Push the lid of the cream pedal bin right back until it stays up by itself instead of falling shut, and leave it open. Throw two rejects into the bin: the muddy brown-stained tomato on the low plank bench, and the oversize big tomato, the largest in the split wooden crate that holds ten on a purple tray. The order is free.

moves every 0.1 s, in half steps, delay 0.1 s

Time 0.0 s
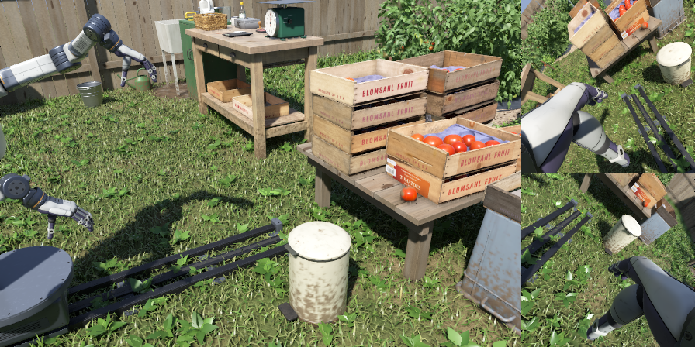C526 R340675518500600500589500546096t515488623i521606624m504606625r487607622l472604602e259623449 L383582622500600500411500454096t515512623i521394624m504394625r487393622l472396602e301565660

hold
B501500500
B504500499
B509500498
B515500497
B520500497
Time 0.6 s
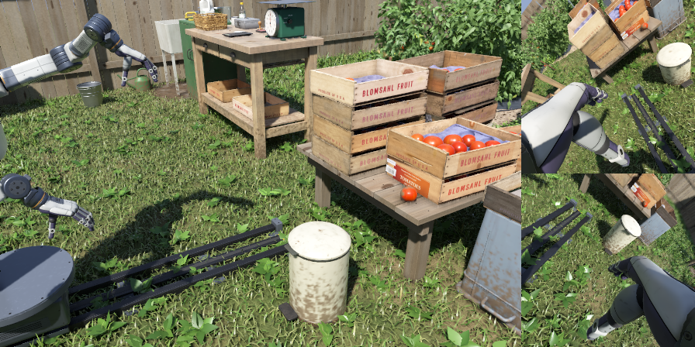C526 R342675518500600500589500546096t515488623i521606624m504606625r487607622l472604602e260623450 L384582622500600500411500454096t515512623i521394624m504394625r487393622l472396602e303565660

B524500496
B529500495
B534500494
B538500494
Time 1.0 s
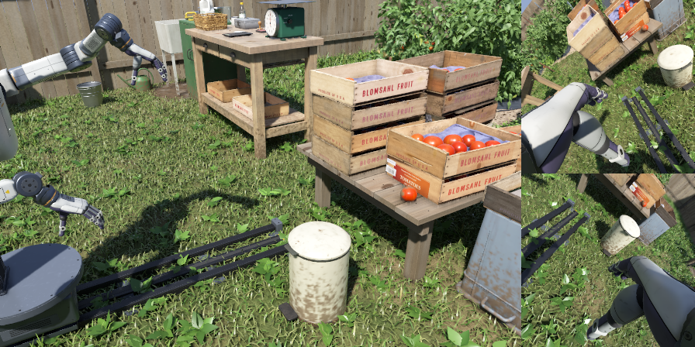C526 R349675521500600500589500545096t515488623i521606624m504606625r487607622l472604602e267623454 L393582625500600500411500455096t515512623i521394624m504394625r487393622l472396602e313565664

B542501493
B546501492
B550501491
B553502490
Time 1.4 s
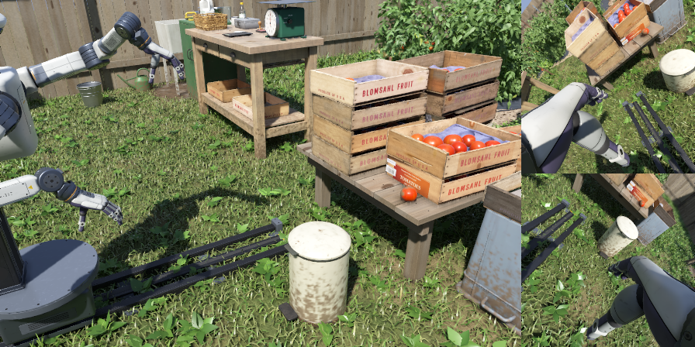C526 R364675527500600500590500543096t515488623i521606624m504606625r487607622l472604602e280623461 L410582630500600500410500457096t515512623i521394624m504394625r487393622l472396602e329565670

B557502490
B561502489
B564503489
B566504489
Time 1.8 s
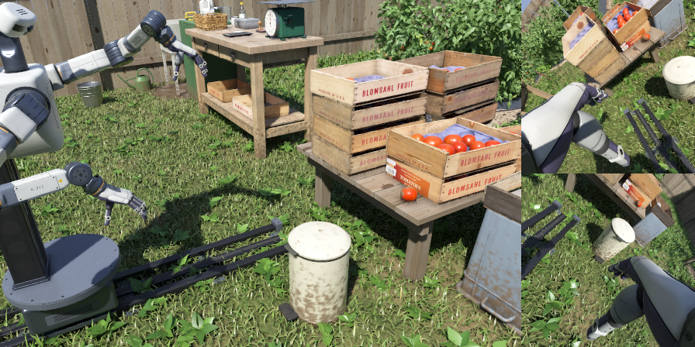C526 R386675536500600500592500540096t515488623i521606624m504606625r487607622l472604602e302623474 L435582637500600500408500460096t515512623i521394624m504394625r487393622l472396602e360565681

B569505488
B571506487
B573506487
B576507487
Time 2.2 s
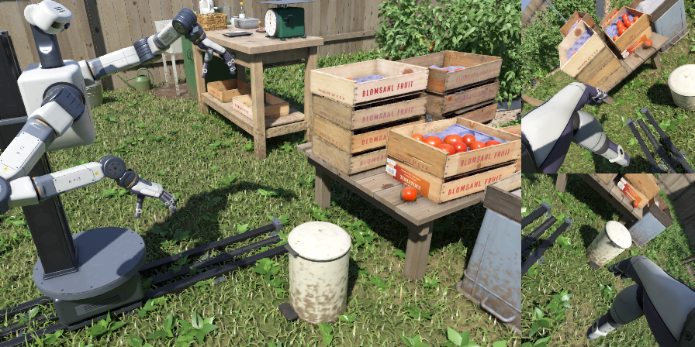C526 R406675544500600500593500537096t515488623i521606624m504606625r487607622l472604602e318623484 L458582644500600500407500463096t515512623i521394624m504394625r487393622l472396602e381565690

B576508487
B577509486
B578509486
B579510486
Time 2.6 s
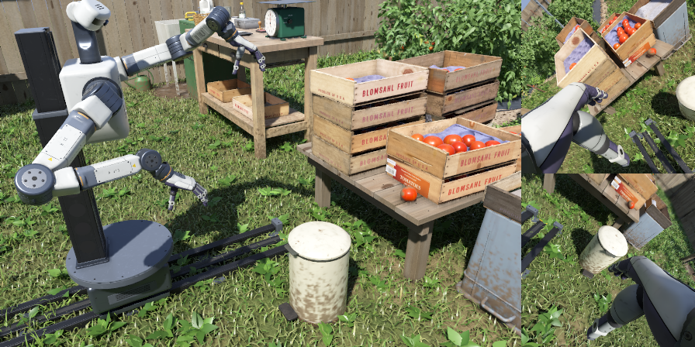C526 R432675555500600500594500534096t515488623i521606624m504606625r487607622l472604602e342623498 L488582652500600500406500466096t515512623i521394624m504394625r487393622l472396602e412565701

B579512487
B579513486
B578512486
B578513486
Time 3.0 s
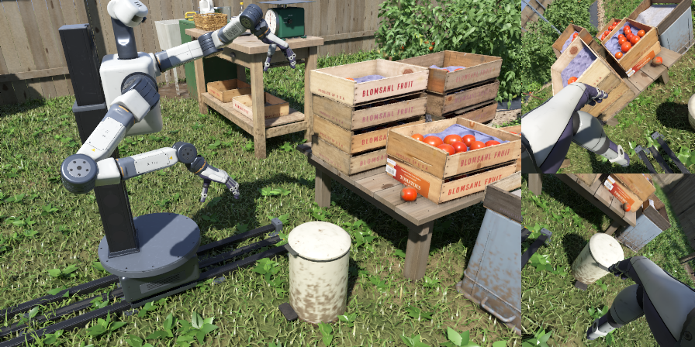C526 R462675568500600500596500529096t515488623i521606624m504606625r487607622l472604602e373623517 L522582663500600500404500471096t515512623i521394624m504394625r487393622l472396602e453565716

B576514487
B574515487
B572515487
B571515487
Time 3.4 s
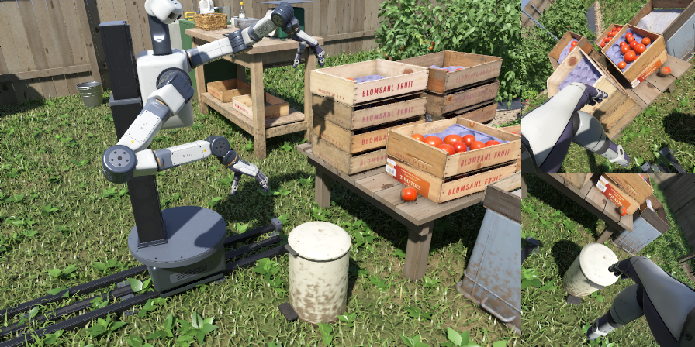C526 R485675577500600500597500526096t515488623i521606624m504606625r487607622l472604602e390623528 L548582670500600500403500474096t515512623i521394624m504394625r487393622l472396602e477565725

B570515488
B567515488
B563515489
B560516489
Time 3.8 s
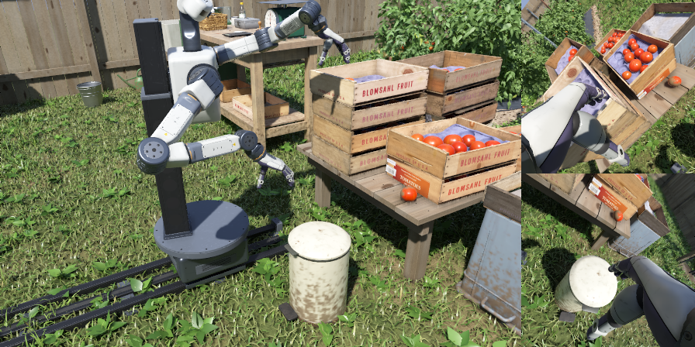C526 R508675587500600500597500523096t515488623i521606624m504606625r487607622l472604602e412623541 L576582678500600500403500477096t515512623i521394624m504394625r487393622l472396602e505565735

B557515490
B554514490
B550514491
B546513491
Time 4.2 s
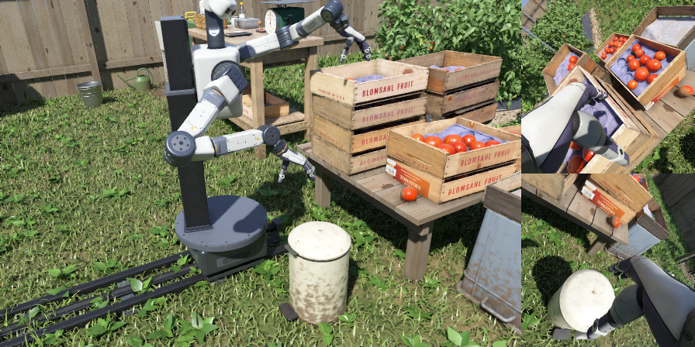C526 R528675596500600500598500520096t515488623i521606624m504606625r487607622l472604602e431623553 L598582685500600500402500480096t515512623i521394624m504394625r487393622l472396602e529565743

B542512492
B538511493
B534510494
B530509495
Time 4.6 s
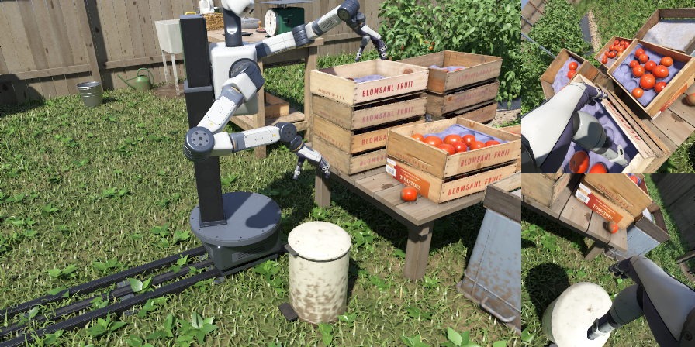C526 R543675602500600500598500518096t515488623i521606624m504606625r487607622l472604602e444623561 L614582689500600500402500483096t515512623i521394624m504394625r487393622l472396602e548565750

B525508495
B521507496
B516505497
B511504498
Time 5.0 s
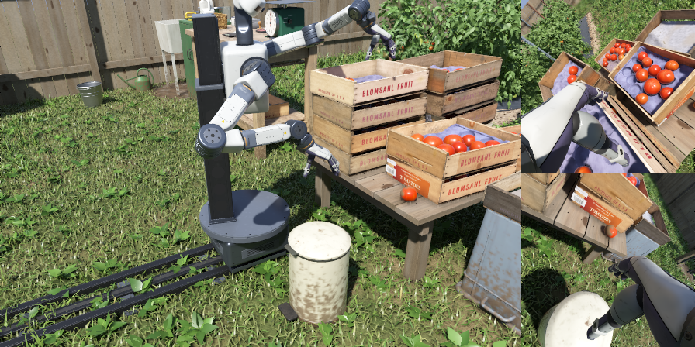C526 R552675607500600500599500516096t515488623i521606624m504606625r487607622l472604602e454623568 L626582693500600500401500484096t515512623i521394624m504394625r487393622l472396602e560565754

B507502499
hold
hold
hold
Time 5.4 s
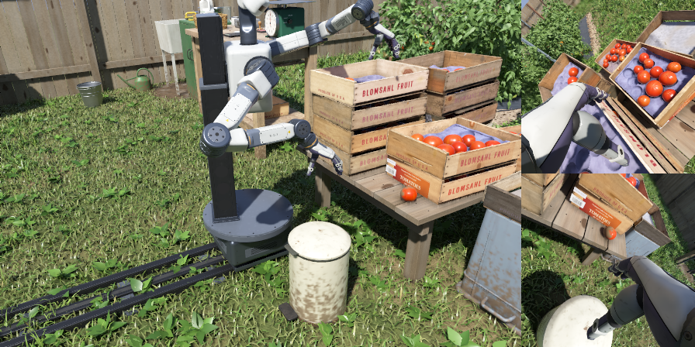C526 R555675608500600500599500516096t515488623i521606624m504606625r487607622l472604602e456623568 L628582693500600500401500484096t515512623i521394624m504394625r487393622l472396602e562565755

hold
hold
hold
hold
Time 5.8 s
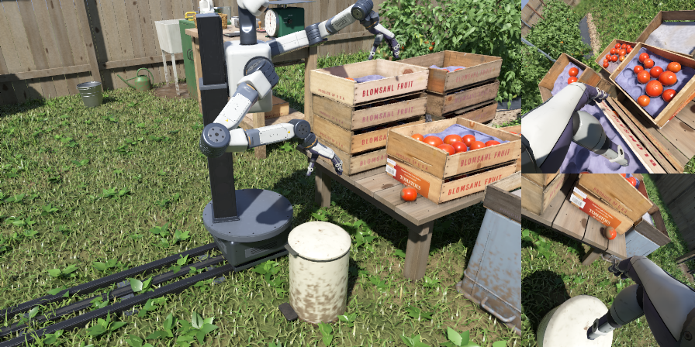C526 R554675608500600500599500516096t515488623i521606624m504606625r487607622l472604602e456623568 L628582693500600500401500484096t515512623i521394624m504394625r487393622l472396602e562565755

R505510482502508504500e495518513
R510524463505516507500e494534527
R516538443506526508500
R518546431509532509500
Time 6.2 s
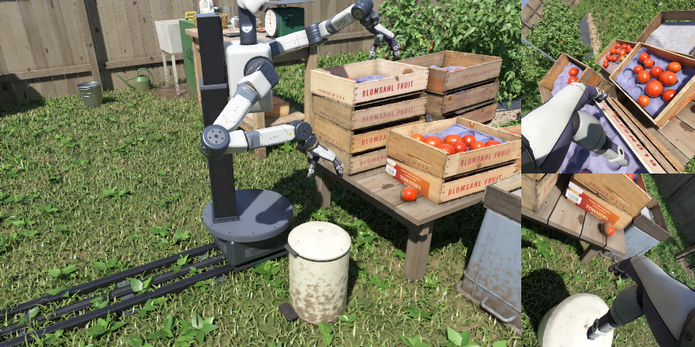C526 R556678603497600502600503509096t515488623i521606624m504606625r487607622l472604602e455628572 L628582693500600500401500484096t515512623i521394624m504394625r487393622l472396602e562565755

R517548425509536511500
R514548424511536510500
R510548428511536510500
R508550429513536510500
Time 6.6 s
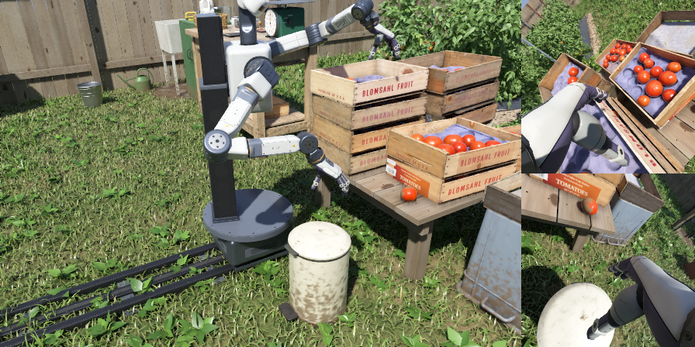C526 R558686590492599509599509488096t515488623i521606624m504606625r487607622l472604602e457631573 L628582693500600500401500484096t515512623i521394624m504394625r487393622l472396602e562565755

R504548430513536510500
R501546432512536508500
R495546434511536506500
R490546439513536505500
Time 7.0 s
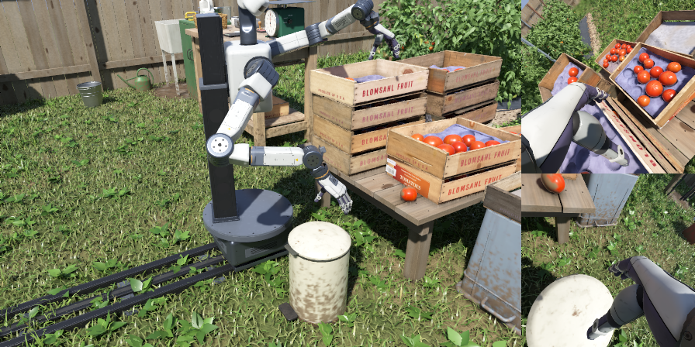C526 R559696577489597521592518465096t515488623i521606624m504606625r487607622l472604602e459635575 L628582693500600500401500484096t515512623i521394624m504394625r487393622l472396602e562565755

R486546438513536505500
R483544442513536505500
R478544446513536505500
R473542449514538502500
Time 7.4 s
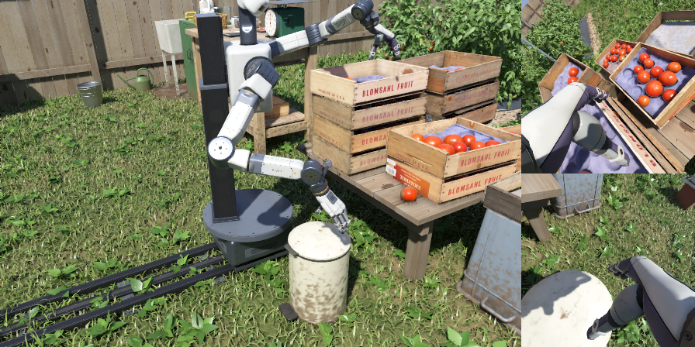C526 R557705565493594533580525446096t515488623i521606624m504606625r487607622l472604602e460639578 L628582693500600500401500484096t515512623i521394624m504394625r487393622l472396602e562565755

R467542451514538502500
R460542454513536501500
R455542459513536501500
R448542462513536501500
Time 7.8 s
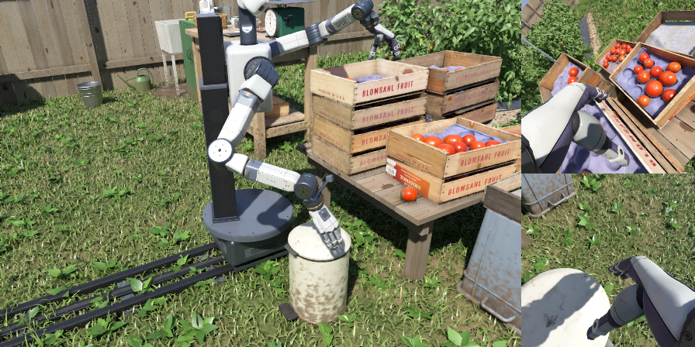C526 R551713556501590543563533430096t515488623i521606624m504606625r487607622l472604602e460642582 L628582693500600500401500484096t515512623i521394624m504394625r487393622l472396602e562565755

R442542467513538499500
R432542471513536499500
R424542477513536499500
R418542482514536496500
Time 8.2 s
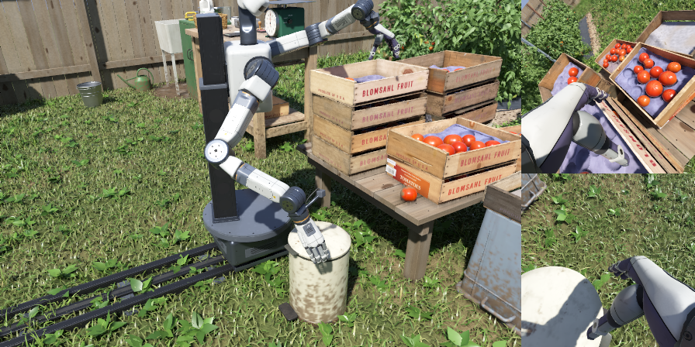C526 R540722549513586550544540420096t515488623i521606624m504606625r487607622l472604602e456644587 L628582693500600500401500484096t515512623i521394624m504394625r487393622l472396602e562565755

R411546487514538496500
R405552492511536495500
R403564493511536495500
R411574498511534495500
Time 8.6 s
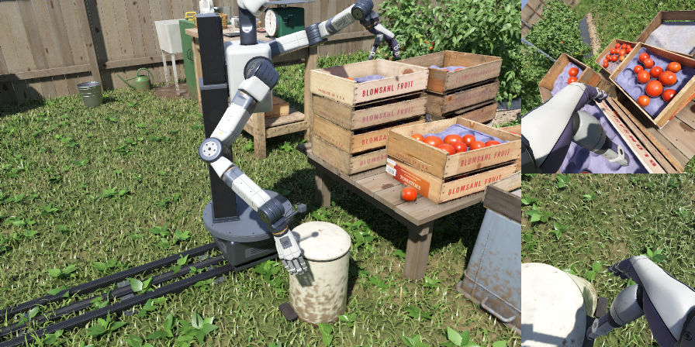C526 R523731546529580552524547415096t515488623i521606624m504606625r487607622l472604602e450645596 L628582693500600500401500484096t515512623i521394624m504394625r487393622l472396602e562565755

R435588502509528496500
R460594509505520498500
R494582511504512498500
R513562514
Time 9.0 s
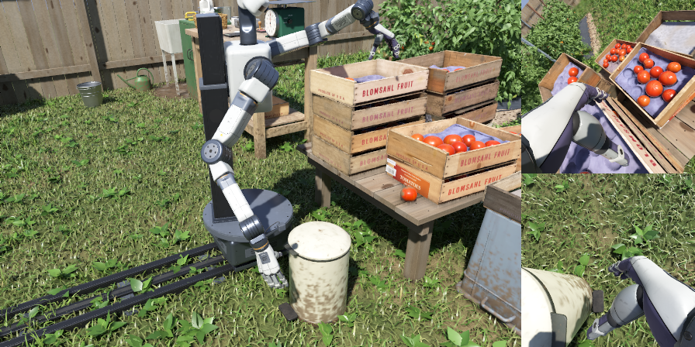C526 R509747547542576551509552415096t515488623i521606624m504606625r487607622l472604602e453650601 L628582693500600500401500484096t515512623i521394624m504394625r487393622l472396602e562565755

R517532510
hold
hold
hold
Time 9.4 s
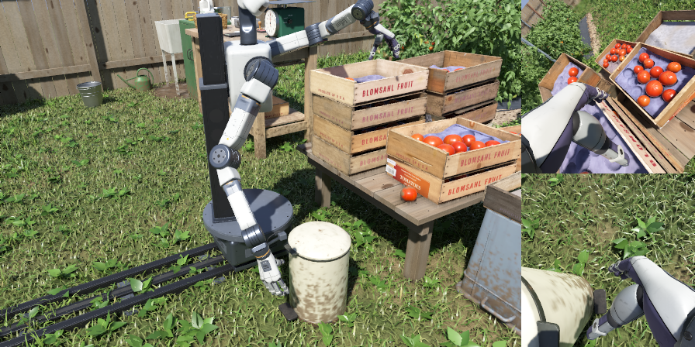C526 R511756549543575550507553415096t515488623i521606624m504606625r487607622l472604602e459654602 L628582693500600500401500484096t515512623i521394624m504394625r487393622l472396602e562565755

R520502511
R537502523
R543498529
R533492525
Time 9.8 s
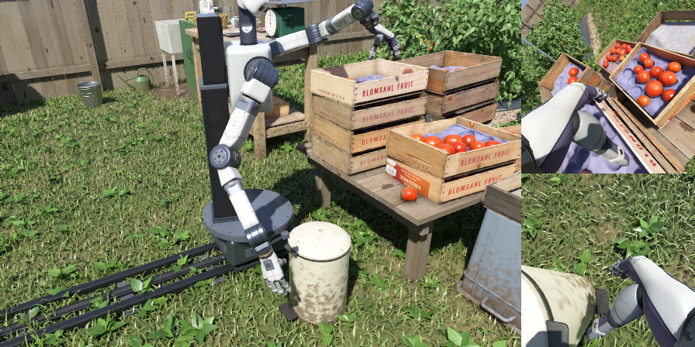C526 R515756551543575550507553415096t515488623i521606624m504606625r487607622l472604602e460655603 L628582693500600500401500484096t515512623i521394624m504394625r487393622l472396602e562565755

R521478517
R510466509
R503456501
R503454501e466476493
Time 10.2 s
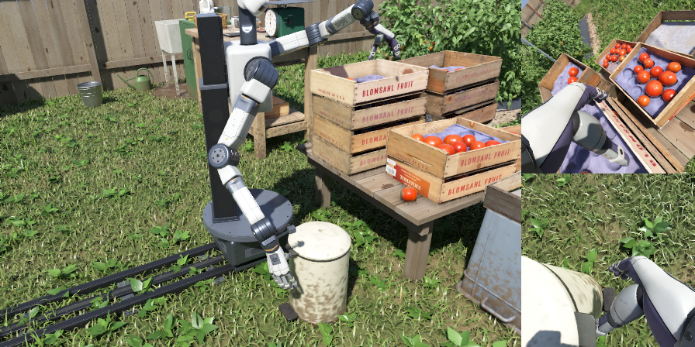C526 R520752554543575550507552415096t515488623i521606624m504606625r487607622l472604602e457654605 L628582693500600500401500484096t515512623i521394624m504394625r487393622l472396602e562565755

R505450502500500500500e462468484
R511446506e464470488
R521432513t502499500e467476499
R530418518
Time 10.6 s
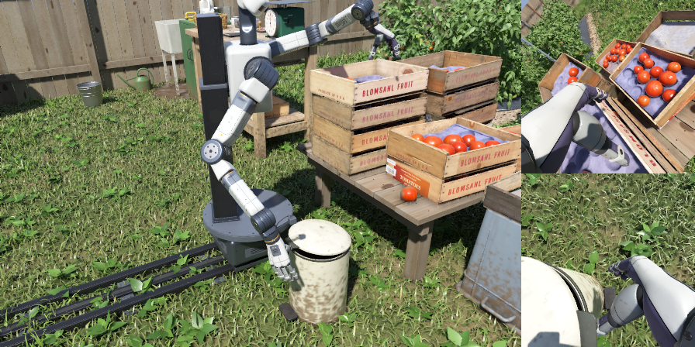C526 R520742555543575550507552415096t514489623i521606624m504606625r487607622l472604602e450649603 L628582693500600500401500484096t515512623i521394624m504394625r487393622l472396602e562565755

R538410521t503498500
R543412523
R548414525
R552416527t502499500
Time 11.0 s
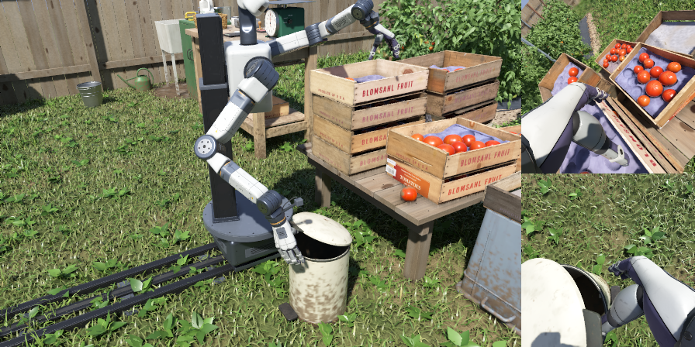C526 R527725559543575550507552415096t515488623i521606624m504606625r487607622l472604602e445646605 L628582693500600500401500484096t515512623i521394624m504394625r487393622l472396602e562565755

R558420531
R561424534
R568428535
R569436537
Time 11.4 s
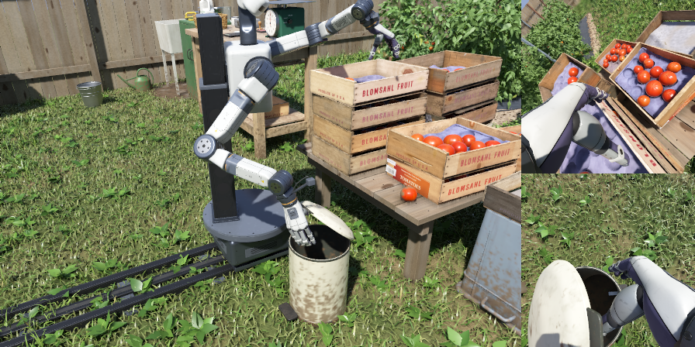C526 R538709564543575550507552415096t515488623i521606624m504606625r487607622l472604602e445646604 L628582693500600500401500484096t515512623i521394624m504394625r487393622l472396602e562565755

R574442539
R578450542
R583456544
R584464546
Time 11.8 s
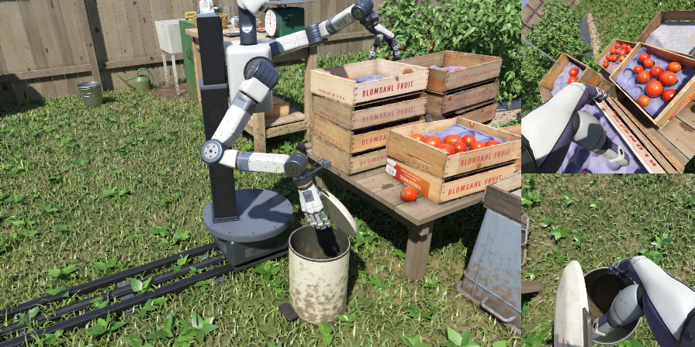C526 R553697572543575550507552415096t515488623i521606624m504606625r487607622l472604602e453650601 L628582693500600500401500484096t515512623i521394624m504394625r487393622l472396602e562565755

R579474544
R572482540e563524485
R560488532t500499500
R549492526
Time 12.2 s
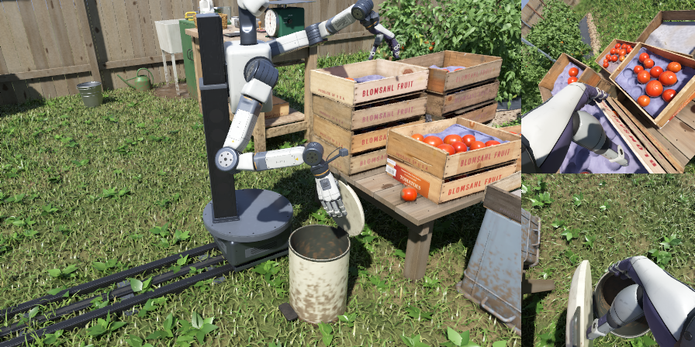C526 R569691581543575550507552415096t516488623i521606624m504606625r487607622l472604602e466656598 L628582693500600500401500484096t515512623i521394624m504394625r487393622l472396602e562565755

R538498522t500499500
R532500519t500501500
R520500511
Rt499501500
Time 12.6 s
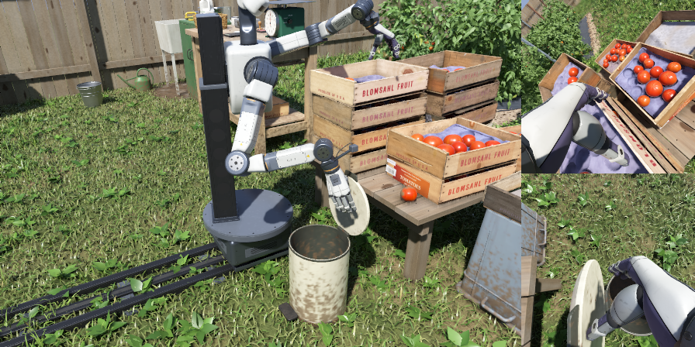C526 R577690586543575550507552415096t516487623i521606624m504606625r487607622l472604602e474659598 L628582693500600500401500484096t515512623i521394624m504394625r487393622l472396602e562565755

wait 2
Rt502500500
R500500500t502503501i500497501m500497500r500497500l500498501
R489484494498498501500t502504502
R476464485496496502500
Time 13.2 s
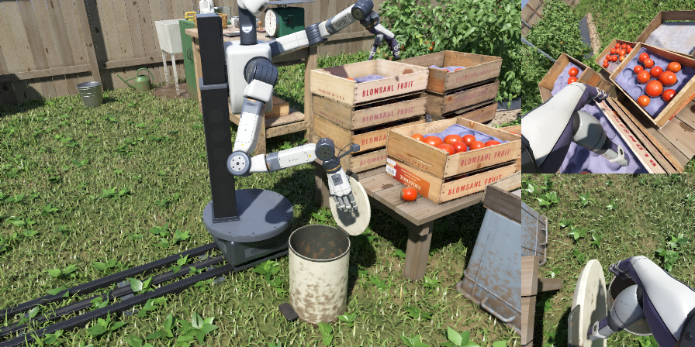C526 R578690586543575550507553415096t514488623i521604625m504605625r488605622l472603603e475659597 L628582693500600500401500484096t515512623i521394624m504394625r487393622l472396602e562565755

R477440484491486504500
R491426491487474506500t499500500
R524416505483468505500e544468426
R552416519481468506500
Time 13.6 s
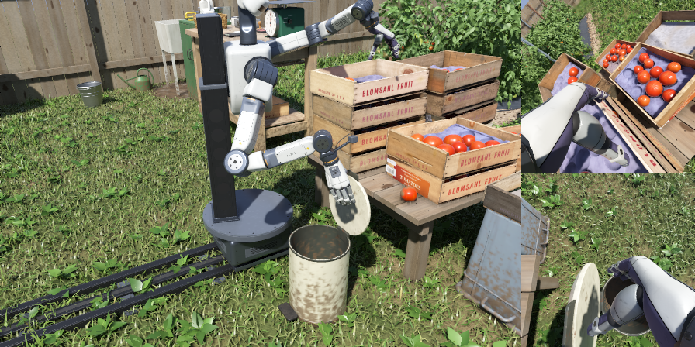C526 R574680584537579550514548413096t516491624i521603625m504604625r488604622l472602603e474656591 L628582693500600500401500484096t515512623i521394624m504394625r487393622l472396602e562565755

R577420531481468506500
R589430537485470505500
R596442543484474503500
R600454548484474503500
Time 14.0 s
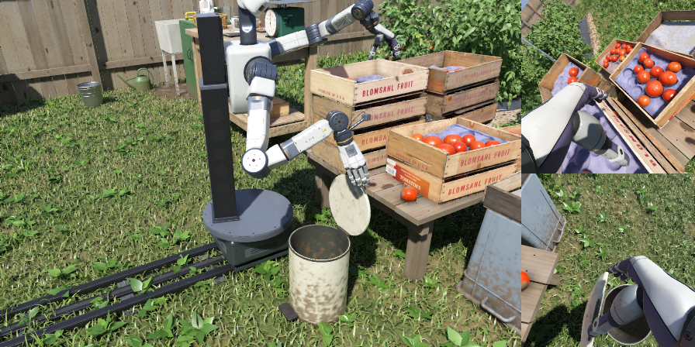C526 R589663590522587545533537413096t515491624i521603625m504604625r488604622l472602603e500648575 L628582693500600500401500484096t515512623i521394624m504394625r487393622l472396602e562565755

R602470553485476500500
R604486557485476500500
R601506560485476500500
R599520561487476499500
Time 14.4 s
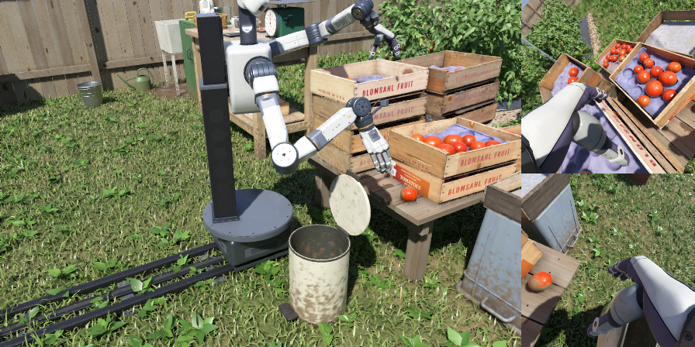C526 R607658598514591539545529416096t515491624i521603625m504604625r488604622l472602603e518644575 L628582693500600500401500484096t515512623i521394624m504394625r487393622l472396602e562565755

R595538561487478499500
R590548561488478497500
R587560562488478497500
R582566562488480497500
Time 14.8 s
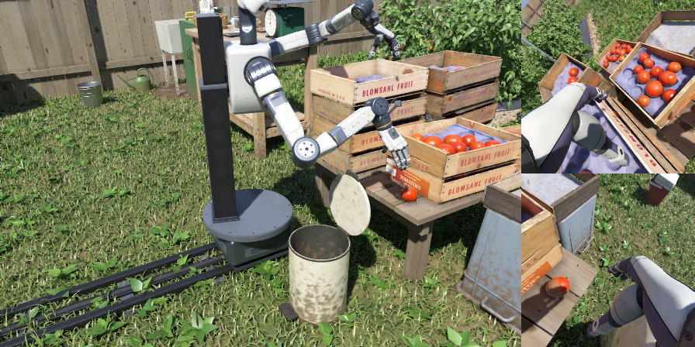C526 R628666611508595530560520422096t515491624i521603625m504604625r488604622l472602603e538643586 L628582693500600500401500484096t515512623i521394624m504394625r487393622l472396602e562565755

R577574560485480496500
R574578559484478494500
R566586554484474494500e536504552
R557590549484472494500e529504546
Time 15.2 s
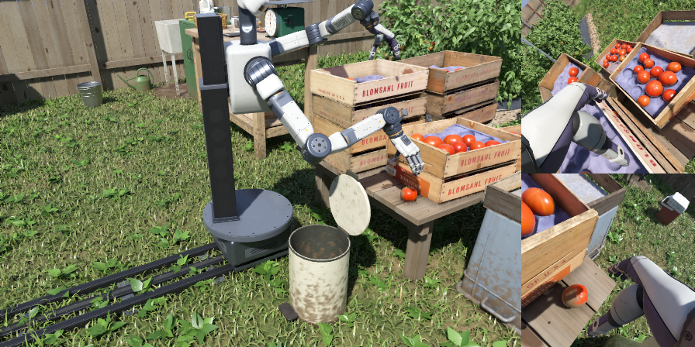C526 R642678620506597522570512429096t515491624i521603625m504604625r488604622l472602603e546644595 L628582693500600500401500484096t515512623i521394624m504394625r487393622l472396602e562565755

R537586534486478493500e514508537
R519574522490484493500
R505550511494492496500
R500524504
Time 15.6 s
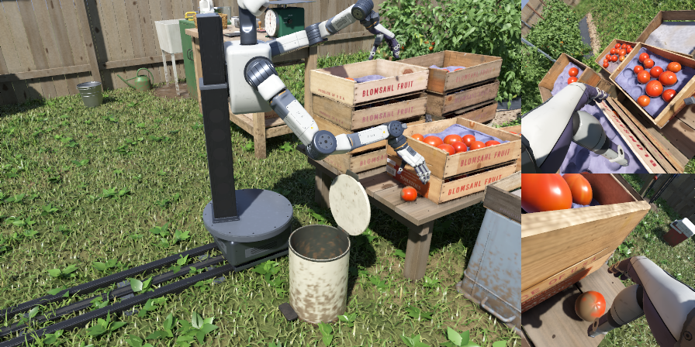C526 R650694627506599513580503440096t515491624i521603625m504604625r488604622l472602603e550645602 L628582693500600500401500484096t515512623i521394624m504394625r487393622l472396602e562565755

hold
hold
hold
R496522502503500501500m500499500
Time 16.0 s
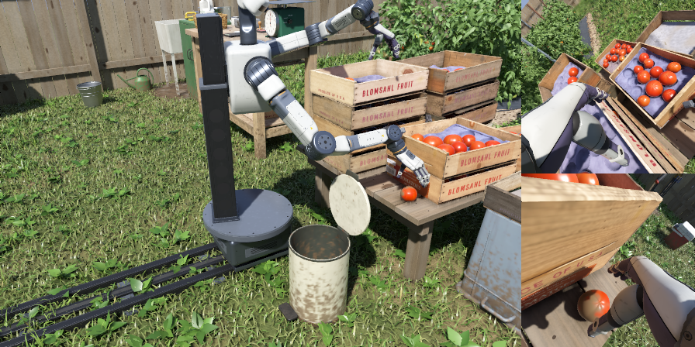C526 R650697627507599512581502441096t515491624i521603625m504604625r488604622l472602603e550646603 L628582693500600500401500484096t515512623i521394624m504394625r487393622l472396602e562565755

R493544503
R493566503
R500568504
R502562504
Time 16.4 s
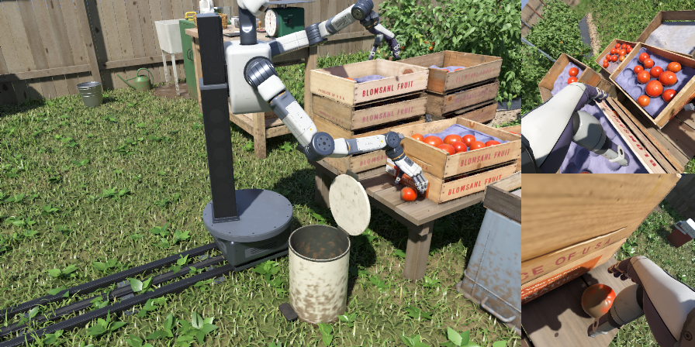C526 R649708628506599513581503441096t515491624i521603625m504603625r488604622l472602603e549648606 L628582693500600500401500484096t515512623i521394624m504394625r487393622l472396602e562565755

R502548504t500505500i500495500m500495500r500495500l500499501
R501538502t500505501i500498501m500499500l500496502
R499532503t500504500i500497500m500496500l500499501
R500518500t500504501i500498500m500499500l500497501
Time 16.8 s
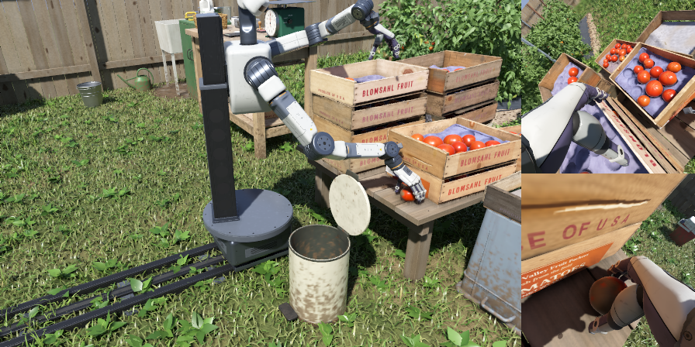C526 R650716629506599513581503441090t515495625i521601626m504600625r488599622l472600605e549649610 L628582693500600500401500484096t515512623i521394624m504394625r487393622l472396602e562565755

Rt500509501i500494500m500497500r500499500l500499501
Rt500499500i500503498m500499500l500499500
Rt500503499i500500498m500493500r500494500l500497502
Rt500507499i500500498m500488500r500488500l500495503
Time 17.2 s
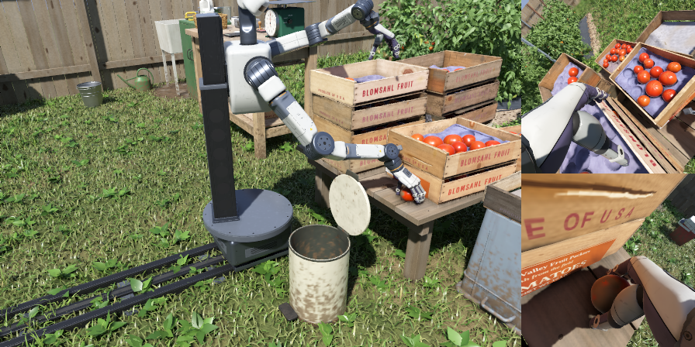C526 R650717629506599513581503441081t515500625i521593628m504598625r488598622l472599605e549649611 L628582693500600500401500484096t515512623i521394624m504394625r487393622l472396602e562565755

Ri500497498m500488500r500488500l501487504
Rt500510500i500494499m500488500r500488500l501491503
Rt500511500i500491499m500490500r500490500l500488501
Ri500489500m500495500r500495500
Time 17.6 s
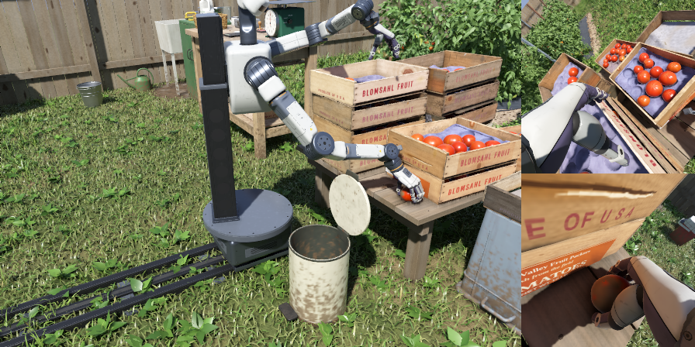C526 R650717629506599513581503441059t515511625i521587626m504582625r488582622l473584611e549649611 L628582693500600500401500484096t515512623i521394624m504394625r487393622l472396602e562565755

Rt500499500i500499500m500499500l499498499
Rt500503499i500502500m500498499
Rt500509499i501500500m500496499
Rt500513499i500496500
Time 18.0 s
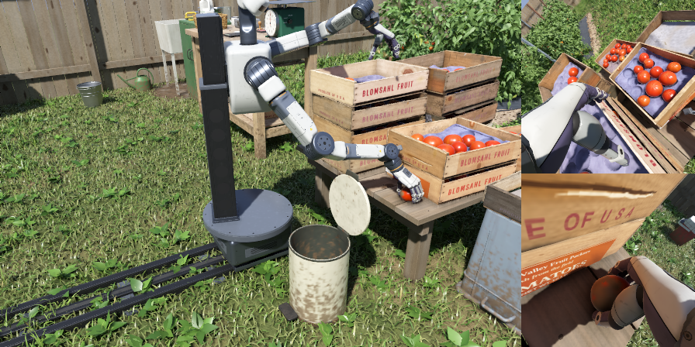C526 R650717629506599513581503441057t515511624i521585625m504582625r488580622l472582610e549649611 L628582693500600500401500484096t515512623i521394624m504394625r487393622l472396602e562565755

Rm500495499
Rt500513499i500494500m500490499r500497500l500496500
Ri500494500l500495500
Rt499513498m501489498
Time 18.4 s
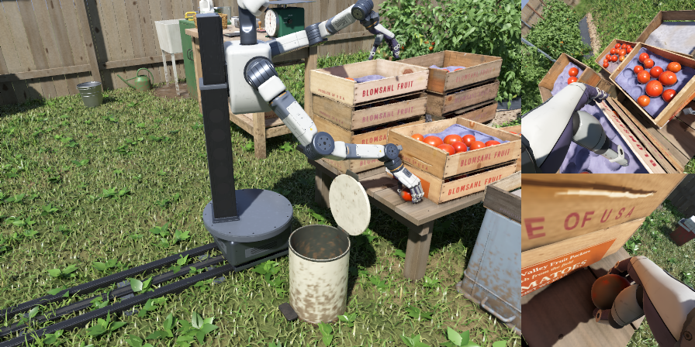C526 R650717629506599513581503441051t516515624i521580626m504581625r487579622l472578610e549649611 L628582693500600500401500484096t515512623i521394624m504394625r487393622l472396602e562565755

Rm501490498r500497500
Rt499514498m501491499
R500490500
R499472498
R498448495498498501500
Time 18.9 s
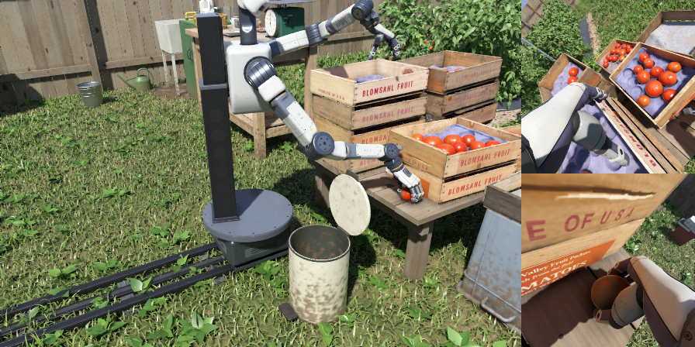C526 R650716629506599513581503441050t516515624i521580626m504580626r487578622l472577610e549649610 L628582693500600500401500484096t515512623i521394624m504394625r487393622l472396602e562565755

R496422491496498500500e499488463
R490404483490498502500e499482454
R480394470487498506500
R470398452484498507500
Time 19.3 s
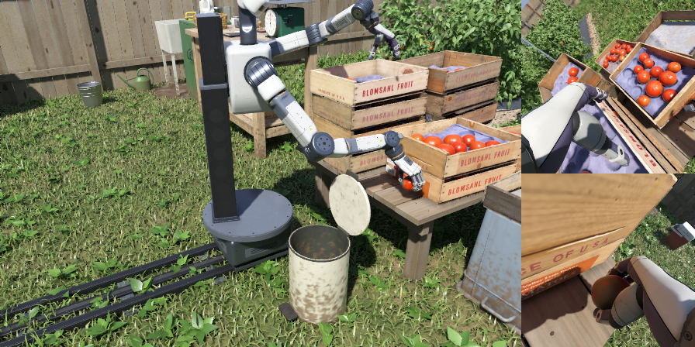C526 R648700626505599509581501442050t516515624i521580626m504580626r487578622l472577610e549647604 L628582693500600500401500484096t515512623i521394624m504394625r487393622l472396602e562565755

R462408438484500507500
R452418427484500507500t498513498r500497499
R447428421485498506500
R443436416485498506500
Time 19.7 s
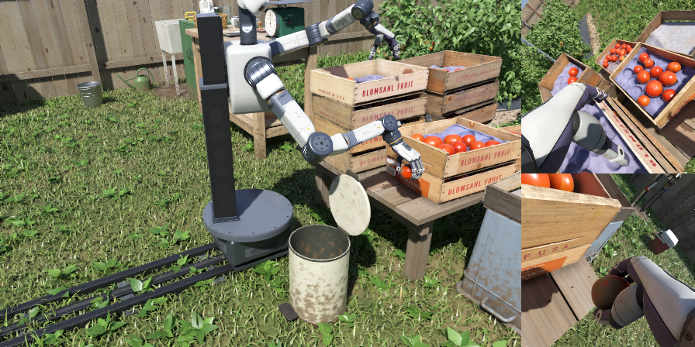C526 R640683613501600498582498442050t515515624i521579626m504580626r487578622l472577610e545643592 L628582693500600500401500484096t515512623i521394624m504394625r487393622l472396602e562565755

R438442414485500506500e458462420
R431446414485500506500
R428452416485500506500
R422460417485500506500
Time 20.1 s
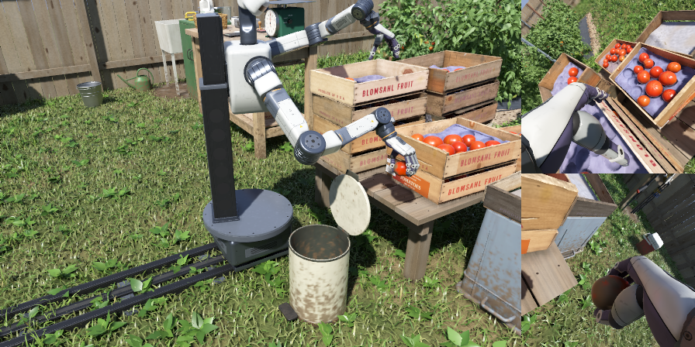C526 R625670594497599487582495443050t515515624i521579626m504580626r487578621l472577610e534634573 L628582693500600500401500484096t515512623i521394624m504394625r487393622l472396602e562565755

R415470422485500505500
R406482430485500505500
R400492442484500507500e428424431
R392506454482500508500e434416440
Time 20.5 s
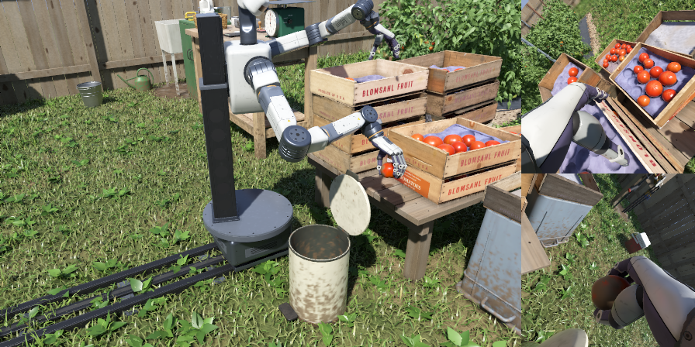C526 R609666581495597478582492444049t515515624i521579626m504580626r487578621l472577610e523626561 L628582693500600500401500484096t515512623i521394624m504394625r487393622l472396602e562565755

R389520471484500507500e443414451
R389536486484500507500e459426466
R391548496484502507500
R395558505485502505500
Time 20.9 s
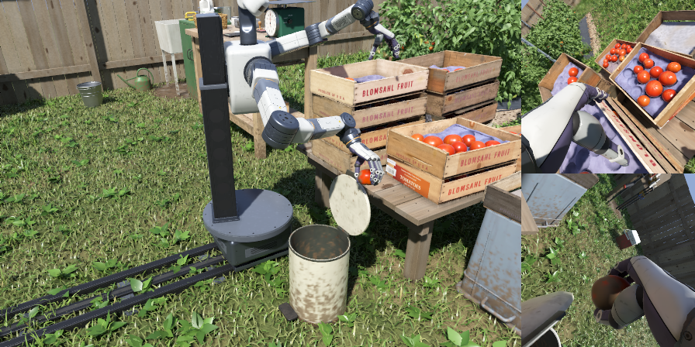C526 R584672575490593465583488445049t515515624i521579626m504580626r487578621l472577610e510607550 L628582693500600500401500484096t515512623i521394624m504394625r487393622l472396602e562565755

R398568512485502505500
R406574515485500506500
R412582519487500506500
R421588520487502506500
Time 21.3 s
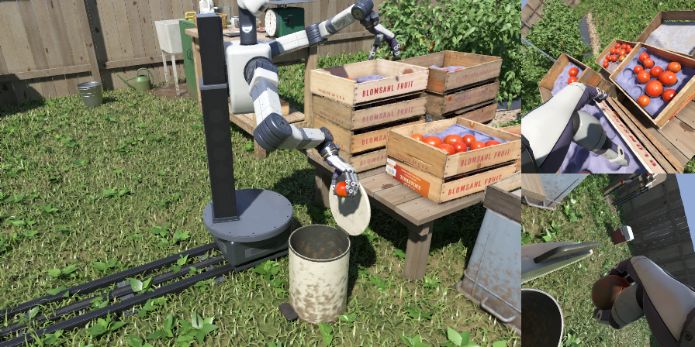C526 R567684577487589457583486446049t515515624i521579626m504580626r487578621l472577610e505611551 L628582693500600500401500484096t515512623i521394624m504394625r487393622l472396602e562565755

R428596521487502506500
R438604519487502506500
R450610516486500504500e471580548
R463616514488500503500e480578553
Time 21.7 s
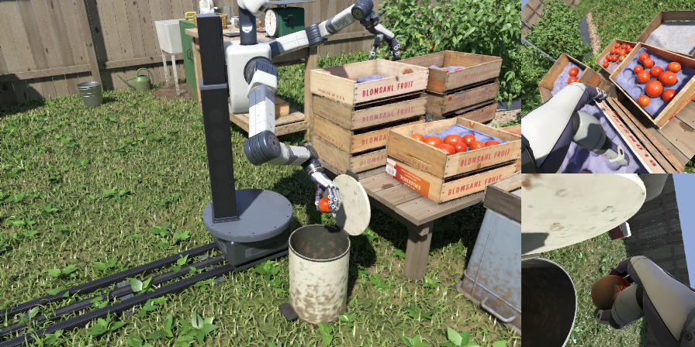C526 R553704581483584449583484447049t515515624i521579626m504580626r487578621l472577610e496627558 L628582693500600500401500484096t515512623i521394624m504394625r487393622l472396602e562565755

R476616511490500502500e487576558
R484618507491502504500e490572561
R489620505493502503500e498568564
R493616503e504560564
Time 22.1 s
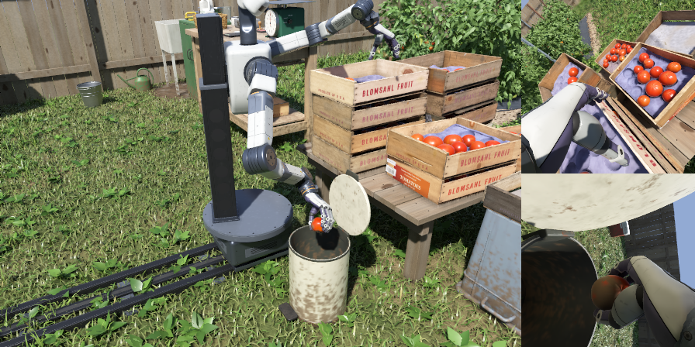C526 R548728582481580443583482447049t515515624i521579626m504580626r487578621l472577610e493642569 L628582693500600500401500484096t515512623i521394624m504394625r487393622l472396602e562565755

R496610502497500499500e508554562
R498594501e512544556
R498572501498500501500
R500544500
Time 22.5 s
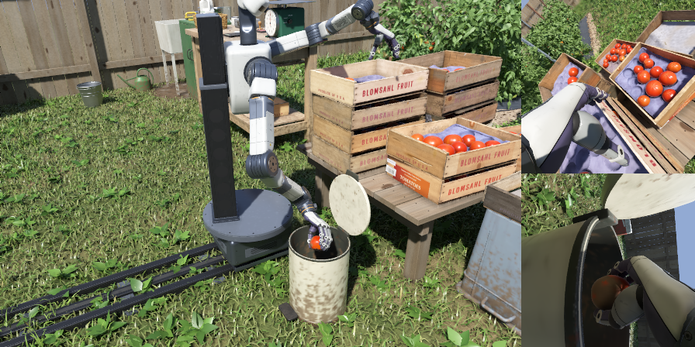C526 R548750583481578441583481448049t515515624i521579626m504579626r487578621l472577610e495655584 L628582693500600500401500484096t515512623i521394624m504394625r487393622l472396602e562565755

hold
hold
R500498500
hold
Rt499510499i500498500m500494499r501499500
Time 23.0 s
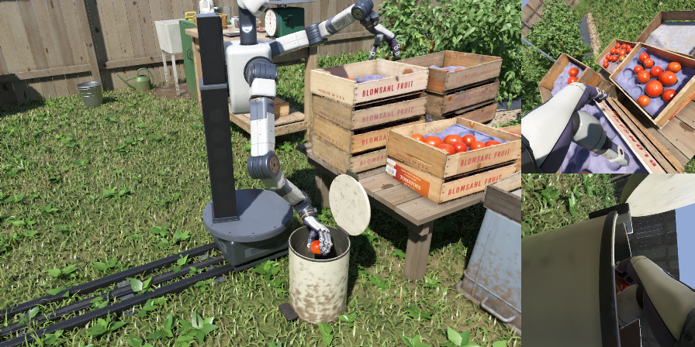C526 R548753583481578441583481448050t515515624i521579626m504580626r487578621l472577610e496657586 L628582693500600500401500484096t515512623i521394624m504394625r487393622l472396602e562565755

R500498500t500503500i500499500m500498500
R500496500t500499500i500501500m500501500r500501500l500501500
Rt500497500i500503500m500503500r499503500l500504500
Rt499496500i500506500m500505500r499506500l500505500
Rt499491500i500510500m500509500r500510500l500512499
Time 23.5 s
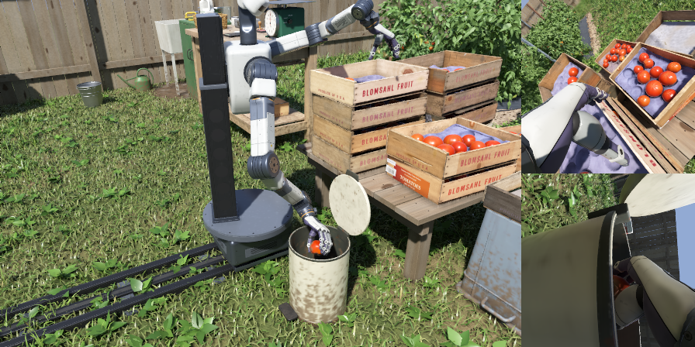C526 R548752583481578441583481448055t515512624i521582626m504582626r487580621l472580610e496656586 L628582693500600500401500484096t515512623i521394624m504394625r487393622l472396602e562565755

Rt500492499i500509499m500507499
Rt500495499i500504499m500504499
R500492500t500493500i500506500m500507500r500508500l500507497
R500470500t500484499i500515499m500517500r500515500l500513494
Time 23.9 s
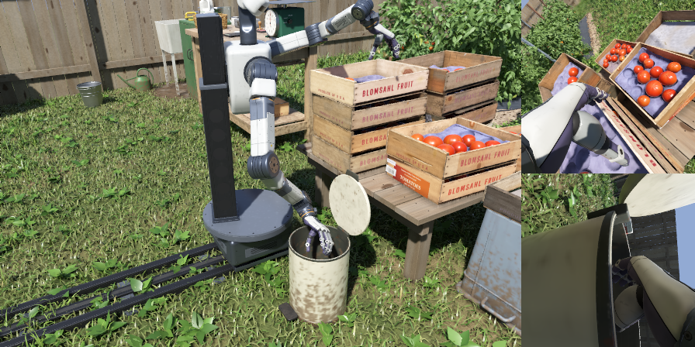C526 R548752583481578441583481448071t515504624i521591625m504589625r487589621l472591609e496656586 L628582693500600500401500484096t515512623i521394624m504394625r487393622l472396602e562565755

R502442499502498499500
R502412499504498498500l500507497
R504392498505496498500r500506500l500503498
R511384500505496496500e498436431
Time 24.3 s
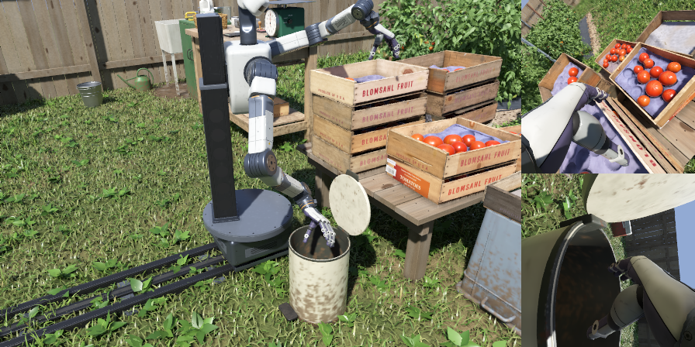C526 R548739583482580442583481448096t515488623i521606624m504606625r487603622l472603603e494651579 L628582693500600500401500484096t515512623i521394624m504394625r487393622l472396602e562565755

R518382501507494495500
R528382503509494496500
R537384504511492495500
R549388507511492495500
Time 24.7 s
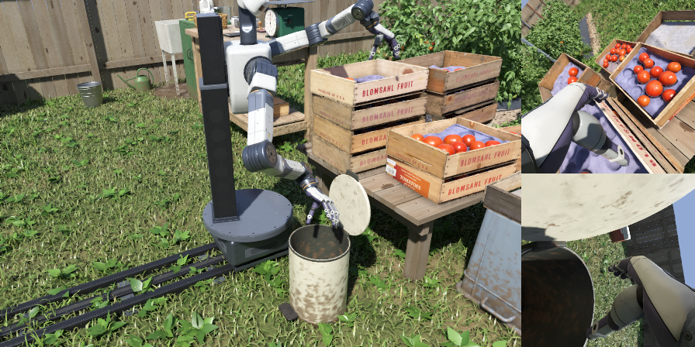C526 R553713583488584447585481451096t515488623i521606624m504606625r487607622l473601604e494635563 L628582693500600500401500484096t515512623i521394624m504394625r487393622l472396602e562565755

R556394508510492493500e534440459
R563398509510492493500
R568404509511492495500
R575406511509492496500
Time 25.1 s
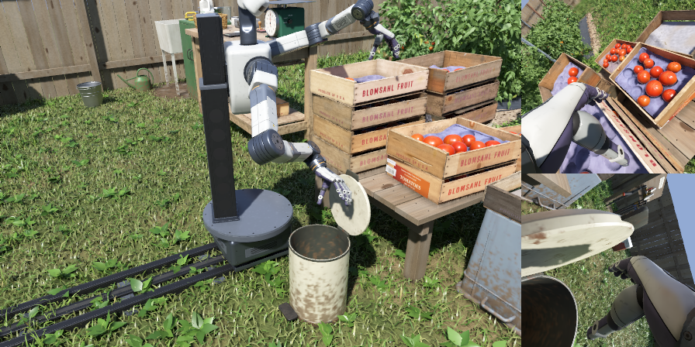C526 R565692585494588453587481455096t515488623i521606624m504606625r487607622l473601604e501624556 L628582693500600500401500484096t515512623i521394624m504394625r487393622l472396602e562565755

R578408514509492496500
R581410515509492496500
R582416516511494495500
R587416518511494495500e544496505
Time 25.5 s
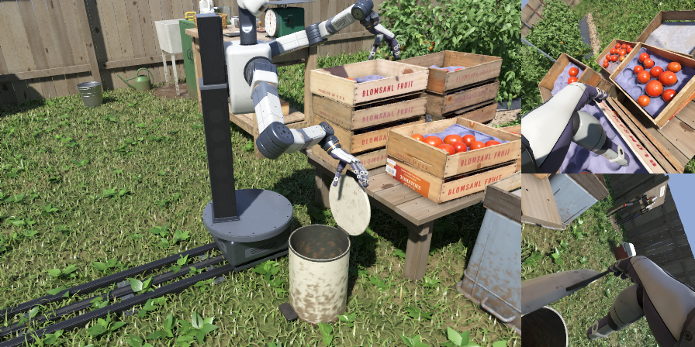C526 R579677588498591458589482458096t515488623i521606624m504606625r487607622l473601604e507619554 L628582693500600500401500484096t515512623i521394624m504394625r487393622l472396602e562565755

R588420520511494495500
R589422522509492496500
R588426527511492495500
R589428528511492495500
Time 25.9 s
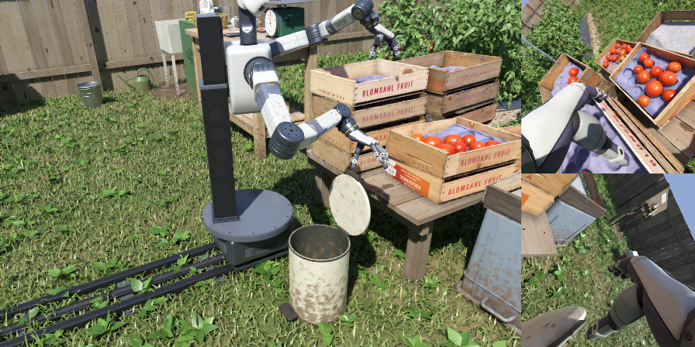C526 R599659593503594465590483461096t515488623i521606624m504606625r487607622l472601604e519622558 L628582693500600500401500484096t515512623i521394624m504394625r487393622l472396602e562565755

R593432531511492495500
R595436537511492495500
R593442542511492495500
R594446548511492495500
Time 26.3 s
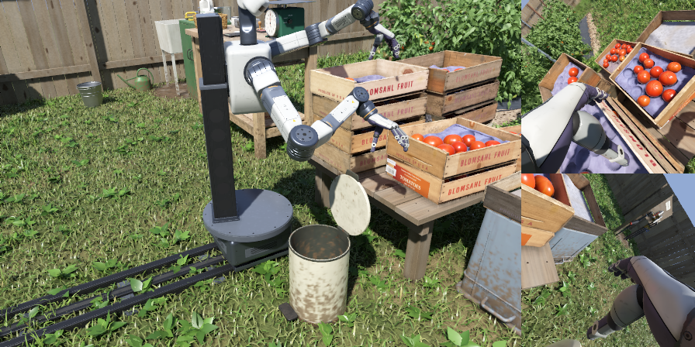C526 R616647599507596472592483464096t515488623i521606624m504606625r487607622l472601604e529627565 L628582693500600500401500484096t515512623i521394624m504394625r487393622l472396602e562565755

R593452553511492495500e581504558
R594458559513492494500
R593466566513492494500
R590476574513490494500
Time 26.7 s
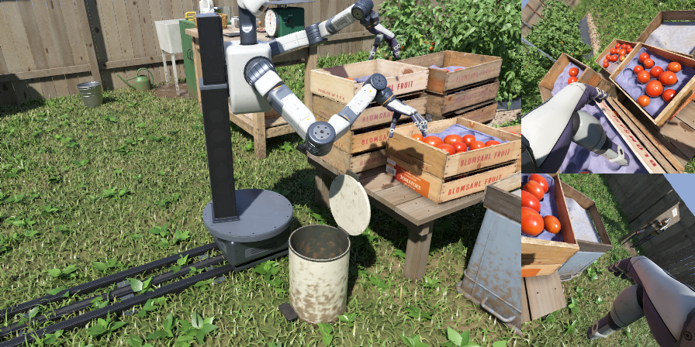C526 R635638611511598481593483468096t515488623i521606624m504606625r487607622l472602604e546628577 L628582693500600500401500484096t515512623i521394624m504394625r487393622l472396602e562565755

R587484577513490494500
R582494582513490494500
R579500585515492494500
R575508589515490495500
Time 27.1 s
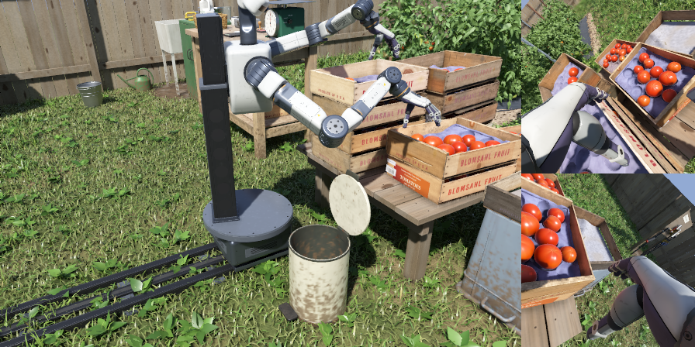C526 R652635627514598490595483473096t515488623i521606624m504606625r487607622l472602604e560628592 L628582693500600500401500484096t515512623i521394624m504394625r487393622l472396602e562565755

R573514590515490495500
R570524594515490495500
R567530593515490495500
R564536594517490495500
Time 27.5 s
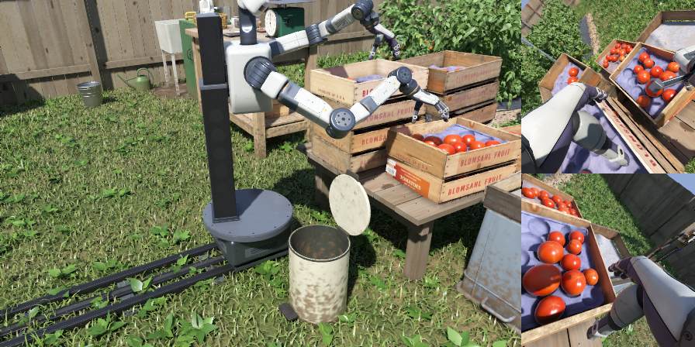C526 R667638645517599502596484478096t515488623i521606624m504606625r487607622l472602604e568626608 L628582693500600500401500484096t515512623i521394624m504394625r487393622l472396602e562565755

R559542590520488496500
R556554587524486496500
R549562570524486496500
R534566546522488495500
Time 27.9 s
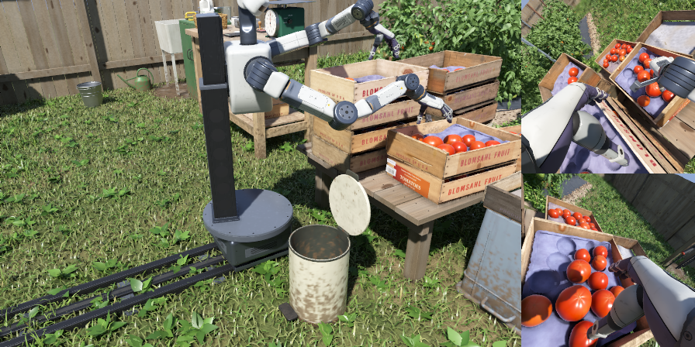C526 R679646664518597517598484485096t515488623i521606624m504606625r487607622l472602604e573623622 L628582693500600500401500484096t515512623i521394624m504394625r487393622l472396602e562565755

R519560522514492498500
R507540506508498499500
hold
hold
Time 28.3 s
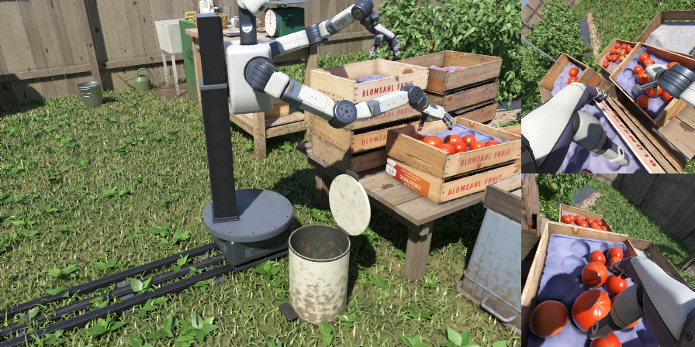C526 R683655669519595526598484488096t515488623i521606624m504606625r487607622l472602603e573624628 L628582693500600500401500484096t515512623i521394624m504394625r487393622l472396602e562565755

hold
hold
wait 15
R501522502
R503544503498498501500
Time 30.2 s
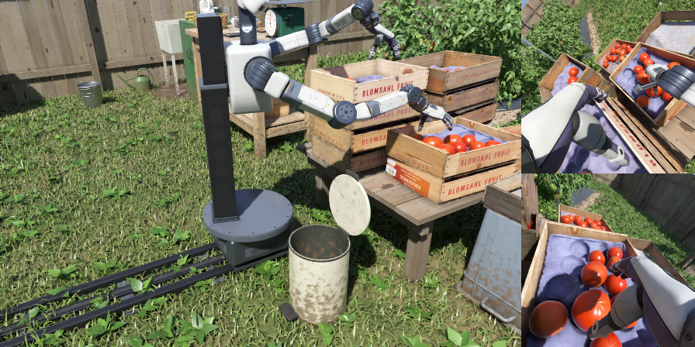C526 R683656669519595526598484487096t515488623i521606624m504606625r487607622l472603603e573624628 L628582693500600500401500484096t515512623i521394624m504394625r487393622l472396602e562565755

R505568507
R508572508
R505566507
R504552505r500499500
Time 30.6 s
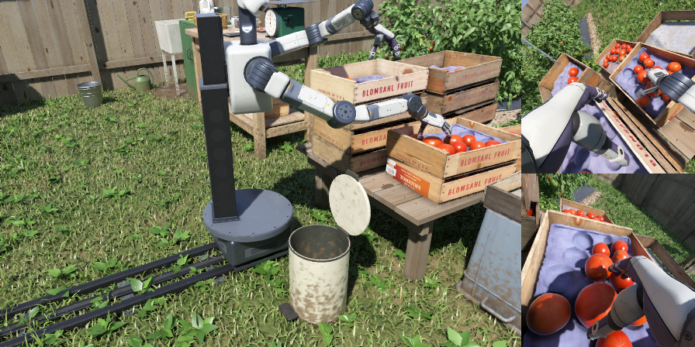C526 R684667670518595526598484488096t515488623i521606624m504606625r487607622l472603603e573625632 L628582693500600500401500484096t515512623i521394624m504394625r487393622l472396602e562565755

R502538504
R502532504
R501520502
R501508502
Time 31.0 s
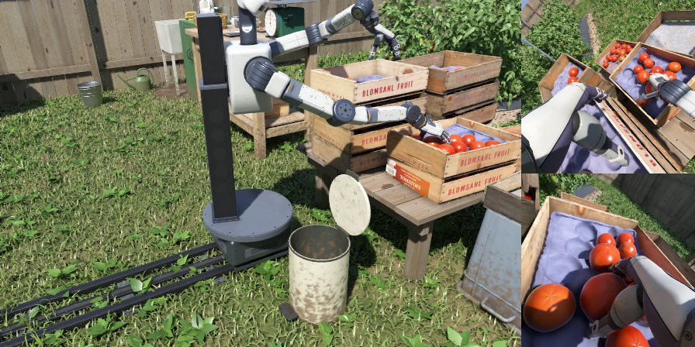C526 R684676671519595526598484488096t515488623i521605624m504606625r487606622l472603603e573624636 L628582693500600500401500484096t515512623i521394624m504394625r487393622l472396602e562565755

hold
Rt500511502i500493501m500494500r500494500l500495503
Rt500517502i500485501m500488500r500488500l500490505
Rt500516501i500485501m500488500r500488500l500490505
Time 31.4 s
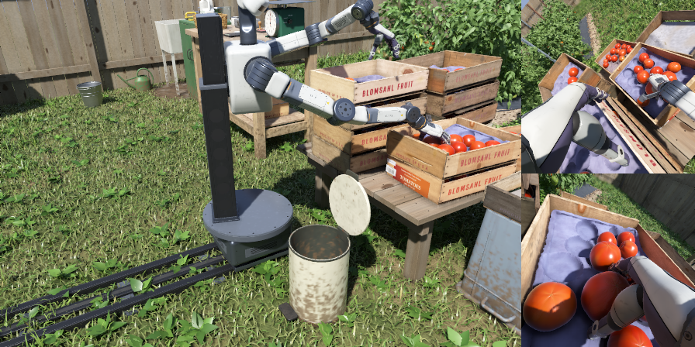C526 R684676671519595526598484488096t515489623i521604625m504605625r487605622l472602603e573624636 L628582693500600500401500484096t515512623i521394624m504394625r487393622l472396602e562565755

Rt501502501i500501500m500488500r500489500l500490504
Rt501507502i499498501m500501500r500497500l499498501
Rt502516502i499493501m500499500l499501500
Rt501527502i499488501m500498500l498503499
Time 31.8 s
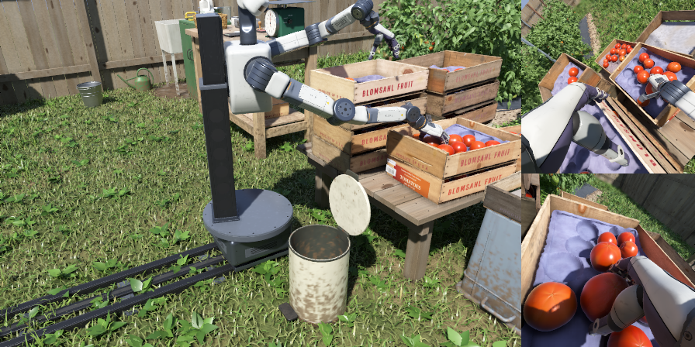C526 R684676671518595525598484489089t515493624i521596626m504596625r487592622l473593608e573624636 L628582693500600500401500484096t515512623i521394624m504394625r487393622l472396602e562565755

Rt501528502i500489501m500495500l499501500
Rr500499500l499500500
Rl499498501
hold
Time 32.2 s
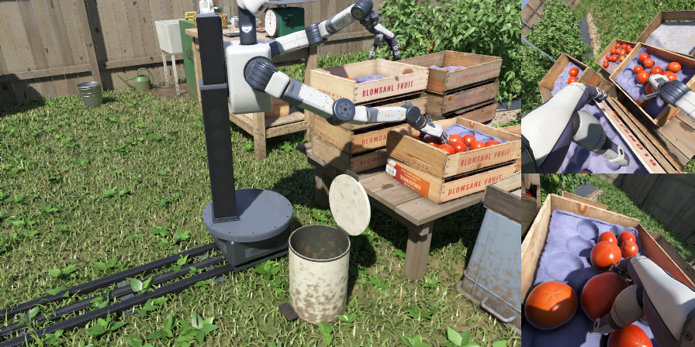C526 R684676671518595526598485489085t514495624i521595626m504596625r487593622l473595607e573624636 L627582693500600500401500484096t515512623i521394624m504394625r487393622l472396602e562565755

hold
R503488497
R502468495t503525501l499499500
R499438492501504497500i499490501m501495500r501496500e497506464
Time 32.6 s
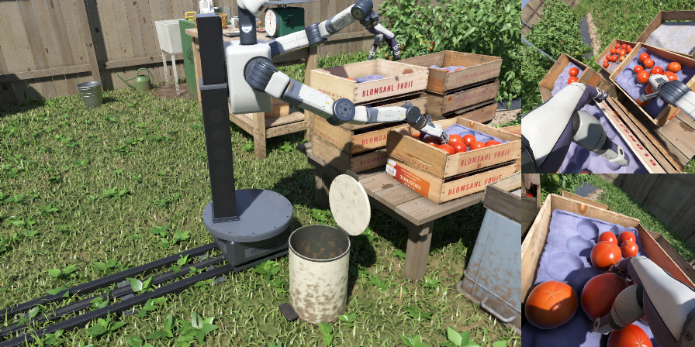C526 R684676670518595525598485489082t514498625i522595626m504597625r487593622l473594608e573625635 L628582693500600500401500484096t515512623i521394624m504394625r487393622l472396602e562565755

R493412490499504498500t501519501i499488501m501493500r501495500
R487388480497506497500
R484380468493508499500r500495500
R477388449490510498500
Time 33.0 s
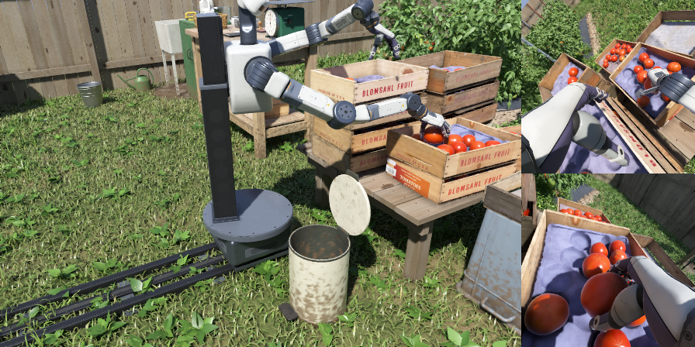C526 R683661668519595524598483486081t516499625i521594626m504596625r487592622l473590609e573625628 L628582693500600500401500484096t515512623i521394624m504394625r487393622l472396602e562565755

R469402431488512499500t499520500
R462424410488514499500t498520500m501495500r501497500
R460442395488514499500
R459464387489512500500e474508415
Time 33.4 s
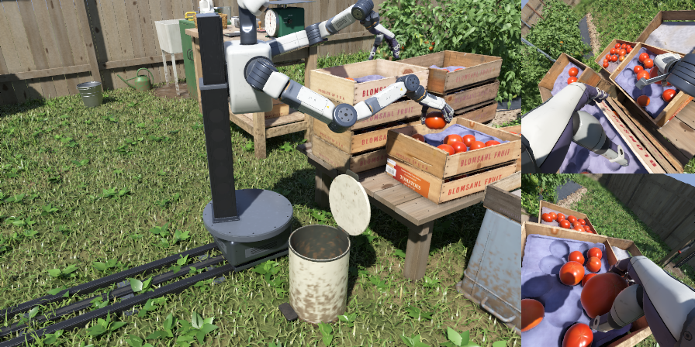C526 R677641655523596515596481479080t515499625i521594626m504596625r487591621l473590609e571625617 L628582693500600500401500484096t515512623i521394624m504394625r487393622l472396602e562565755

R455476384489512500500e468506413
R452488381491512500500
R452492381491512500500
R450500382492510501500
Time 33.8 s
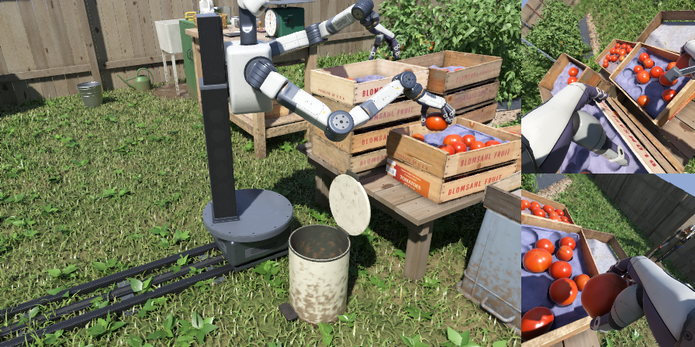C526 R668636632524597506594478473080t514500625i521594626m504596625r488592621l473590609e565627600 L628582693500600500401500484096t515512623i521394624m504394625r487393622l472396602e562565755

R447504386492510501500
R442510388491510500500
R437514392489512500500
R432520395490512502500e426494421
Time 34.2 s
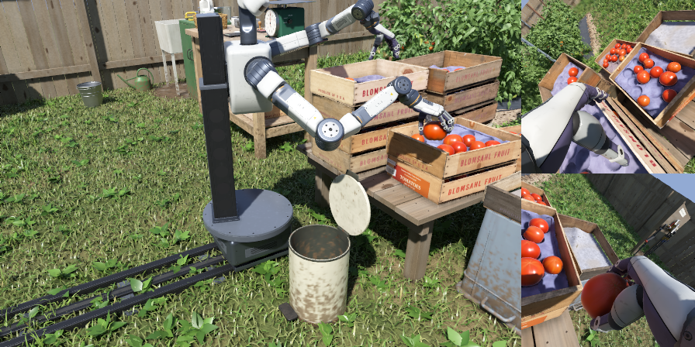C526 R656638606525597498591476466080t514500625i521594626m504596625r488592621l473590609e550629581 L628582693500600500401500484096t515512623i521394624m504394625r487393622l472396602e562565755

R429524400492512501500e422488423
R424528407492512501500e415484426
R416534415490512502500
R409540427490512502500
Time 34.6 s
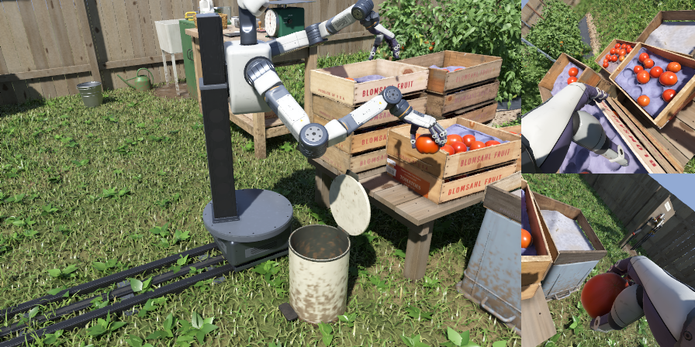C526 R644643588524597491589475461080t514500625i522594626m504596625r488592621l473591609e537627569 L628582693500600500401500484096t515512623i521394624m504394625r487393622l472396602e562565755

R402544436489512500500
R398548451490512502500
R393554462490512502500
R392558478490512502500
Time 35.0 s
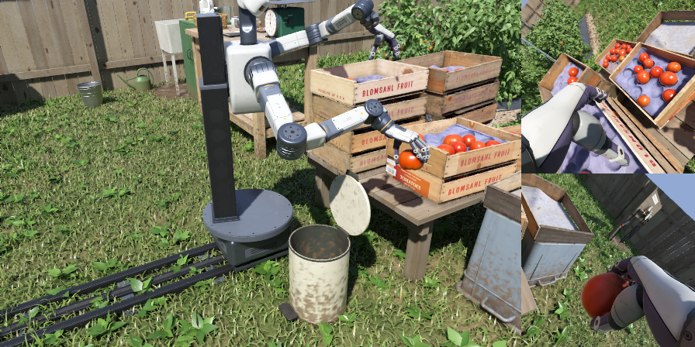C526 R624651575522596482585472456080t514500625i522594626m504596625r488592621l473591609e518621557 L628582693500600500401500484096t515512623i521394624m504394625r487393622l472396602e562565755

R390562488490514502500
R389564497491514504500e419512499
R392566502491512504500e423520508
R392570508491512504500e423526514
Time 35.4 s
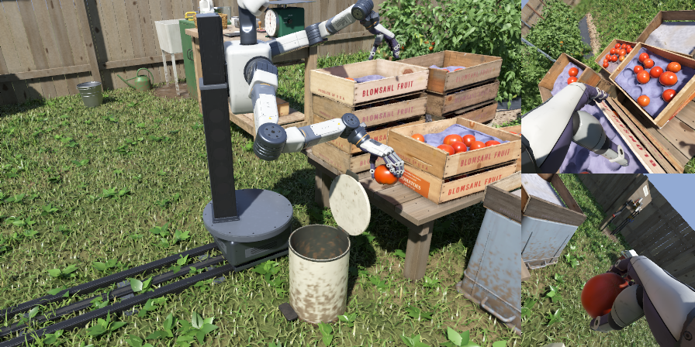C526 R603663572519595475581470450080t514500625i522594626m504596625r488592621l473591609e500620554 L628582693500600500401500484096t515512623i521394624m504394625r487393622l472396602e562565755

R395570516491512504500e428530521
R398574521493512503500e433532527
R399576525493512503500e437532530
R404580525493512503500t500519501r500496501l500502499e439536536
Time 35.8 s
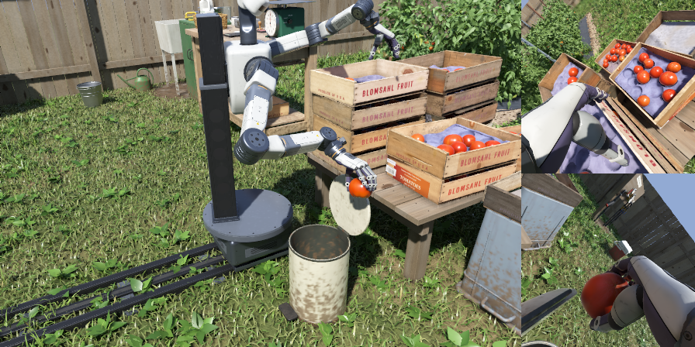C526 R582678574515593468578468446080t514500625i522594626m504596625r488592621l473591609e485626558 L628582693500600500401500484096t515512623i521394624m504394625r487393622l472396602e562565755

R408584525491512504500e446540541
R415590526491514504500e453546547
R422596526491514504500e460548553
R434602523491512504500e469552558
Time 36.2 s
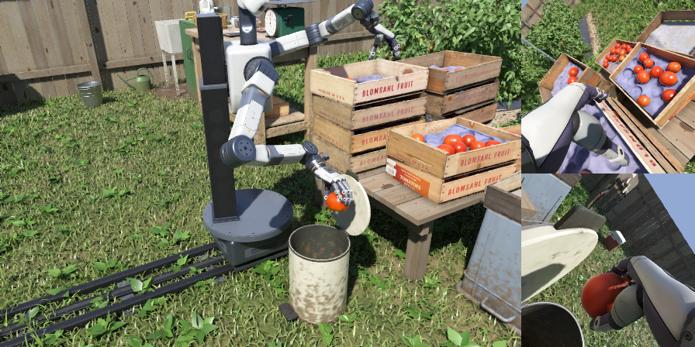C526 R563695579510592461574467441080t514499625i522594626m504595625r487591622l473590609e474634566 L628582693500600500401500484096t515512623i521394624m504394625r487393622l472396602e562565755

R444610521491512504500e478554560
R457616517493512503500e493558562
R466620513493512503500e504556564
R477622508495510504500e518556564
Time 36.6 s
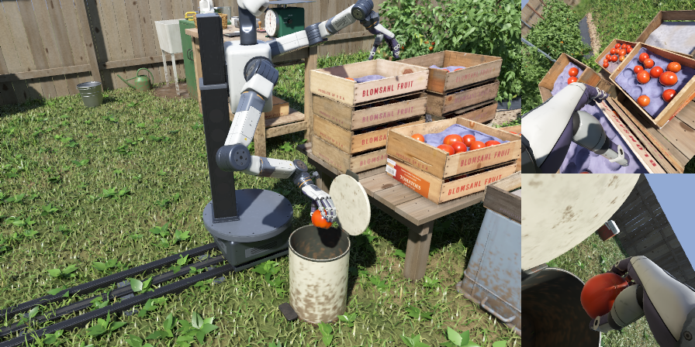C526 R551717583505589455569464437080t515499625i522594626m504595626r487591622l473590609e469645578 L628582693500600500401500484096t515512623i521394624m504394625r487393622l472396602e562565755

R487620506497508503500e528554562
R495616504e535550559
R497604503498502501500e539544553
R500580500e536532541
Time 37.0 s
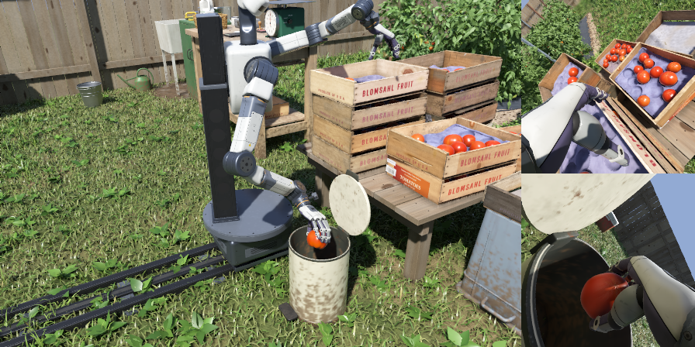C526 R548741584500588452566464434081t515499625i522594626m504595626r487591622l473590609e474656591 L628582693500600500401500484096t515512623i521394624m504394625r487393622l472396602e562565755

R500558500e529522531
R500530500e516512517
Re505504507
Rt498519501
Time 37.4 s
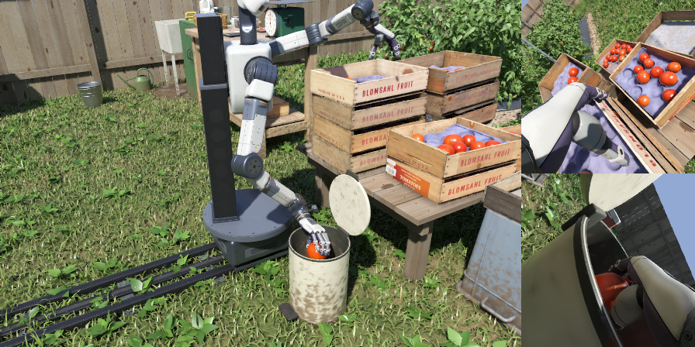C526 R548754584500587451566464434081t515499625i522594626m504595626r487591622l473590609e480661598 L628582693500600500401500484096t515512623i521394624m504394625r487393622l472396602e562565755

hold
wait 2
Rt499514501i499492501m501496500r500498500l499503499
R500492500t500505500i500497500m500499500r500499500l500501500
R500472500t500499500i500501500m500501500r500501500
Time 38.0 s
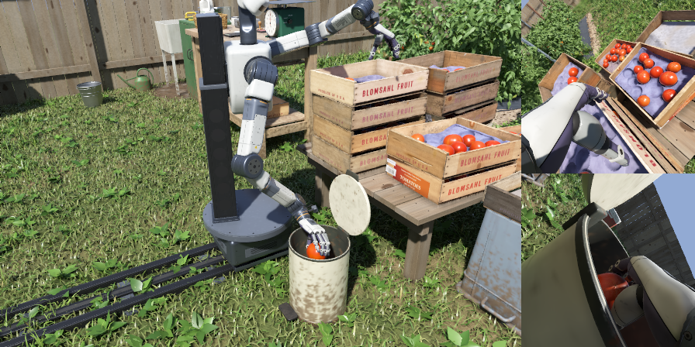C526 R548754584500588452566464434081t514499625i522594626m504595626r487591622l473590609e480660598 L628582693500600500401500484096t515512623i521394624m504394625r487393622l472396602e562565755

R500446500t500497500i500503500m500504500r500503500l500502499
R498418501t500496500i500505500m500506500r500506500l500504498
R496400500t500492499i500509499m500510500r500514500l499513494e461464452
R491388495i499508499l499511495e461458447
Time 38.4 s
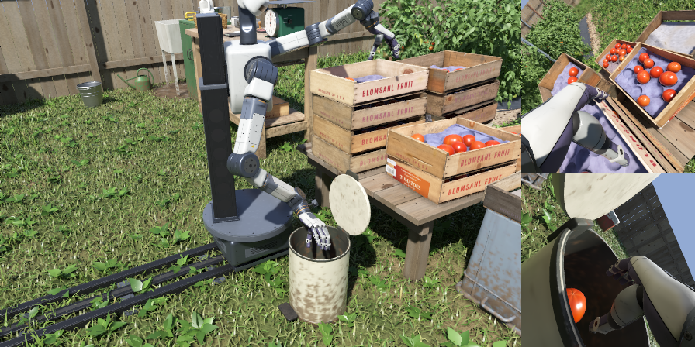C526 R548745584500588452566464434088t514495625i522597626m504599626r487594622l473592608e476657593 L628582693500600500401500484096t515512623i521394624m504394625r487393622l472396602e562565755

R488386492t500495499i499506499r500508499l499508496e464454448
R480388489r500503499l499503498e463448451
R472390486e465442450
R462396479e463434451
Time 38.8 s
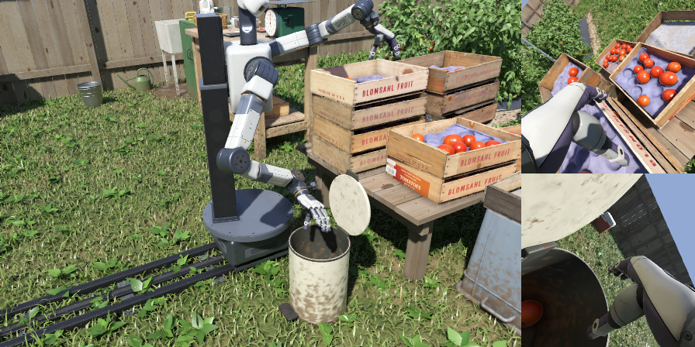C526 R544719583500588452566464434096t514488623i521605624m504606626r487606622l472604602e466645580 L628582693500600500401500484096t515512623i521394624m504394625r487393622l472396602e562565755

R456404476l500499501e461428452
R455422476e465432461
R461444480t501500500l500500501e474444472
R477470488e486468484
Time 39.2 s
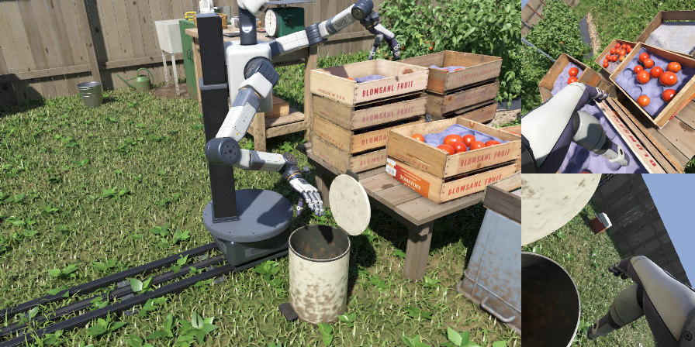C526 R537703579500588452566464434096t514488623i521605624m504606626r487607621l472604603e460634573 L628582693500600500401500484096t515512623i521394624m504394625r487393622l472396602e562565755

Re496490495
hold
Rl500502499
hold
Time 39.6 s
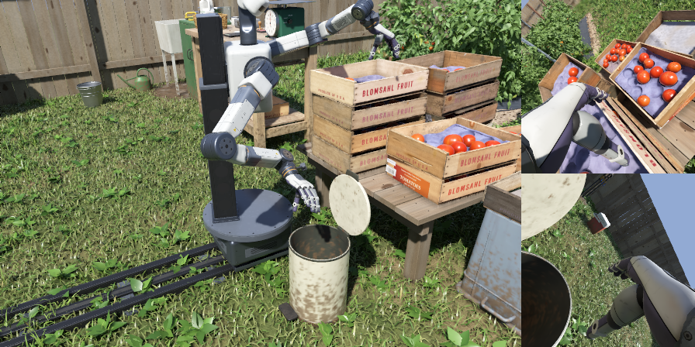C526 R534699578500588452566464434096t515488623i521605624m504606626r487607621l472603603e458630571 L628582693500600500401500484096t515512623i521394624m504394625r487393622l472396602e562565755

hold
hold
hold
hold
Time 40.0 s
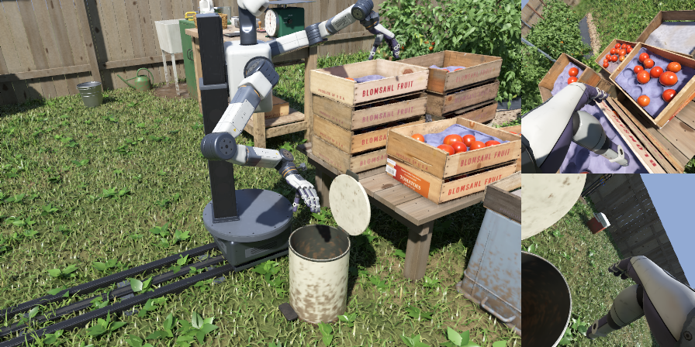C526 R534699578500588452566464434096t515488623i521605624m504606626r487607621l472605602e458630571 L628582693500600500401500484096t515512623i521394624m504394625r487393622l472396602e562565755

hold
hold
hold
hold
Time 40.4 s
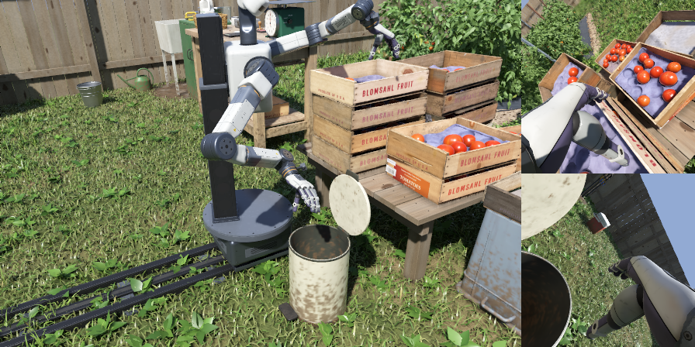C526 R534699578500588452566464434096t515488623i521605624m504606626r487607621l472605602e458630571 L628582693500600500401500484096t515512623i521394624m504394625r487393622l472396602e562565755

hold
hold
hold
hold
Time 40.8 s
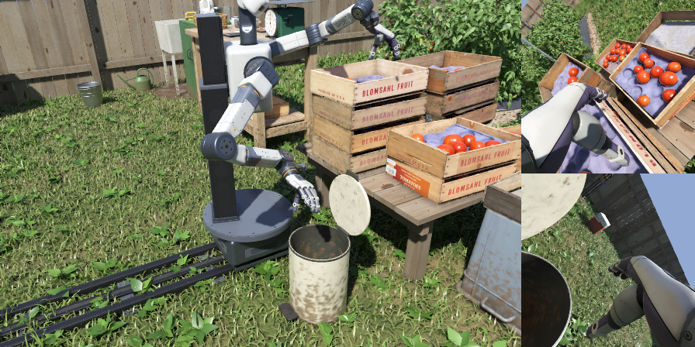C526 R534699578500588452566464434096t515488623i521605624m504606626r487607621l472605602e458630571 L628582693500600500401500484096t515512623i521394624m504394625r487393622l472396602e562565755

hold
hold
hold
hold
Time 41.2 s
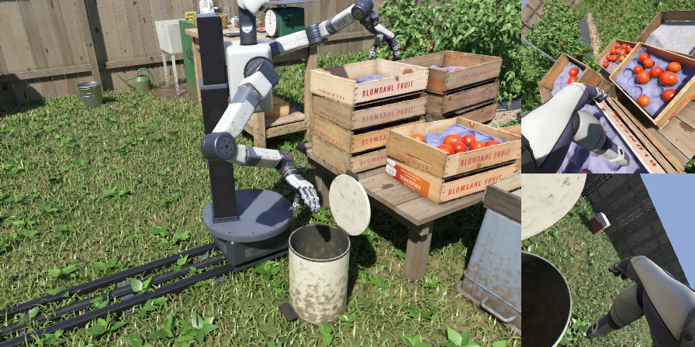C526 R534699578500588452566464434096t515488623i521605624m504606626r487607621l472605602e458630571 L628582693500600500401500484096t515512623i521394624m504394625r487393622l472396602e562565755

done
